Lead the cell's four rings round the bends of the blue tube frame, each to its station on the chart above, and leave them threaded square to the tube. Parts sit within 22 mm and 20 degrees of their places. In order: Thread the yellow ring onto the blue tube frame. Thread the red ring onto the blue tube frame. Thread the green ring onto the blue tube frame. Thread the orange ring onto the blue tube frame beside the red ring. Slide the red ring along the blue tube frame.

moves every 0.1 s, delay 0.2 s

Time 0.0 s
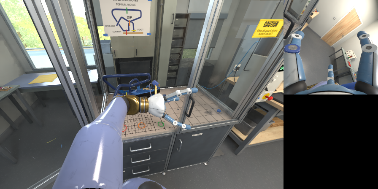C534 R545573335599507507509470405142t500418647i571541647m429541647e489547252 E457533

hold
B499498500
B497492500
B495485500
B492477500
B489471499
B487465499
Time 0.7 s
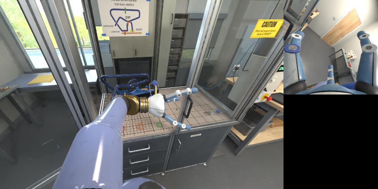C534 R545573335599507507509470405142t500418647i571541647m429541647e488547252 E457533

B486459500
B484455500
B483453499
B483452499
B483451500
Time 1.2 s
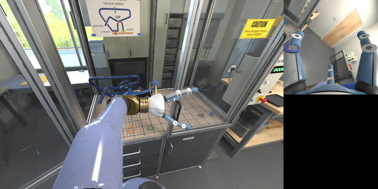C534 R545573335599507507509470405142t500418647i571541647m429541647e489547252 E457533

B483453500
B484456499
B486460499
B488465500
B489471500
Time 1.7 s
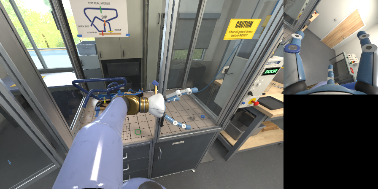C534 R545573335599507507509470405142t500418647i571541647m429541647e487547251 E457533

B492478500
B495485500
hold
hold
hold
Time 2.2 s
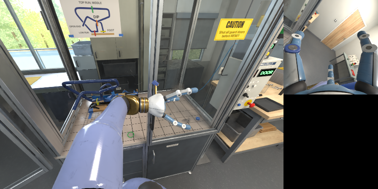C534 R545573335599507507509470405142t500418647i571541647m429541647e488547252 E457533

hold
hold
hold
E501499
E516493
E543480
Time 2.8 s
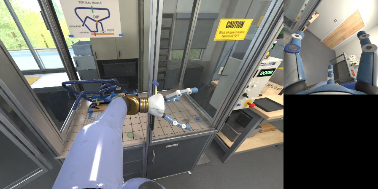C534 R545573335599507507509470405142t500418647i571541647m429541647e489547252 E457533

E571468
E582463
E570469
hold
hold
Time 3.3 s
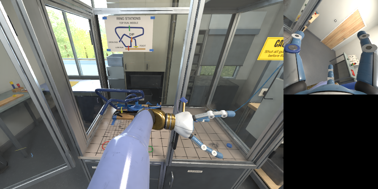C527 R572576319598507480483470406142t500418647i571541647m429541647e496550255 E473526

hold
hold
hold
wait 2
R487500505497499500500t500505500i496498500m504498500
R473501511493498500500
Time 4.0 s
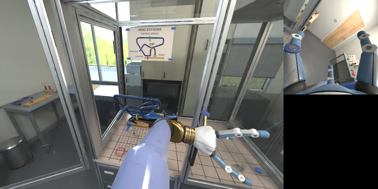C524 R581577312595507470473470408142t500418647i571541647m429541647e498551256 E479524

R461502517489496500500i496498500m504498500
R455504522486493501500t500503500i497498500m503498500
R453506526485489502500t500503500i497498500m503498500
R454508529485486504500t500503500i497498500m503498500e508497505
R459512533485482505500t500503500e509496504
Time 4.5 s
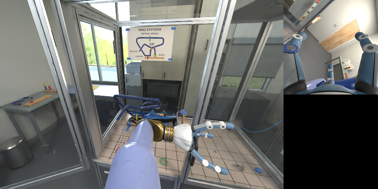C524 R564578320597503478481455413135t500424647i565538647m435538647e500550257 E479524

R463516536485478506500t500501501i497498501m503498501
R467519538485476506500t500505502i492495502m508495502
R470521540485475506500t500499500i500500499m500500499
R472523541485474505500t500504500i495498501m505497501
R473525540485474503500t500499498i504502498m496502498
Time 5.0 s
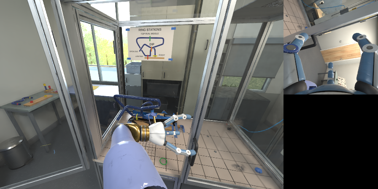C524 R544586339599509512515432428122t500429648i559534648m441534648e506548260 E479524

R473526540485475501500
R473528540485475499500t500498499
R474529540485475497500
R474529539486475494500
R474529540488476491500
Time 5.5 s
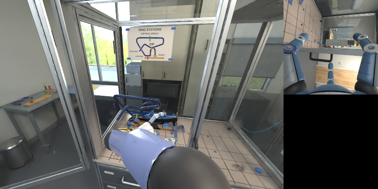C524 R531597358587519546540419458126t500429646i562535647m438535647e517545271 E479524

R474530541490476487500e528518567
R472529541493477481500e514524564
R472528540495478477500e502527558
R472527539497479473500e494529552
R473525538498479471500e490528546
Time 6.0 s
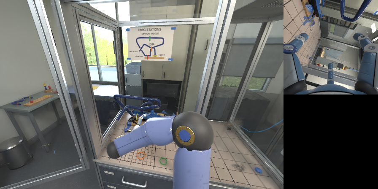C524 R515613382563514576528404494128t500428646i562536646m438536646e533552304 E479524

R473524536500480468500e487528539
R473521532501481467500e485526532
R474519529502483466500e485524526
R476516526503485466500e485521521
R477515523505486466500e485520517
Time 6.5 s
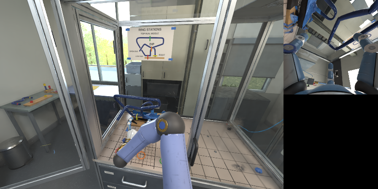C524 R500624401535487593475403496128t500428646i562536646m438536646e527567327 E479524

R478513520506487467500e486518514
R481511515506489471500
R485509511505491477500
R492505505503495486500
R498502502
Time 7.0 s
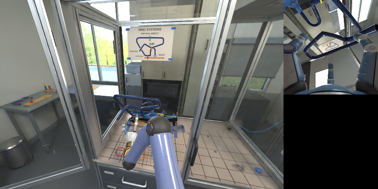C524 R488630411502467594430432478128t500428646i562536646m438536646e519577336 E479524

hold
R500500500
R499500500500499499500
R496501501503498492500
R491502503506496483500
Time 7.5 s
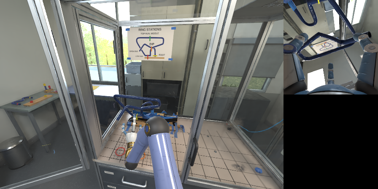C524 R486631412497466594425439475128t500428646i562536646m438536646e518578337 E479524

R486504505509493475500
R483505505511491470500
R482507504512491468500
R481508503513491468500e489508504
R481509501514490468500e490508503
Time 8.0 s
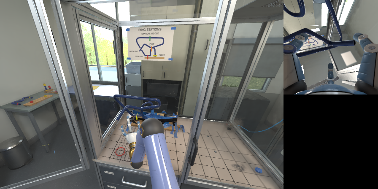C524 R480632414476459588413470462128t500428646i562536646m438536646e513581338 E479524

R482510500514490467500e489506501
R483511500514490467500
R483512500513489468500
R484514500512489468500
R485515499511489467500
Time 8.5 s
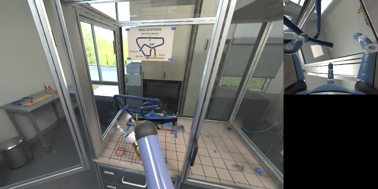C524 R468638414435466568424539447128t500428646i562536646m438536646e507585339 E479524

R487515499510490466500
R489516500509490466500
R491516500507490466500
R492517500506490465500
R494516500504491465500
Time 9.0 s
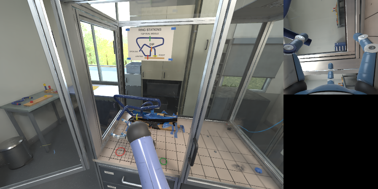C524 R460648413413501549472581449128t500428646i562536646m438536646e500583336 E479524

R496516500503492464500
R499515500502494464500
R501513500501495464500
R504511500500497463500
R505509500499499463500e469501475
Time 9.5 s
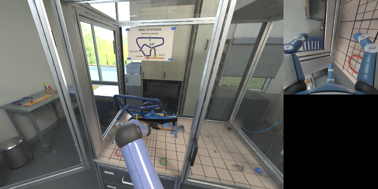C524 R458658413423552538534583455128t500428646i562536646m438536646e491578327 E479524

R507506499499502463500e464508474
R507505499499504464500e461515476
R507502499499505470500e465519481
R505501499499505477500
R503501499499504487500
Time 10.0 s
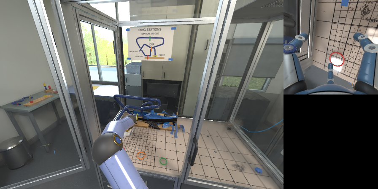C524 R463663412465586536575549455128t500428646i562536646m438536646e476579315 E479524

hold
R501501499
R500501499500500500500
hold
hold
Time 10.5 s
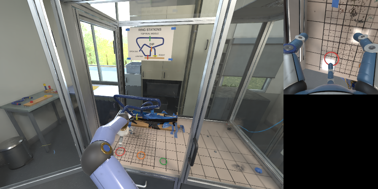C524 R465663412486592537581532451128t500428646i562536646m438536646e468585311 E479524

R499508499500502498500
R498516497501504496500
R496521496502505495500
R497522495502507494500
R495518492500510494500
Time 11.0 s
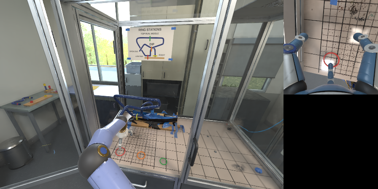C524 R465668411491592538580529448128t500428646i562536646m438536646e466587310 E479524

R493512488499512495500
R495506484499517495500
R498501480500522494500
R502499474501524494500
R505499470501522496500
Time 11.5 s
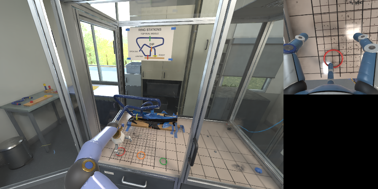C524 R463675406509592538568522430128t500428646i562536646m438535646e457597304 E479524

R505500472500516498500
R503501478499510500500
R501501488499505500500m499501500
R500500496
Rm499502500
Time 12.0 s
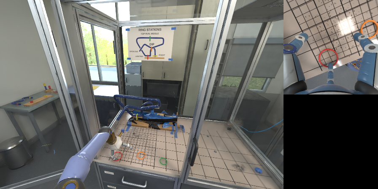C524 R465674392524591533546520413127t500428646i562536646m438535646e451602292 E479524

hold
R500500499
R499501496
R498501493499499500500
R497501490499498499500m498502500
R497500489499498499500m497502500
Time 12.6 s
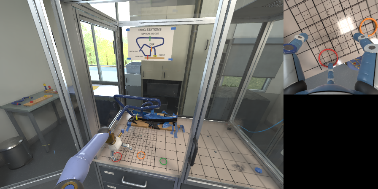C524 R465674391524591533546519413127t500428646i562536646m439535647e450602291 E479524

R497500489499498499500
R497501490
R498501492499499499500
R498499495500499500500m501499499
R501498500500499502500
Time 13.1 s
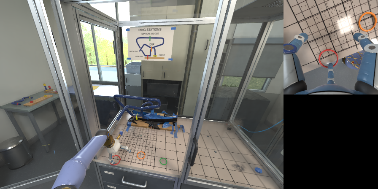C524 R463675386524592532548517414129t500428646i562536646m437537647e450601286 E479524

R503496503500499506500m501499500
R507488505498498511500
R512480507497496514500
R525479513497489511500e526463521
R539482519499483506500e529467526
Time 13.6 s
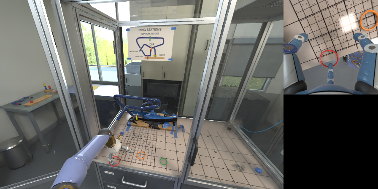C524 R464673386516594531549520415128t500428646i562536646m437536646e452595287 E479524

R547489522501480500500e528474527
R550494522503480496500e525481526
R549498522504479492500
R548499521505480491500
R542500518505483491500
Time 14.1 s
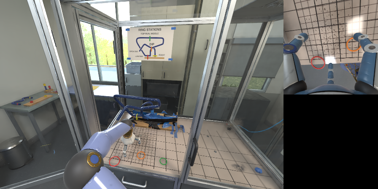C524 R483665395499595532569524432128t500428646i562536646m437536647e466580300 E479524

R532501514504487493500
R518501508502493496500
R506500502501497498500
hold
hold
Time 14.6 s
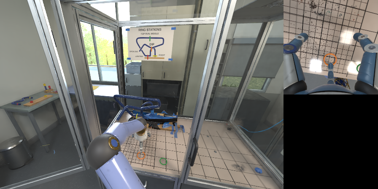C524 R501665404501592539588518455128t500428646i562536646m437536647e475576310 E479524

R499507499
R497515498
R494520498500499499500
R493520498501498499500
R489515498501498499500
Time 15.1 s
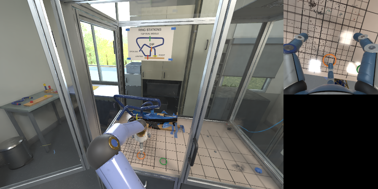C524 R501667404502592539588517456128t500428646i562536646m437536647e475577310 E479524

R485508499501498501500
R473503498502497503500e492503492
R464500497502498504500e490502488
R461500495502500505500e491501487
R464501491501501506500
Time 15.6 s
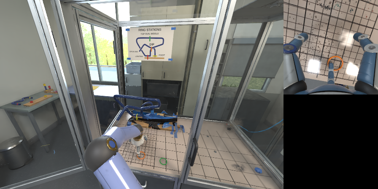C524 R493674403499591540590518460127t500428646i562536646m439537647e472579309 E479524

R470501485500499503500m497499499
R474501480500497499500m496499499
R482501478499496497500m495499499
R489502480499496498500
R495502489499498499500m496501499
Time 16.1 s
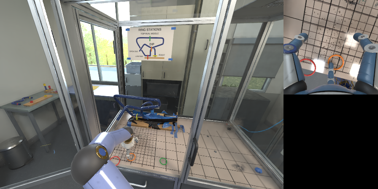C524 R477674397495591541590522462126t500428646i562536646m440535647e467578301 E479524

hold
Rm495502499
R500501499m494502499
Rm494503499
R500499499501500500500
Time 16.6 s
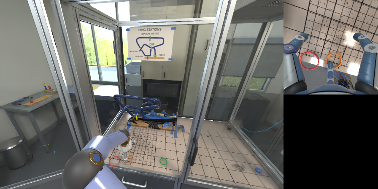C524 R474675391496592539591520464126t500428647i562536646m439534647e466577297 E479524

R501498499502501500500m494504499
R501499495
R502501491500502500500
R501501488499502500500m498502499
R501502486498502499500
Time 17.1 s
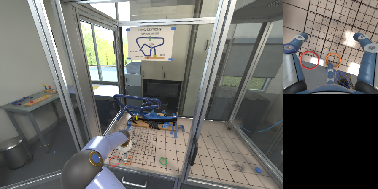C524 R474674391496591540591520464129t500428647i562536646m436536646e466576295 E479524

R501502488498503499500m498502499
R500501492499503500500m501500500
R502499497500503502500m503499501
R504496501501503504500m503498501
R506492503500504508500
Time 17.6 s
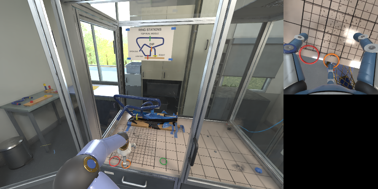C524 R475675384498593538589518459130t500428646i562536646m434538646e466576291 E479524

R508486503499506511500
R518479503499506513500
R528474504498505514500e533476510
R540478505499501510500e533480514
R550485506500497504500e530485517
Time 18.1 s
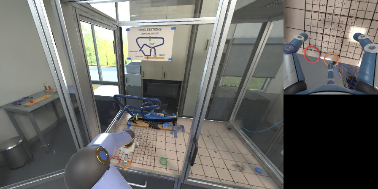C524 R477671385489592538583529453128t500428646i562536646m437536647e474568294 E479524

R554492506501493499500e526491519
R555498506501491495500
R555502506502490492500
R555503506502489491500
R555504505502489490500
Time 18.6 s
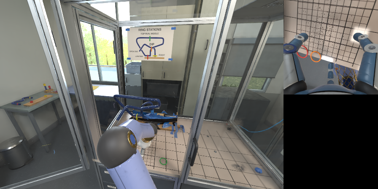C524 R503662389479590537583537458128t500428646i562536646m437536647e489561303 E479524

R553505505502489489500e513506521
R545505505502491490500
R535504504501493492500
R519502502
R506500500500499498500
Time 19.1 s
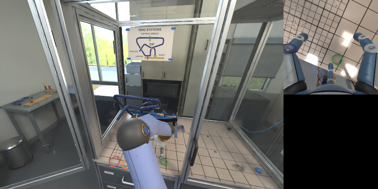C524 R531664392487592538594523477128t500428646i562536646m437536647e497563314 E479524

R500500500
hold
R500501500
R498507500500501500500
R496515500500501499500
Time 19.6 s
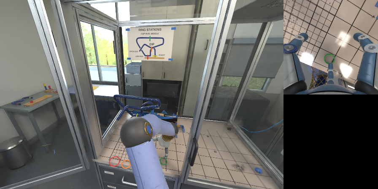C524 R536665392489592538596519480128t500428646i562536646m437536647e499564316 E479524

R496520500500502498500
R495520500500502497500
R489514501501502496500
R481507503501503496500
R467502506501506500500
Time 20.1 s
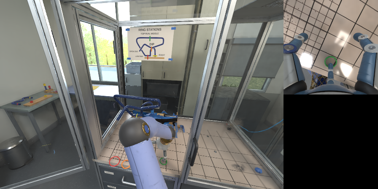C524 R534672392492592538596518478128t500428646i562536646m437536647e497567318 E479524

R456499508502510504500e475506487
R450498508503511506500e474506485
R450498506503511507500
R457499503502510507500
R464499499501508506500
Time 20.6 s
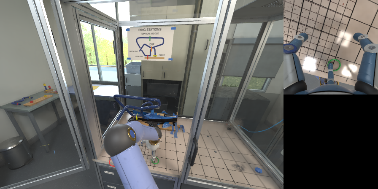C524 R519674395496592540593518467128t500428646i562536646m437536647e485569313 E479524

R469499493500504501500
R472500487499500497500
R479501483498498495500
R488501483498498495500
R495501489498498497500
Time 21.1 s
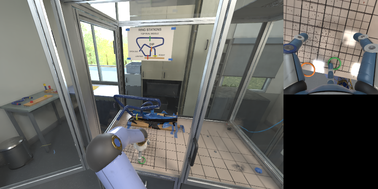C524 R497674393496591542587524456128t500428646i562536646m437536647e477571304 E479524

hold
hold
hold
R501500496500501500500
R502500491
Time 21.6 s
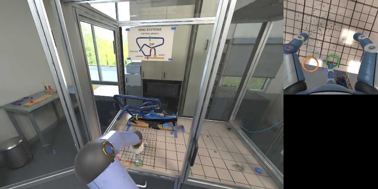C524 R494674388500592540589519458128t500428646i562536646m437536647e474571299 E479524

R501500488499502501500
R501501487
R500501489498502501500e498500493
R500500492499502501500e497501495
R501499498500502501500
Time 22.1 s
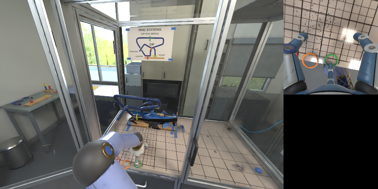C524 R495674385500592539588519456128t500428646i562536646m437536647e474569297 E479524

R503497502500502502500
R504491503500503505500
R505484503500504507500t500502500i496499500m502499500
R505481504500505509500t500508500i492496500m507496500
R504481506500506510500t500511500i489494500m510494500
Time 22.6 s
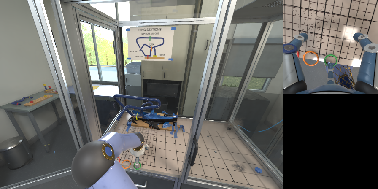C524 R496673383497592538585522452128t500428646i562536646m438536647e475568296 E479524

R502484508501507511500t500510500i489493500m510494500
R501487511503509511500t500507500i489493500m510494500
R499490513504510512500t500505500i489493500m510494500
R499491515504510513500t500505500i489494500m510494500
R499493517505511513500t500506500i489494500m510494500
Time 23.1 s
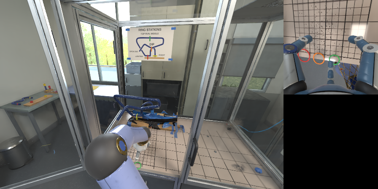C524 R497664386486590541573538443101t500440647i549528646m449529647e483563297 E479524

R498494518506512513500t500508500i489494500m511495500
R497496518506512513500t500509500i490494500m511495500
R497497519506513514500t500509500i490494500m511494500e501505510
R497498521506514514500t500511500i490494500m511494500
R497499522506514514500t500512500i490494500m511494500
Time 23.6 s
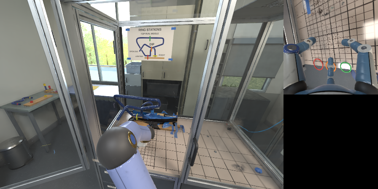C524 R495660396475581553548557434072t500450647i534519646m464521647e488561301 E479524

R498500522507514514500t500512500i496498500m509494500
R498501522507514514500t500512500i496498500m505497500
R498501522507514514500t500512500i497499500m503498500
R498501523508515514500t500502499i496498499m504498498
R498502523508515514500t500504498i491495497m509495497
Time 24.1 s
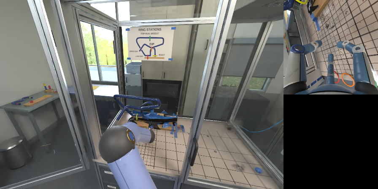C524 R493660408471568568514573433041t500467647i523513646m477513647e486566308 E479524

R498502523508515514500t500503500i499500500m501500500
R499503523508515514500t500504499i498499499m502499499
R500503523509515514500t500507499i495497498m505497498
R500504523509516514500t500501501i503501501m497501501
R500504523509516514500t500501500i499499500m501499500
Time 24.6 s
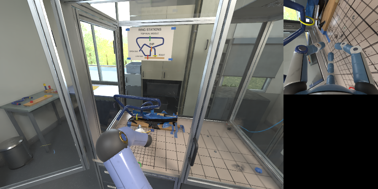C524 R493660421477552582478580444029t500475646i518511645m482511646e480575314 E479524

R500505522509516514500t500498501i505503502m494503502
R501505521509516514500
R501505521509516514500t500499501
R501506521509515514500i502501501
R501507520509515514500
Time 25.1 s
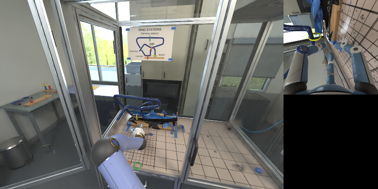C524 R494662433491534594444576467029t500476646i519511646m481511646e471588318 E479524

R501507519508515515500
R501508518508515515500
R501508517508514514500
R500507513506511512500
R500506509504508509500
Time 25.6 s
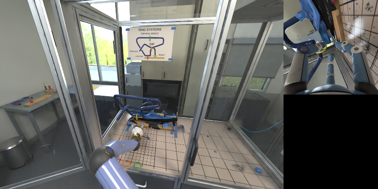C524 R496665444510520597421561496032t500476647i521512647m479512646e465604322 E479524

R500503505503504505500
hold
hold
hold
R495498505500499499500t500503500i498499500m502499500
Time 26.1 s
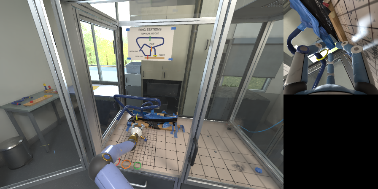C524 R496667448519516597413549509032t500476647i521512647m479512646e463614322 E479524

R489495511501498499500t500505500i496497500m504498500
R486493517502497499500t500505500
R486491519502497499500t500504500i496498500m504498500
R490489519503499500500t500502499i497498499m502499499
R494489517504501500500t500506498i492496497m507496497
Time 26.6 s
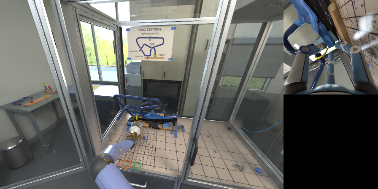C524 R493665452517514598414550508025t500480647i518510647m482510646e463616323 E479524

R498490514504501500500t500501500i499499500m501500500
R500493509503501500500t500504499i495497498m505497499
R501496504t500497501i503502501m498501502
Rt500498501
hold
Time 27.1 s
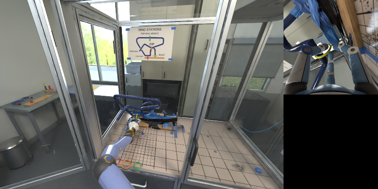C524 R490660460518509598414549511015t500484646i513507645m486508645e464622326 E479524

Rt500504500i498499501m503498500
Rt500505500m504498500
Rt500505500
Rt500504500i496498500m504498500
Rt500505500i496498500m504498500
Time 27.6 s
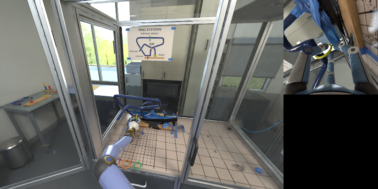C524 R490660461518508598414549512014t500485646i514508647m487507646e465623326 E479524

Rt500505500i496498500m504498500
Rt500505500i496497500m504497500
Rt500500499i500499500m504497500
Rt500502499i497498498m502498499
Rt500506496i492495494m507496495
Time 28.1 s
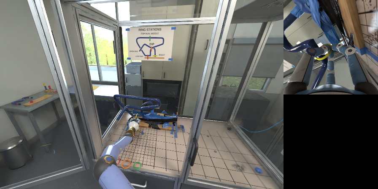C524 R490660461518508598414549512004t500491647i510506647m492505647e465623326 E479524

Rt500511495i487493492m511494492
Rt500509496i490494494m509496494
Ri491494495m508496495
Rt500507496
hold
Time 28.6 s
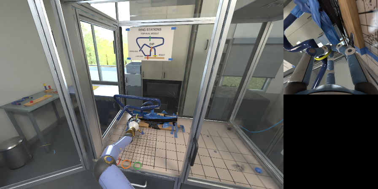C524 R490660461518508598414549512001t500492646i508505646m494503646e465622326 E479524

hold
R501499500500500499500
R503497500501499498500
R507495499501498496500
R512494498501498494500
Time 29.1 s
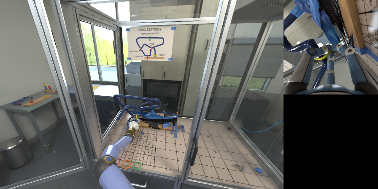C524 R490660461518508598414550512001t500492646i509505646m494504646e465623326 E479524

R517495498500496488500
R522496498499493483500
R524496498497490478500
R522497499496489474500t500508496i489492494m509496495
R518495500497488472500t500509495i488491492m510495494
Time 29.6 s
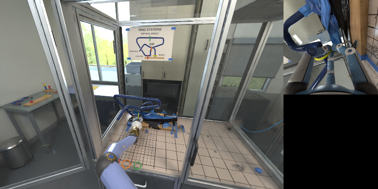C524 R497657460512505599423564507001t500492646i509505646m494504646e467619328 E479524

R516494501497488472500t500510495i487490491m512494493
R515492502498489472500
R514491503500489472500e511502510
R512490504501488472500m511495493e511505510
R511488505501488472500e510510510
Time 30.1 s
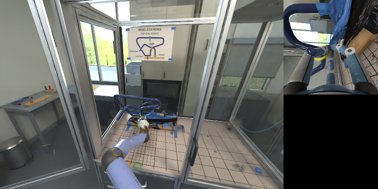C524 R505655460495508600464593491000t500492646i509505646m494503645e472618333 E479524

R509487505502487472500e510512509
R508486505503487472500
R506483507506486474500i488492493m509496495
R505479509508485477500i487491491m510495493
R505473511510487487500
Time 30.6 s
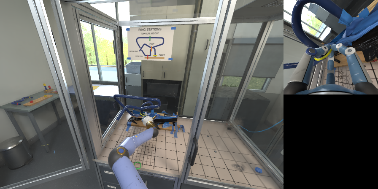C524 R510648463479512597517598491000t500492646i509505646m494503645e477622338 E479524

R505468512510488500500i486491491m511495494
R505471511506491514500
R505479509500493524500
R504486506494495529500
R504492504491496529500
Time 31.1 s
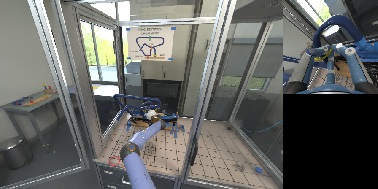C524 R512636467461504592533594510000t500493646i509505646m494504645e490623346 E479524

R503496503489497528500
R503498503487498528500
R503499503486499528500
R502499502485499527500
R503499502485500526500
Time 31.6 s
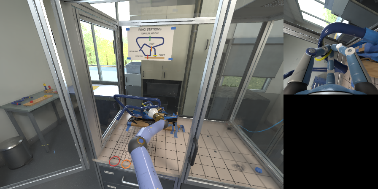C524 R514630470455495589478597495000t500492646i509505646m494504646e498616348 E479524

R504498502485500526500
R504497502485500527500
R506497501485501527500
R506498500485500526500
R506498500484500526500
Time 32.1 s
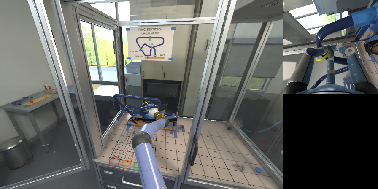C524 R515630472456497590435571471000t500492646i509505646m494504646e503608348 E479524

R507498501483499525500t501511494
R506498500483498525500e513491501
R507499500483497525500
R506500500483497525500
R506500500484496526500
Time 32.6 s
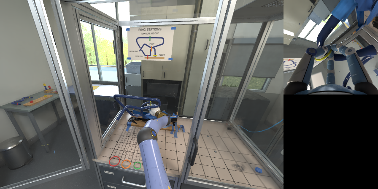C524 R518629472456503590413523456000t500493646i509505646m494504646e509602348 E479524

R505499500485494526500
R505500500485493526500
R505502500486493526500
R505503500487493527500
R505505501487492527500t501510494m510495493
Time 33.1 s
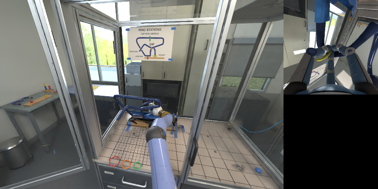C524 R521630472446506584419468450000t500493646i509505646m494504646e520602350 E479524

R505508501486493526500
R505512501485494523500t501510494
R505515501485496517500t501510495m510495494
R505516501487498511500
R502510501493500506500
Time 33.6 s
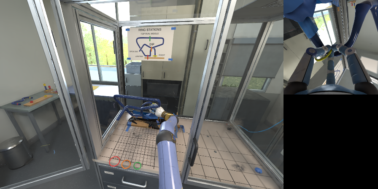C524 R523633472435499576451425456000t500493646i509505646m494504645e533612353 E479524

Rt501509496i488492493m508496496
R500500500t501509496
Rt501509495i488491492
Rt501508495i487491491
Rt501508495
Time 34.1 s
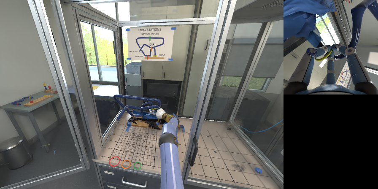C524 R524638473434501575460415465001t500493646i509505647m494504646e536615353 E479524

R499501500499500499500
R499504501497500498500
R499508501494501497500t501509495m509497495
R499511501492501496500
R498512501491501494500
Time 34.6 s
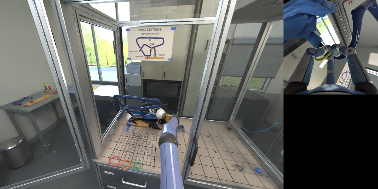C524 R524639473434503575458415467000t500493646i508505646m493504646e536615353 E479524

R499514501491501492500t501509495m509496495
R499513500491501492500t501510495i487490491m510495494
R499513500491502491500t501510495i486490491m511495494
R499512500492502492500t501510495
R498510500494502493500t501510495
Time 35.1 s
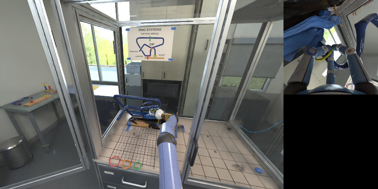C524 R523646473437522574449416481000t500493646i509505646m494504646e533614353 E479524

R499507500496501495500t501510494m510496494
R500503500t501510494
Rt501510495
Rt501509495
Rt501509496
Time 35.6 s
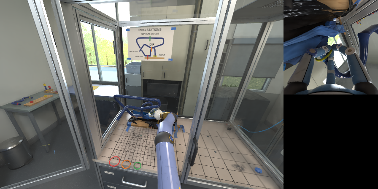C524 R523651473441535573440421489000t500494646i509505647m494504646e531614353 E479524

Rt501504498i493495496m505498497
Rt500500499i499500500m501500500
Rt500499500i501500500m499500500
Rt500498500i501500500m499501500
Rt500497500i502500499m498501499
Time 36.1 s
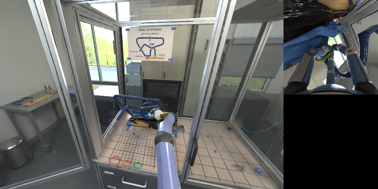C524 R523651473442535573440421490001t500494646i509506647m493504646e530613353 E479524

Rt500496500i502501499m498501499
Rt500491501i504502499m495503500
Rt500489502
Rt500488503i502500500m496502501
Rt500488503
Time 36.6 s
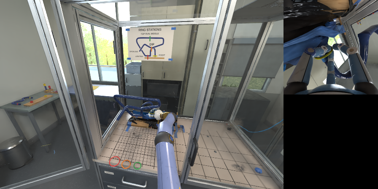C524 R523651473441535573440421490007t500492644i512508646m491506646e530613353 E479524

R498501499500502500500t500486504i501500501m497501501
R494501495500505500500t500486504i501501500
R491498487501510500500t500487504e461468490
R493495477503515500500t500494502e452458483
R492493466503518501500t500499500i506503500m494504500
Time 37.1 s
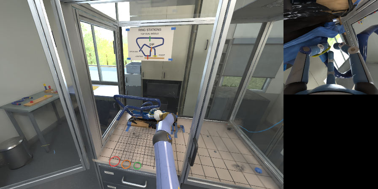C524 R522651472444535575440421491020t500479646i515508647m486508647e526610353 E479524

R486496456503519502500t500502499
R478499450503517502500
R472501450502514502500t500502499e454469463
R470502452502511503500
R469503454502510503500
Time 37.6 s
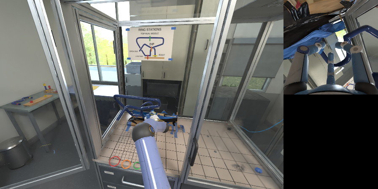C524 R517649454468528590441419504031t500475647i520511647m480512647e502587339 E479524

R467504455503508503500
R466505456503506503500
R466506456503505503500e468496467
R465505457504505502500e468499466
R464505457504504502500e470500466
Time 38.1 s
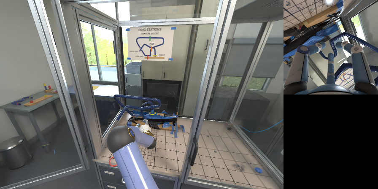C524 R501650430482523596447416510032t500476647i521512647m480512647e484578321 E479524

R464506457504503502500
R464507457505502501500
R464507458505502501500
R465507458505501501500
R465507457505501501500
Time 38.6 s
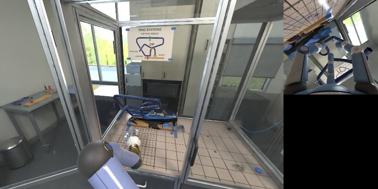C524 R484653407487516598450414507032t500476647i521512647m479512647e469578303 E479524

R465507457505500500500
R465507457505499500500
R466507457505499500500
R467508457505498500500
R468508458505498500500
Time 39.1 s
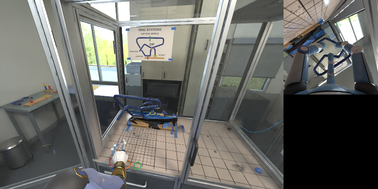C524 R468656387488508599451413501032t500476647i521512647m479512647e459582285 E479524

R469507458504498500500
R473506463504498500500
R480504473503498500500e496508476
R488503485
R495501494501499500500
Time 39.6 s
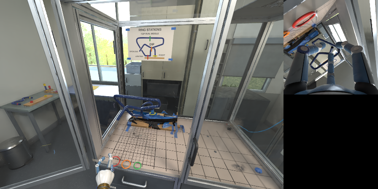C524 R450660363484500599451413492032t500476647i521512647m479512647e455586267 E479524

hold
R500500500
hold
R501504500t500505500i495498500m505497500
R502512501499501499500
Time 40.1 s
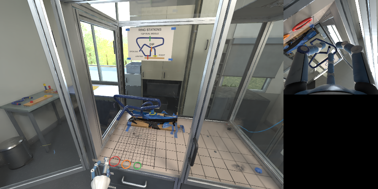C524 R447661359482498598451413490032t500476647i521512647m479512647e454588263 E479524

R504522502t500505500
R504530502498500500500t500503499i497498499m504498499
R504532504t500506497i492495496m508495496
R505531506498500500500t500501500i499499500m500499500
R505528509498499500500
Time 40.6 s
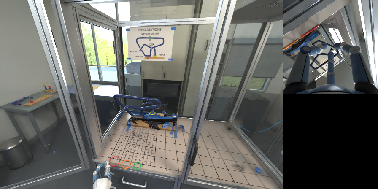C524 R448669359483500599451414491021t500481647i517510647m484509647e450596265 E479524

R506522513m496502502
R506516516500499500500
R506509517501499500500
R505504515501499500500
R504501512501499500500
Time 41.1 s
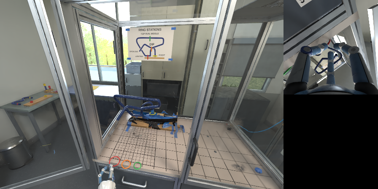C524 R451682365482501598451413492019t500482647i515509646m485508647e445609271 E479524

R502500507
hold
hold
Rt500503500i498499500m503499500
Rt500505500i496498500m505498500
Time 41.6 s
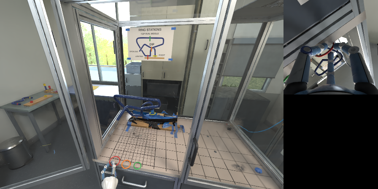C524 R452683370481499598451413490019t500482647i515509646m485509647e445613274 E479524

Rt500505500
Rt500505500i496498500m505497500
Rt500505500i496498500m505497500
Rt500505500i496498500m505497500
Rt500505500i496497500m505497500
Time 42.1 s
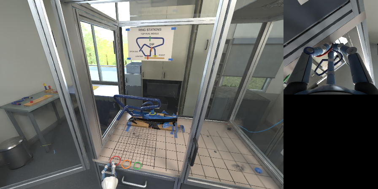C524 R452683370481499598451413490010t500488647i512507647m489507647e445613274 E479524

Rt500500499i495497500m501499500
Rt500503498i496498498m505497497
Rt500507496i491495494m510494493
Rt500511495i489494492m513492491
Rt500509496i491495494m510494494
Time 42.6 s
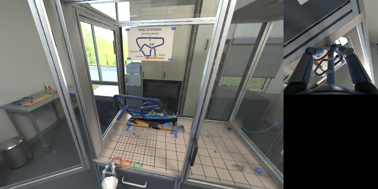C524 R452683370481499598451413490003t500490647i508505648m492505648e445613274 E479524

R501499500
R501495501497498503500
R500490502495496506500m509493494
R500479507493494510500
R499469514492492513500
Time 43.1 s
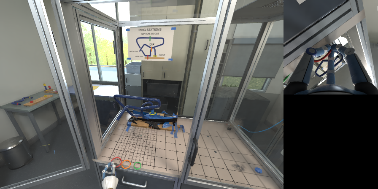C524 R452682370479501598454412491001t500492647i508505646m493505647e445611275 E479524

R499462521492491515500
R499460526493492516500t500509495i490494493m511492492
R498459529495492515500t500510494i488493492m513491491
R498459531495493514500t500511494
R498459532495493514500e527468521
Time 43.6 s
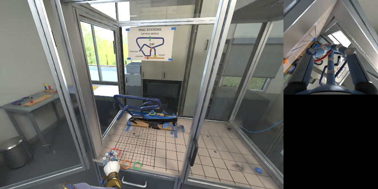C524 R451667378466507594475403498001t500492647i508505646m493504647e453592283 E479524

R498460532496493514500
R497461532496493513500
R497461533496494512500
R498462533495494511500
R498464531495494510500
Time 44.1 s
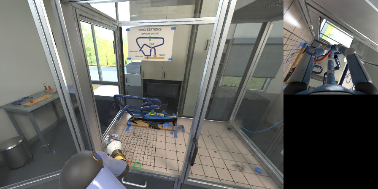C524 R449644396453505588502400506000t500492646i508505646m493504646e467576295 E479524

R499471524497495508500
R499479517498497506500
R499489509
hold
hold
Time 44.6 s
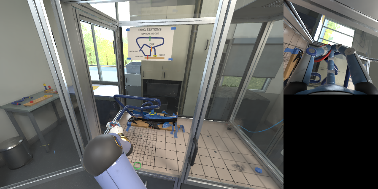C524 R448630409446503584516402513000t500492646i508505646m493504646e478568301 E479524

hold
R506494505499500501500e503498500
R512487510498501502500e508494501
R518479515498502503500e514490502
R521474517498502505500e517489502
R522472518498503507500
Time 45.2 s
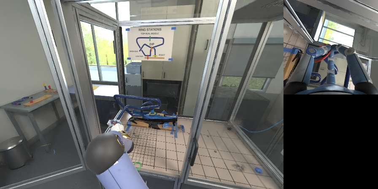C524 R450627411446503584517403515000t500492646i508505646m493504646e480567302 E479524

R522471519499503509500
R522472519499503511500
R523473519499503514500
R524475517496503519500
R524478516494502524500
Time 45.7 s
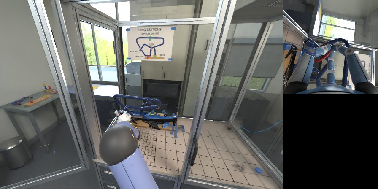C524 R461613421450499586531406517000t500492646i508505646m493504646e489562304 E479524

R523484515491501527500
R522490514490501529500e512500510
R523495513489501530500e509502511
R524500513490502529500
R528506514491506525500
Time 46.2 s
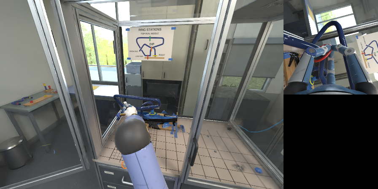C524 R472603429455490589564427525000t500492646i508505646m493504646e497560309 E479524

R532511515493509519500
R533514514495512511500i488492492m512491492
R533514513498513503500
R530513510501515493500
R527512507503515485500
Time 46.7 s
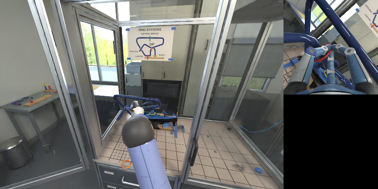C524 R489606437471488595591467524000t500492646i508504646m493504646e500563315 E479524

R519508503506513478500e479514504
R514504500507511473500e476515502
R515499497508512471500
R521494493509513472500
R528492489510513475500
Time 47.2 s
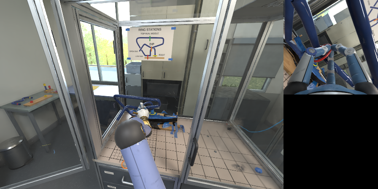C524 R501611440489486598584446502000t500492646i508504646m493504646e493569318 E479524

R533491487510513477500
R535491487509513476500
R533492487508513474500
R526494489506510472500e488518509
R519497491504507470500e488519510
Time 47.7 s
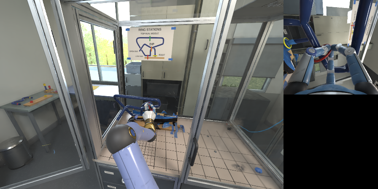C524 R517607435502471596543414473000t500492646i508504646m493504646e486574319 E479524

R512500494501505469500e489519509
R507501496499504469500e489518506
R504501497498505469500
R503500497498506470500
R503499498498506470500
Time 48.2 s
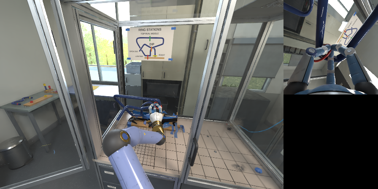C524 R526605431497466594494406466000t500492646i508504646m493504646e480583323 E479524

R502498498497506470500
R501496498498507470500e484518498
R500495496499508470500e482521497
R500494496499508470500e483521496
R500494495499508470500e484520495
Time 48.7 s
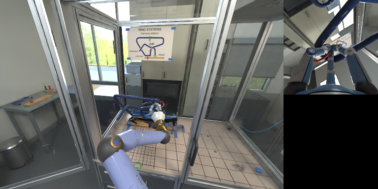C524 R527605430490473596442423473000t500492646i508504646m493504646e474591323 E479524

R501495496498509470500e484522495
R500495496497510470500e484521493
R500496496496510471500e484522492
R499496497495510472500e486521492
R498497498495509476500e487518491
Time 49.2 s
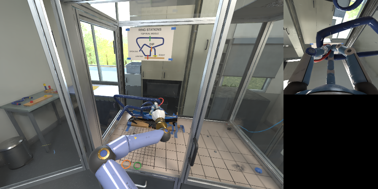C524 R527603427493483598405471488000t500492646i508504646m493504646e465602321 E479524

R497497498495508482500
R498498499497505490500
hold
hold
hold
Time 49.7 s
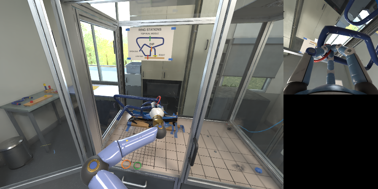C524 R526601426501492600400508502000t500492646i508504646m493504646e460610316 E479524

R495500499496503494500
R489499498492505487500e490503486
R479497498489506482500e486503479
R471497500488505480500
R464496502489502482500
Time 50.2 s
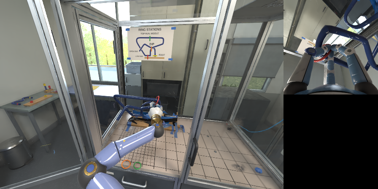C524 R524602426505497600402518506000t500492646i508504646m493504646e458610314 E479524

R461496504490499486500
R461496506492498490500
R461497506493497493500e497488484
R460498506494497495500e498490486
R461498507496497497500e499489488
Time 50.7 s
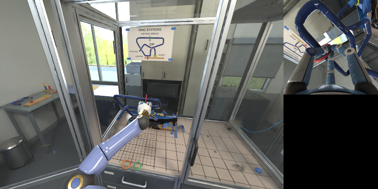C524 R507601427509513599411546502000t500492646i508504646m493504646e453607302 E479524

R460498507497497499500e499490489
R461498507498498499500e499493491
R460499507e499496492
R460499507501499499500
R460500507503499498500
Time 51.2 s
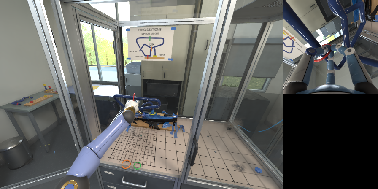C524 R486600431505520598414551494000t500492646i508504646m493504646e452602296 E479524

R461500508505500495500
R461502511508502492500
R462503513512503489500e494524505
R467505514516502484500e493538510
R474507516518502479500e496537513
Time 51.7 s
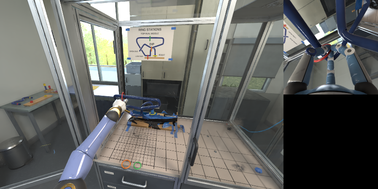C524 R467600435506515599417556497000t500492646i508504646m493504646e451603294 E479524

R483508516514503474500e503511516
R490508515509505472500
R494506512503509471500
R498505509499512472500
R501503506496512472500
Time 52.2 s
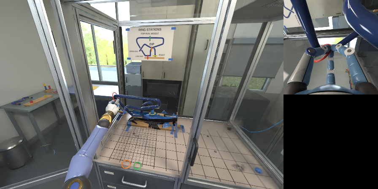C524 R453603443512485598447583519000t500492646i508504646m493504646e450612300 E479524

R502504506493510471500
R503503505492508471500
R504502503491507471500
R504502502490507471500
R505501503489507471500
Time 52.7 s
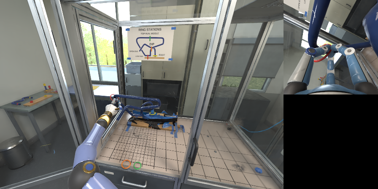C524 R453605447521483596499598517000t500492646i508504646m493504646e456604307 E479524

R506502503487506472500
R508502503485505473500
R509503504483505474500
R510504506482505476500
R509504505483504480500
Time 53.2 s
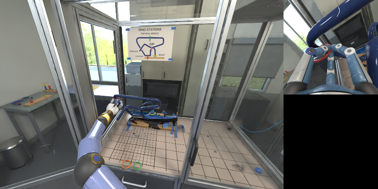C524 R456606448525492596550587495000t500492646i508504646m493504646e461597310 E479524

R507504503486503485500t499508496i491494495m509493495
R504502502491501492500t500503498i497498498m503498498
R501501501496500497500t500499500i501500500m499500500
Rt500499500i501501500m499501500
Rt500498500i502501500m499501500
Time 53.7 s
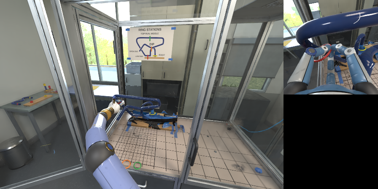C524 R460609450531506595572563472001t500492646i508504646m493504647e468590316 E479524

Rt500498500m498501500
Rt500494500i505503500m494503500
Rt500494500
hold
hold
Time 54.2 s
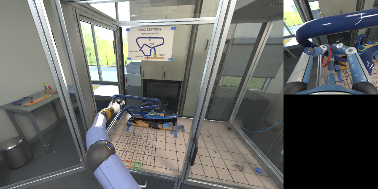C524 R460609450531508595573562471006t500489646i510506646m491506647e469589316 E479524

Rt500498500i502501500m498501500
R501499495501500504500t500498500i502501500m498501499
R500497490501501508500t500498500i502501500
R499496484501501511500t500494500i506503500m494503500
R498496482500500513500i505503500
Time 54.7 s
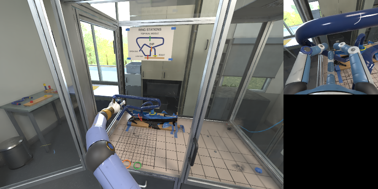C524 R460609449530508595572564472019t500482646i515509646m485509647e468589315 E479524

R499495483500500513500
R499496487500501510500
R499498493500501506500
hold
R500500499
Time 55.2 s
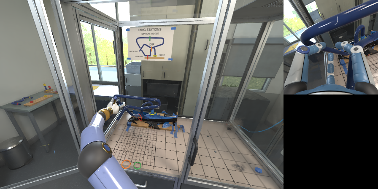C524 R459607441529513595557577472031t500476646i520512646m480512647e468582307 E479524

hold
R500500500
hold
hold
hold
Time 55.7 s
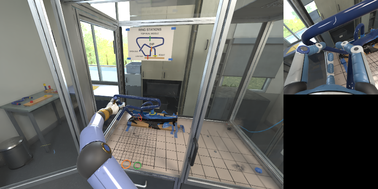C524 R459607441529514595555578472031t500476646i521512647m479512647e469581307 E479524

R498498494501500504500
R496497488501501510500
R495496480500502515500
R495497476500503517500
R494499474499504518500
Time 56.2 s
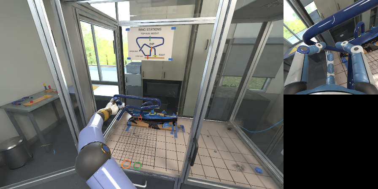C524 R459607439529514595552581472031t500476646i521512647m479512647e469579304 E479524

R494501475498505518500
R496504474497505520500
R496506471496506523500
R496510469495508528500
R496515469494509532500
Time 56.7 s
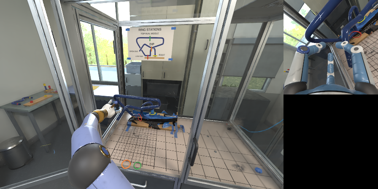C524 R455607425528527592518593468031t500476646i521512647m479512647e472571296 E479524

R496520470493509533500
R497522473492510533500
R497524477492510534500e516487493
R497524479492510534500e516488493
R497524481493509534500e516488495
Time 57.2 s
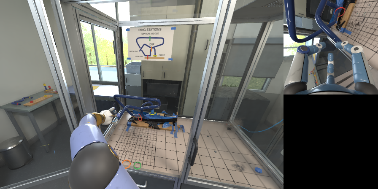C524 R453616409520550584462583460031t500476646i521512647m479512647e480562289 E479524

R497524483493509534500
R497524486494509535500
R497524487496508535500
R497523488497507535500
R496521489498506535500
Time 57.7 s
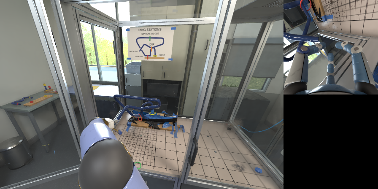C524 R451628400500565576419544462032t500476646i521512647m479512647e487556286 E479524

R498520490500507535500
R500519489502508534500
R503518489503511533500e481510495
R506517490504514533500
R510517490504517531500
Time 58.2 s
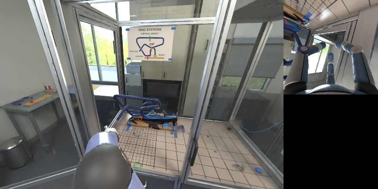C524 R448639394470557577405485474032t500476646i521512647m479512647e485557282 E479524

R512517488504518530500
R514517487505520529500
R516518486505522528500
R517518484505522528500
R520518483506523527500
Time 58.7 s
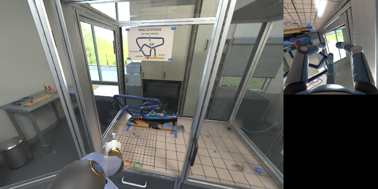C524 R453647389468533589424435497032t500476646i521512647m479512647e472566280 E479524

R521519482507523527500
R521520480507523527500
R522520478508524526500
R523521476509524525500
R523522475510524525500
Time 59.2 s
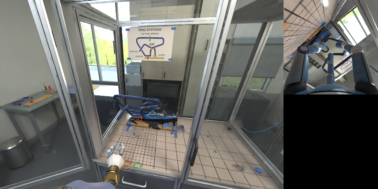C524 R465656380495513599468406511032t500476646i521512647m479512647e459580275 E479524

R524523474511525524500
R524525473512525523500
R523526472513526522500
R521525473513525520500
R518524475511522516500
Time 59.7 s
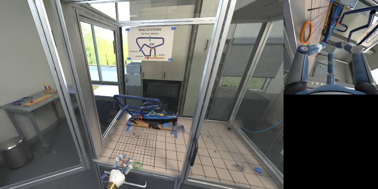C524 R480667365538500592519402493032t500476646i521512647m479512647e451594272 E479524

R513518481508517512500e495516505
R508512488505511508500e497510503
R503506495502506504500
hold
hold
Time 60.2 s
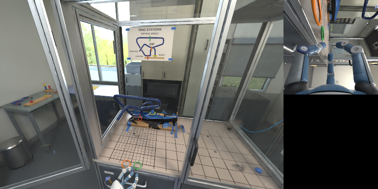C524 R490677353567498574536413466032t500476646i521512647m479512647e447603275 E479524

hold
R503505504t500503500i498499500m503499500
R506511508499500501500t500505500i496498500m505497500
R509513513498501501500
R509512516t500501500i499500500m502499500
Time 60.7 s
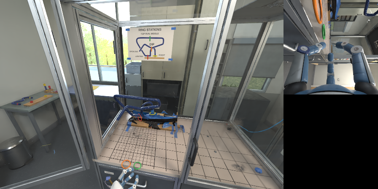C524 R491678353568499573536413465032t500476646i521512647m479512647e447604276 E479524

R508508517t500504499i495497498m506497498
R506504516501498500500t500501500i498499500m501500500
R504501512t500503499i496497498m505497498
R503501509t500501501i500500501m501499501
Rt500504501i497498501m503498501
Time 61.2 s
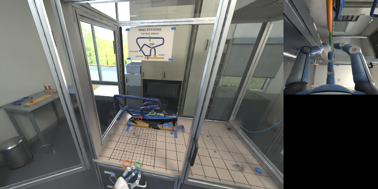C524 R495683360569500572536413466020t500482646i516509646m485509646e446610282 E479524

Rt500502501m503498501
R501499502t500503501i496498500m505498500
Rt500503501i495497500m505497500
Rt500503501i495497500m505497500
Rt500503501m505497500
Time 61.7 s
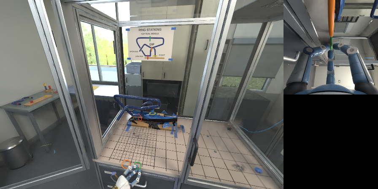C524 R496684363568500573537413466010t500488646i513507647m489506647e446610283 E479524

Rt500500499i497498498m503498498
Rt500504497i492495494m508496494
Rt500508495i487492491m512493491
R500499501t500509495i486491491m512493492
R500495501500499504500i487492492m511494493
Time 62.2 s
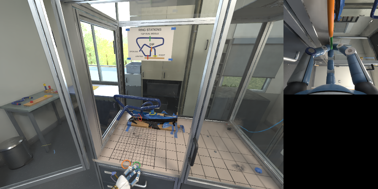C524 R496684363568500573537413466002t500491646i510506647m494504647e446610283 E479524

R500489502500498509500t500505498i491494495m506497497
R496479508500495514500t500505498i491493494m507497496
R492471515501492517500i491493495m506498497
R487467523501488519500i492493495
R482468529500485519500e519459490
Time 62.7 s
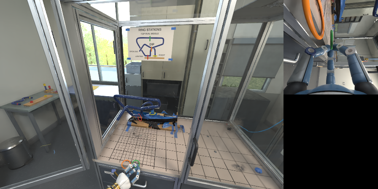C524 R495680365565508576548418468001t500492645i509506646m494503646e449602282 E479524

R478470533500484517500t500508496i489492493m508496495
R476471534500483515500t500509495i488492492m509495494
R475473535499483514500i487491492m510495494
R475474535499483513500
R475474535499483512500
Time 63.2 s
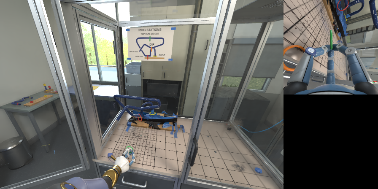C524 R486666379542524588575437481001t500492645i509505646m495503646e458582279 E479524

R474473534499482512500
R473473534500482512500
R473473534500481511500
R472473533499481510500
R474473531499482509500i487490491
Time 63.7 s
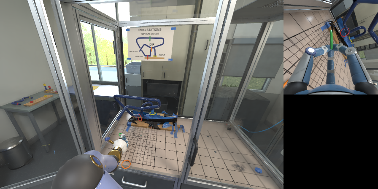C524 R470651399505532595590457510000t500492645i509505646m495503645e472568288 E479524

R480478524500485507500
R486484517500489505500
R492491509500493503500m509496495
hold
Rt501507496i490491493m507498496
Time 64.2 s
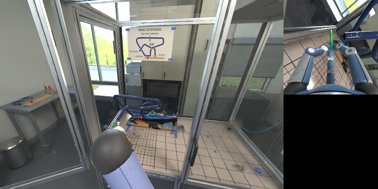C524 R457640412476532592589470534000t500492645i509505646m495502645e486562299 E479524

Rt501506497i491492494m505499498
R501499500
R507495503499499500500i491492494m504498498
R514490508499498500500
R521482513499496500500
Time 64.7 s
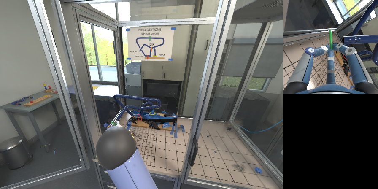C524 R457639413473532591588471537001t500492645i510505646m494503646e488561301 E479524

R523477517500495500500
R523473519501495501500
R522473519501495503500
R522474520500496506500t501508496i490491493m506498497
R522475520499497511500t501509495i488490492m508497495e524498509
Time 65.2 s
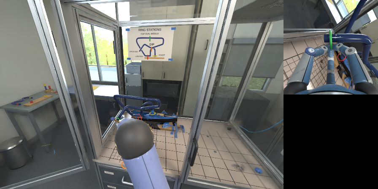C524 R466630420467532589586471542001t500492645i510505646m494503646e500557304 E479524

R519480517496498519500t501508496i490491493m506498497
R514486512492499525500t501507497i491492494m504498498
R510492508489500528500t501508496i489491493m505498497
R506497505489501528500t501509495i488490492m507497496
R504499504489502528500t501510494i487490491m508496495
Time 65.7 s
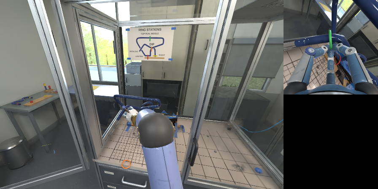C524 R476618429456527586588497547001t500492645i510505646m495503646e513555309 E479524

R503501503489503528500t501510494
R504502504490504528500t501509495
R505503505491506528500t501509495e502506510
R508506507493509528500
R511509509496512526500
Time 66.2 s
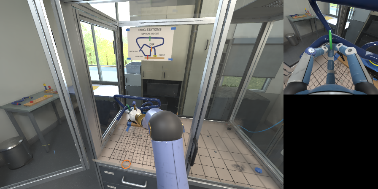C524 R478617431447519583578549538000t500493645i510505646m495503646e520557314 E479524

R520513513500515520500
R526516514503517512500
R529517514505519502500
R529516513507520494500
R524512510509518485500
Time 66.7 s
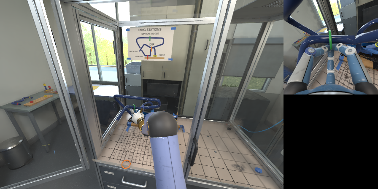C524 R486622437462504592558579520000t500493645i510505646m495503646e518563321 E479524

R519509507509517478500t501509495m507496497
R516505505507516474500
R514502503506516473500t501509495e473511502
R515499501505515473500t501509495m507496496e474510500
R516497499505516474500t501509495
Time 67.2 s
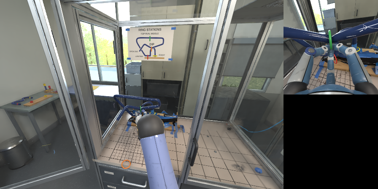C524 R500628442492496600581557509000t500493645i510505646m495503646e509569327 E479524

R522493496504517479500t501509495
R527490494504516485500t501509495
R532488491504514492500t501509495m506497496
R533488490504511498500t501509495
R528489491504507501500t501509495
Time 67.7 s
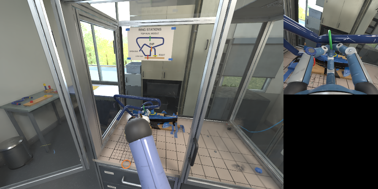C524 R511625441517486598597521486000t500492645i510505646m495503646e500573326 E479524

R522491492503505502500t501508495i489491492m504498497
R513495496t501506497i491492494m503499499
Rt501506496i490492493m503499498
R500500500t501506497i489491493
Rt501507497
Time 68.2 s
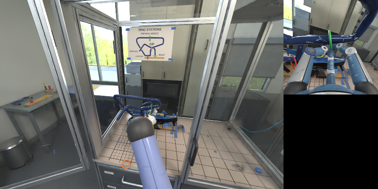C524 R524620437528482594594522476001t500492645i510505646m494503646e502570325 E479524

R501500499
R509498497501501499500
R518495494502503497500
R525492492501504490500
R527490491500505482500
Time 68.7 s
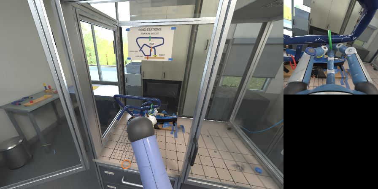C524 R525620437529481594594522476001t500492646i510505646m494503646e502570325 E479524

R524489493498506475500
R517490495497507471500
R512491495497509469500
R509491495497510469500e486509503
R508490495497510470500t501508495i489491492m505497497e485509502
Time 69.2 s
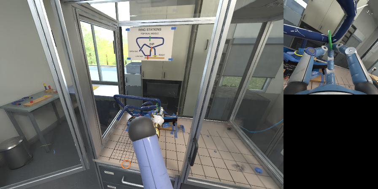C524 R538615433529472591593489466001t500492646i510505646m494503646e503570326 E479524

R505488494497509470500t501507496i490492493m504498498
R504487494498509470500t501507496
R503485493498510470500t501507496i489491493
R500481492499510470500t501507496i490492493
R498478491500509470500
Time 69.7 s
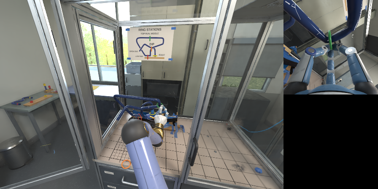C524 R541609430526461588566440454001t500492645i510505646m494503646e496575327 E479524

R496478491500509470500
R495480492499510470500e484505495
R493482493498512470500e482506493
R492485494497512471500t501507496e482506493
R491488495496512472500t501508496i489491493m505497498e482507493
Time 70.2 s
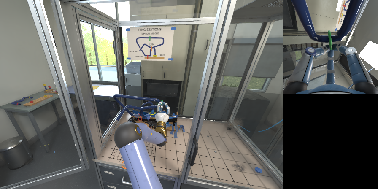C524 R540599426517451586522417448001t500492645i510505646m494503646e490576324 E479524

R490489496496513472500t501509495i487490491m506496496
R488491497496514472500t501510495i486489491m508495496
R487491498496514472500t501510495
R484493498495515472500t501510495m507496496
R480494499494515473500t501510495i487490491
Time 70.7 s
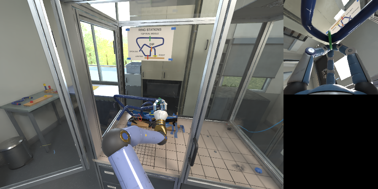C524 R535592423510450586460419457000t500492645i510505646m494503646e480580320 E479524

R473494500493516476500t501510495
R466495502492515480500t501510494m507497496e470511470
R461497505492511487500t501510494e474509470
R459498507493507494500t501509494e479507472
R460498508494504498500t501507496i488491492m504498498e485504476
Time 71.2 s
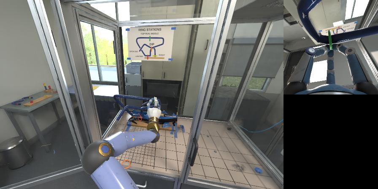C524 R523589423511455589419444482000t500492645i510505646m495503646e467586310 E479524

R460498508495502500500t501509495i487490491m505497497
R461498508496500501500t501506497i490492493m503498498
R464498508496498501500t501506497i489491493
R472498506497497501500t501506497
R481499505498497501500t501507496m504499498
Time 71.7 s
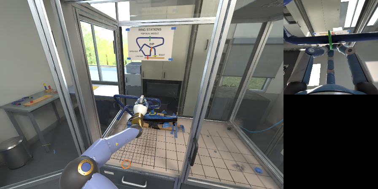C524 R502588427515464592415448493001t500492645i510505646m494503646e459588298 E479524

R487500504
R490499503499499501500
R494499501
hold
hold
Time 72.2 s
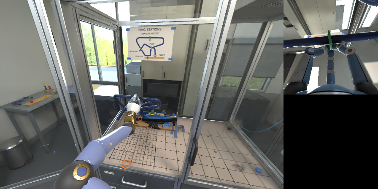C524 R491587430512468594416446492001t500492645i510505646m494503646e458588296 E479524

R500500500
Rt501505498i492494495m503499499
Rt500502499i497498498m501500499
Rt500499500i501500500m499500500
Rt500499500i501501500m499501500
Rt500498500i501501500m498501500
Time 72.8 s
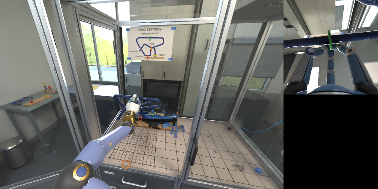C524 R491587430512468594416446492002t500491646i510505646m494503646e458588296 E479524

Rt500498500i502501500m498502500
Rt500494500i504502500m494504500
Rm493504500
Ri502502500
Rt500497501
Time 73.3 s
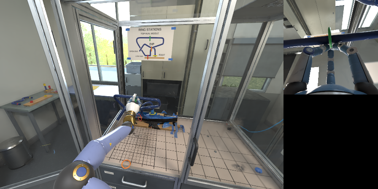C524 R491587430512468594416446492011t500487646i513507647m490506646e458588296 E479524

Rt500495502i502501500m497502501
R500497496503499503500t500494502i502501500
R500495490507497506500t500493502i502501500m497502501
R499496484510496508500t500492500i505503500m495503500
R498500478512496509500t500495500m495503500
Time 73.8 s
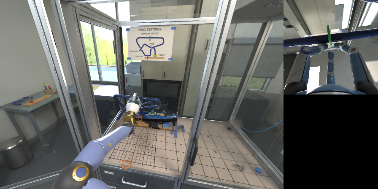C524 R491586428512465593418444490021t500481647i516509647m484509647e458588295 E479524

R496508469513494514500t500498499
R494516461514492518500
R494525458513492520500
R493532460510492521500
R493538463507493522500
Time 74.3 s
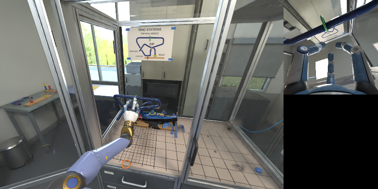C524 R489590413513449585436430468032t500476646i520512647m479512647e455591290 E479524

R494541466504494522500
R494544469502496521500
R493545470501497520500
R493546472499498520500
R493546473498499519500e495508484
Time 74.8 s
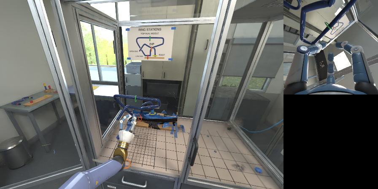C524 R486611394523449583470415456032t500476646i521512647m479512647e451595280 E479524

R493547474497500519500
R492547473496500518500
R492547474496501518500
R492546474496502517500
R492547474495503517500
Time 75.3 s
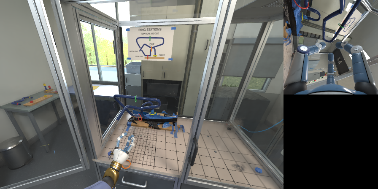C524 R483633381534461585497409459032t500476646i521512647m479512647e449599272 E479524

R492546474494503517500
R492546473494504516500
R491546473495504516500e497508494
R491546473495505515500e497509495
R491543474494505515500e498508497
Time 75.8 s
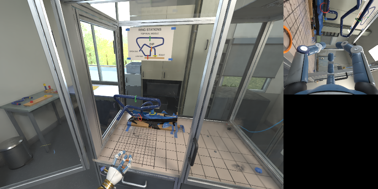C524 R479660365548481586525409467032t500476646i521512647m479512647e448602269 E479524

R493535479495505512500
R495524486497503508500
R498512493498502504500
hold
hold
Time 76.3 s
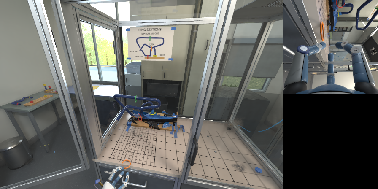C524 R476678355555497583540413470032t500476646i521512647m479512647e446606267 E479524

R500500500
R500501501t500502500i497499500m503498500
R503505504499500501500t500504500i495498500m505497500
R505509508498501501500t500504500
R506511513t500504501i497498500
R506511516499500501500t500503499i496497498m505497498
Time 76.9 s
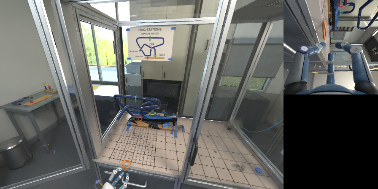C524 R476679355556499583541414471028t500478646i519511647m481511647e446607268 E479524

R505507517t500501500i499499500m501499500
R503504516500499500500t500501500
R502502513
R501500509501499500500t500502500i498499500m502499500
R501499505t500505500i496497500m505497500
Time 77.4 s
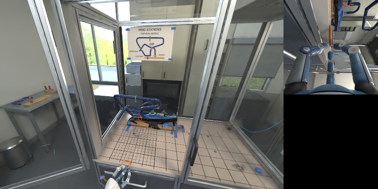C524 R478684363557501582542414472019t500482646i515509646m485508647e445611274 E479524

Rt500505500i496497500
R501500500t500505500i496497500m505497500
Rt500505500i495498500m505497500
Rt500505500i495498500m505497500
Rt500505500i495498500m505497500
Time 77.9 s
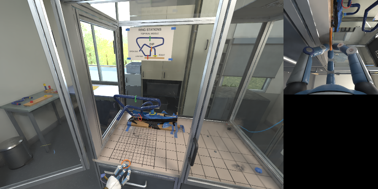C524 R479684365556500583542414472010t500487647i512506647m489506647e445612275 E479524

Rt500501500i498499499m502499499
Rt500504497i493496495m507496495
Rt500508495i488493492m512493492
R500499500t500511493i486491490m514492490
R500495500499499504500t500510494i487492491
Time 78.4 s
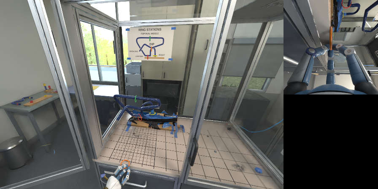C524 R479684365556500583542414472003t500490647i509505648m492504648e445612275 E479524

R500490501499497509500i487492492m513493492
R498480507499494514500
R495472515499491517500t500510495e511464488
R492466524499488519500e514462490
R490465531499486519500e516464498
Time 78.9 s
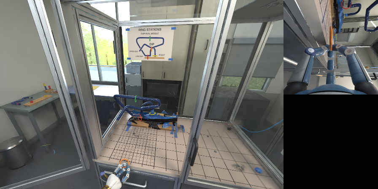C524 R478680367552507585553419475000t500491646i508505646m494503646e447604273 E479524

R488466536499485517500
R488467537499485515500
R487468537498485514500
R486469538498485514500
R486469539498484513500
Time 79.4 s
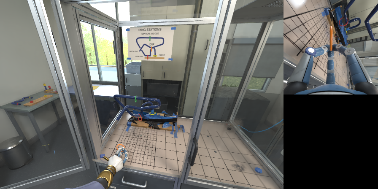C524 R472663383525522594580440493000t500491646i508505646m494503646e455586273 E479524

R485469539498483512500
R484469539498483512500i488491492
R484469537499483512500
R488474529499486509500
R492481519499489506500
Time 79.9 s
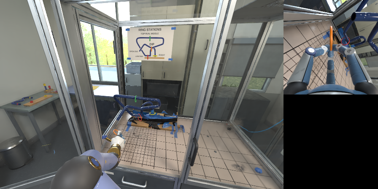C524 R463648403493528596590460518000t500491646i508505646m494503646e471569289 E479524

R495489510
hold
hold
hold
R506494507500497501500
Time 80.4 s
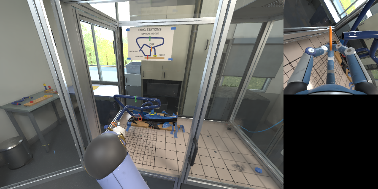C524 R459640412477528593589469532000t500491646i508504646m494503646e482563297 E479524

R512487513499495501500
R519480518499494500500
R522475519499493500500
R524472520499493501500
R525471521499494502500
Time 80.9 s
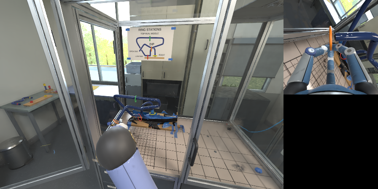C524 R463635416471529591588469537000t500491646i508504646m494503646e489560301 E479524

R524472520497497507500e529493507
R523473519495500513500
R518479515491503520500
R514487510488505526500
R509493507487507528500
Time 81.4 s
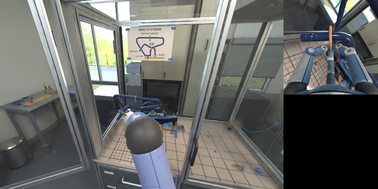C524 R474621427462529588587480544000t500491646i508504646m494503646e506556306 E479524

R506498505488508529500
R504502505489509529500
R506505505491511529500
R511508508494515526500e493505508
R517511512496519522500e485507508
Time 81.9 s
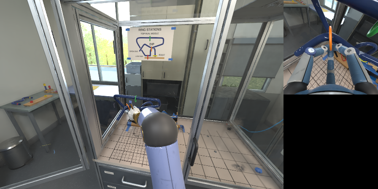C524 R479617431458529586589534532000t500491646i508504646m494503646e514555309 E479524

R523515514499521512500i488491492m512494493
R529516514502521502500
R527515512503518496500
R522512510502515493500
R516510507501512492500
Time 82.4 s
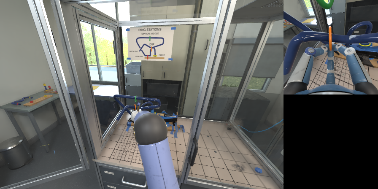C524 R490624437480523595579561502000t500491646i508504646m494503646e508559313 E479524

R512509505500510493500
R509508503500508494500
R507507502499506494500
R504504501
hold
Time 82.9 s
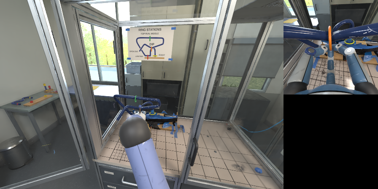C524 R499629441502522597584552487000t500491646i508504646m494503646e497565316 E479524

hold
hold
Rt501508496i490493494m509495495
R500500500t500503499i497498498m503498498
Rt500499500i501500500m499500500
Rt500499500i501501500m499501500
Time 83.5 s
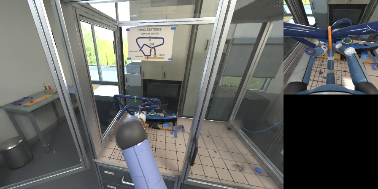C524 R500630441505523597586549484001t500491646i508504646m494503646e495566316 E479524

Rt500498500i501501500m499501500
Rt500498500i502501500m498501500
Rt500494500i505503500m494504500
Rm493504500
hold
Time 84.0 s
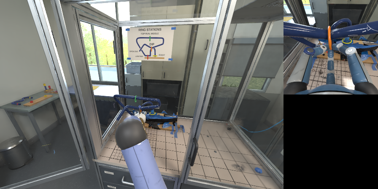C524 R500630441505523597586549484006t500488646i511506647m492505647e495566316 E479524

hold
R500500499t500498500i502501500m497502500
R501503494500497499500t500498500i502501500
R501506488500493499500t500497500i502502500m498501500
R501506482500490499500t500494500i505503500m495503500
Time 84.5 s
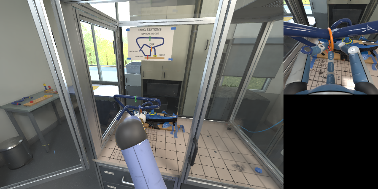C524 R500630441505523597586549484019t500483646i515508647m485509647e495566316 E479524

R500508479500487499500
R502520483499481499500i504502500
R505535493498475498500e529510526
R507545508497475498500e525524539
R508547520496479499500e522535545
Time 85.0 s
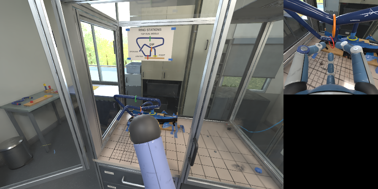C524 R500637433482523596588547505031t500476646i520511647m480512647e505562317 E479524

R509547528496482499500
R510544530497484499500
R508535524497488500500
R506525516498492500500
R503512508
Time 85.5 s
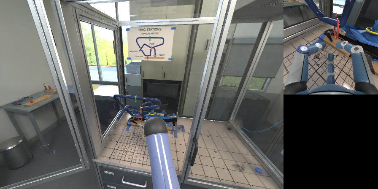C524 R503661444452529583583546532032t500476646i521512647m480512647e516580338 E479524

hold
R500500500
R500500500
R500500502t500502500i497499500m503498500
R499500507502500502500t500505500i495498500m504497500
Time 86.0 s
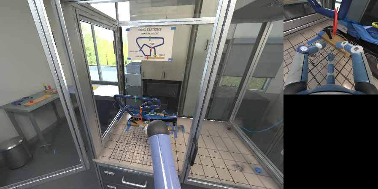C524 R503665447448530580581546535032t500476646i521512647m480512647e520587343 E479524

R497500513505500504500m504497500
R496500517507500506500t500501500i498499500m502499500
R495498519509500507500t500504498i494496497m506497497e501523511
R494497518510500506500t500501500i499499500m501500500
R493497515510500506500t500504499i495497498m505497498
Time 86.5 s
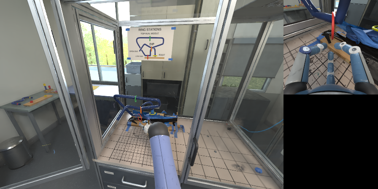C524 R502665453446521582578548539023t500480646i517510647m483509647e521592346 E479524

R494497510509500505500t500506498i492496497m508495497
R495497507507500504500t500510496i488493494m512493494
R497498503504501502500t500498502i503502502m496502502
Ri508504504
R500500500t500493503i510505504
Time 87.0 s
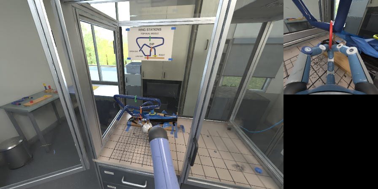C524 R499663459445504583574549546003t500488644i507505643m493504642e522602350 E479524

Rt500501501i501500502m500500502
Rt500506500i496498500m504498500
hold
Rt500506499i494497499m505497499
Rt500506500i495497500m504498500
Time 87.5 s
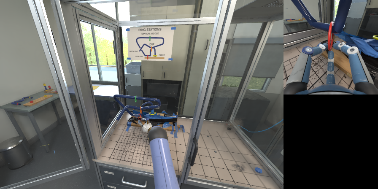C524 R499663459446504584574549546013t500486647i513508647m488507647e522603350 E479524

Rt500505500i496497500m504498500
Rt500505500i496497500m504498500
Rt500503498i496497497m504497497
Rt500507496i491494494m509494494
Rt500510493i486492490m514492490
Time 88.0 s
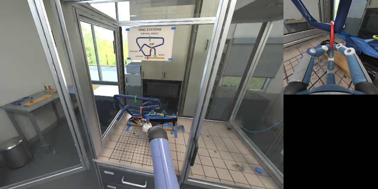C524 R499663459446504584574549546003t500492648i509505648m491505648e522603350 E479524

Rt500511493
Rt500510494m512493492
hold
hold
R497498500501504500500
R493497501503509500500
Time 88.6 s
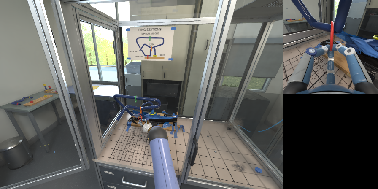C524 R499663459446504584574549546001t500492646i508504646m492504646e522603350 E479524

R489496502504513499500
R487496502504516499500
R487497502504517499500
R488498501503518499500
R489501501501519500500
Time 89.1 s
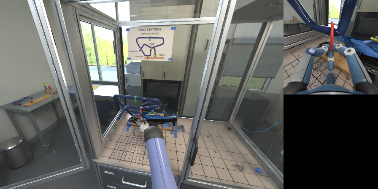C524 R496662460461500592582546535001t500492646i507504646m492504646e515601349 E479524

R490501500500519500500
R491503499499519501500e472504493
R491504499498518502500e474506494
R492505499498516502500e478507495
R495504499499513501500t500507496i491495495m509495495
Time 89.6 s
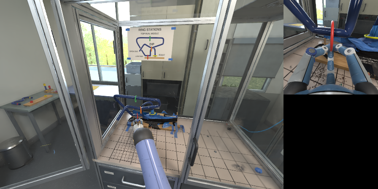C524 R492662461488498599589545511001t500492646i507504646m492504646e503601346 E479524

R497502499t500503498i497498498m503498498
R499501499500503500500t500499500i501500500m499500500
Rt500499500i501501500m499501500
Rt500498500i501501500m498501500
Rt500498500i502501500
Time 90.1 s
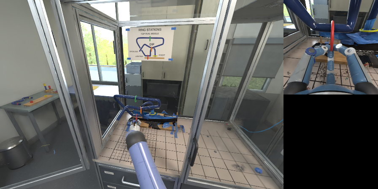C524 R490664460509500600588547492003t500491646i508505646m491504646e496604344 E479524

Rt500494500i505503500m495503500
Rt500494500
hold
hold
R500500499499500500500t500497500i503501500m498502500
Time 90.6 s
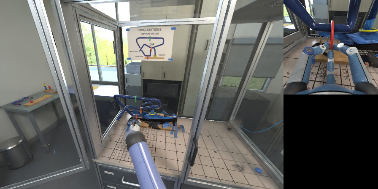C524 R490664460510500600588547491010t500487646i512507646m488506646e496604344 E479524

R499502494496500501500m498502500
R499504488493500501500t500497500i503501500m497502500
R499506479490500501500t500493500i507504500m493504500
R499505472488499502500t500497500i503502500m497502500
R499500464487499502500t500493500i506504500m494504500
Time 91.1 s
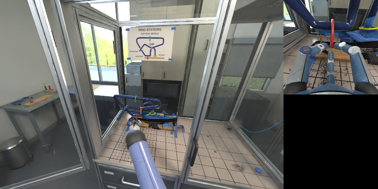C524 R490665458510504599588547490020t500482646i516509646m485509646e496601343 E479524

R500495458487499502500t500497500i502502500m497501500
R500488454488499501500t500492500i507504500m493504500
R501483453489499501500t500498500i503502500m497501500
R501479453491499501500t500493500i507504500m494504500
R502476454493499502500t500490500i509505500m491505500
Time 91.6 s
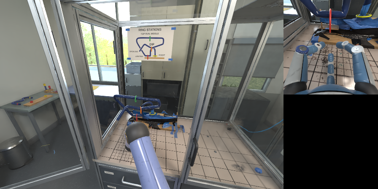C524 R490665441508524597587546482035t500474646i522513646m478513646e499581334 E479524

R503474455494498502500t500489500i509505500m490506500
R502474455495498501500
R501477461496499501500
R501481470497499501500
R501489484
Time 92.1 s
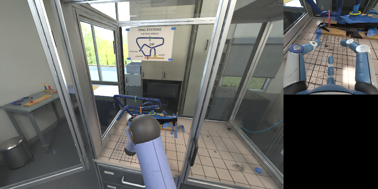C524 R490654416504537593586546478059t500462646i532519647m467519646e506561315 E479524

R501496494499500500500
hold
hold
hold
hold
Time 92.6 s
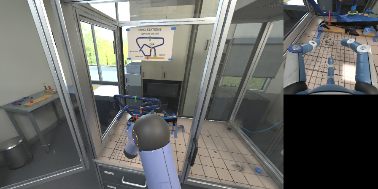C524 R491648405502540591586546478064t500460646i534520646m465520646e509555307 E479524

hold
hold
hold
hold
hold
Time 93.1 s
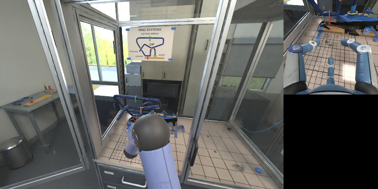C524 R491648405502540591586546478064t500460646i534520646m465520646e509555307 E479524

hold
hold
hold
hold
hold
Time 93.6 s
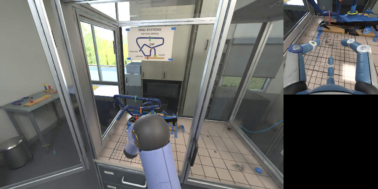C524 R491648405502540591586546478064t500460646i534520646m465520646e509555307 E479524

done
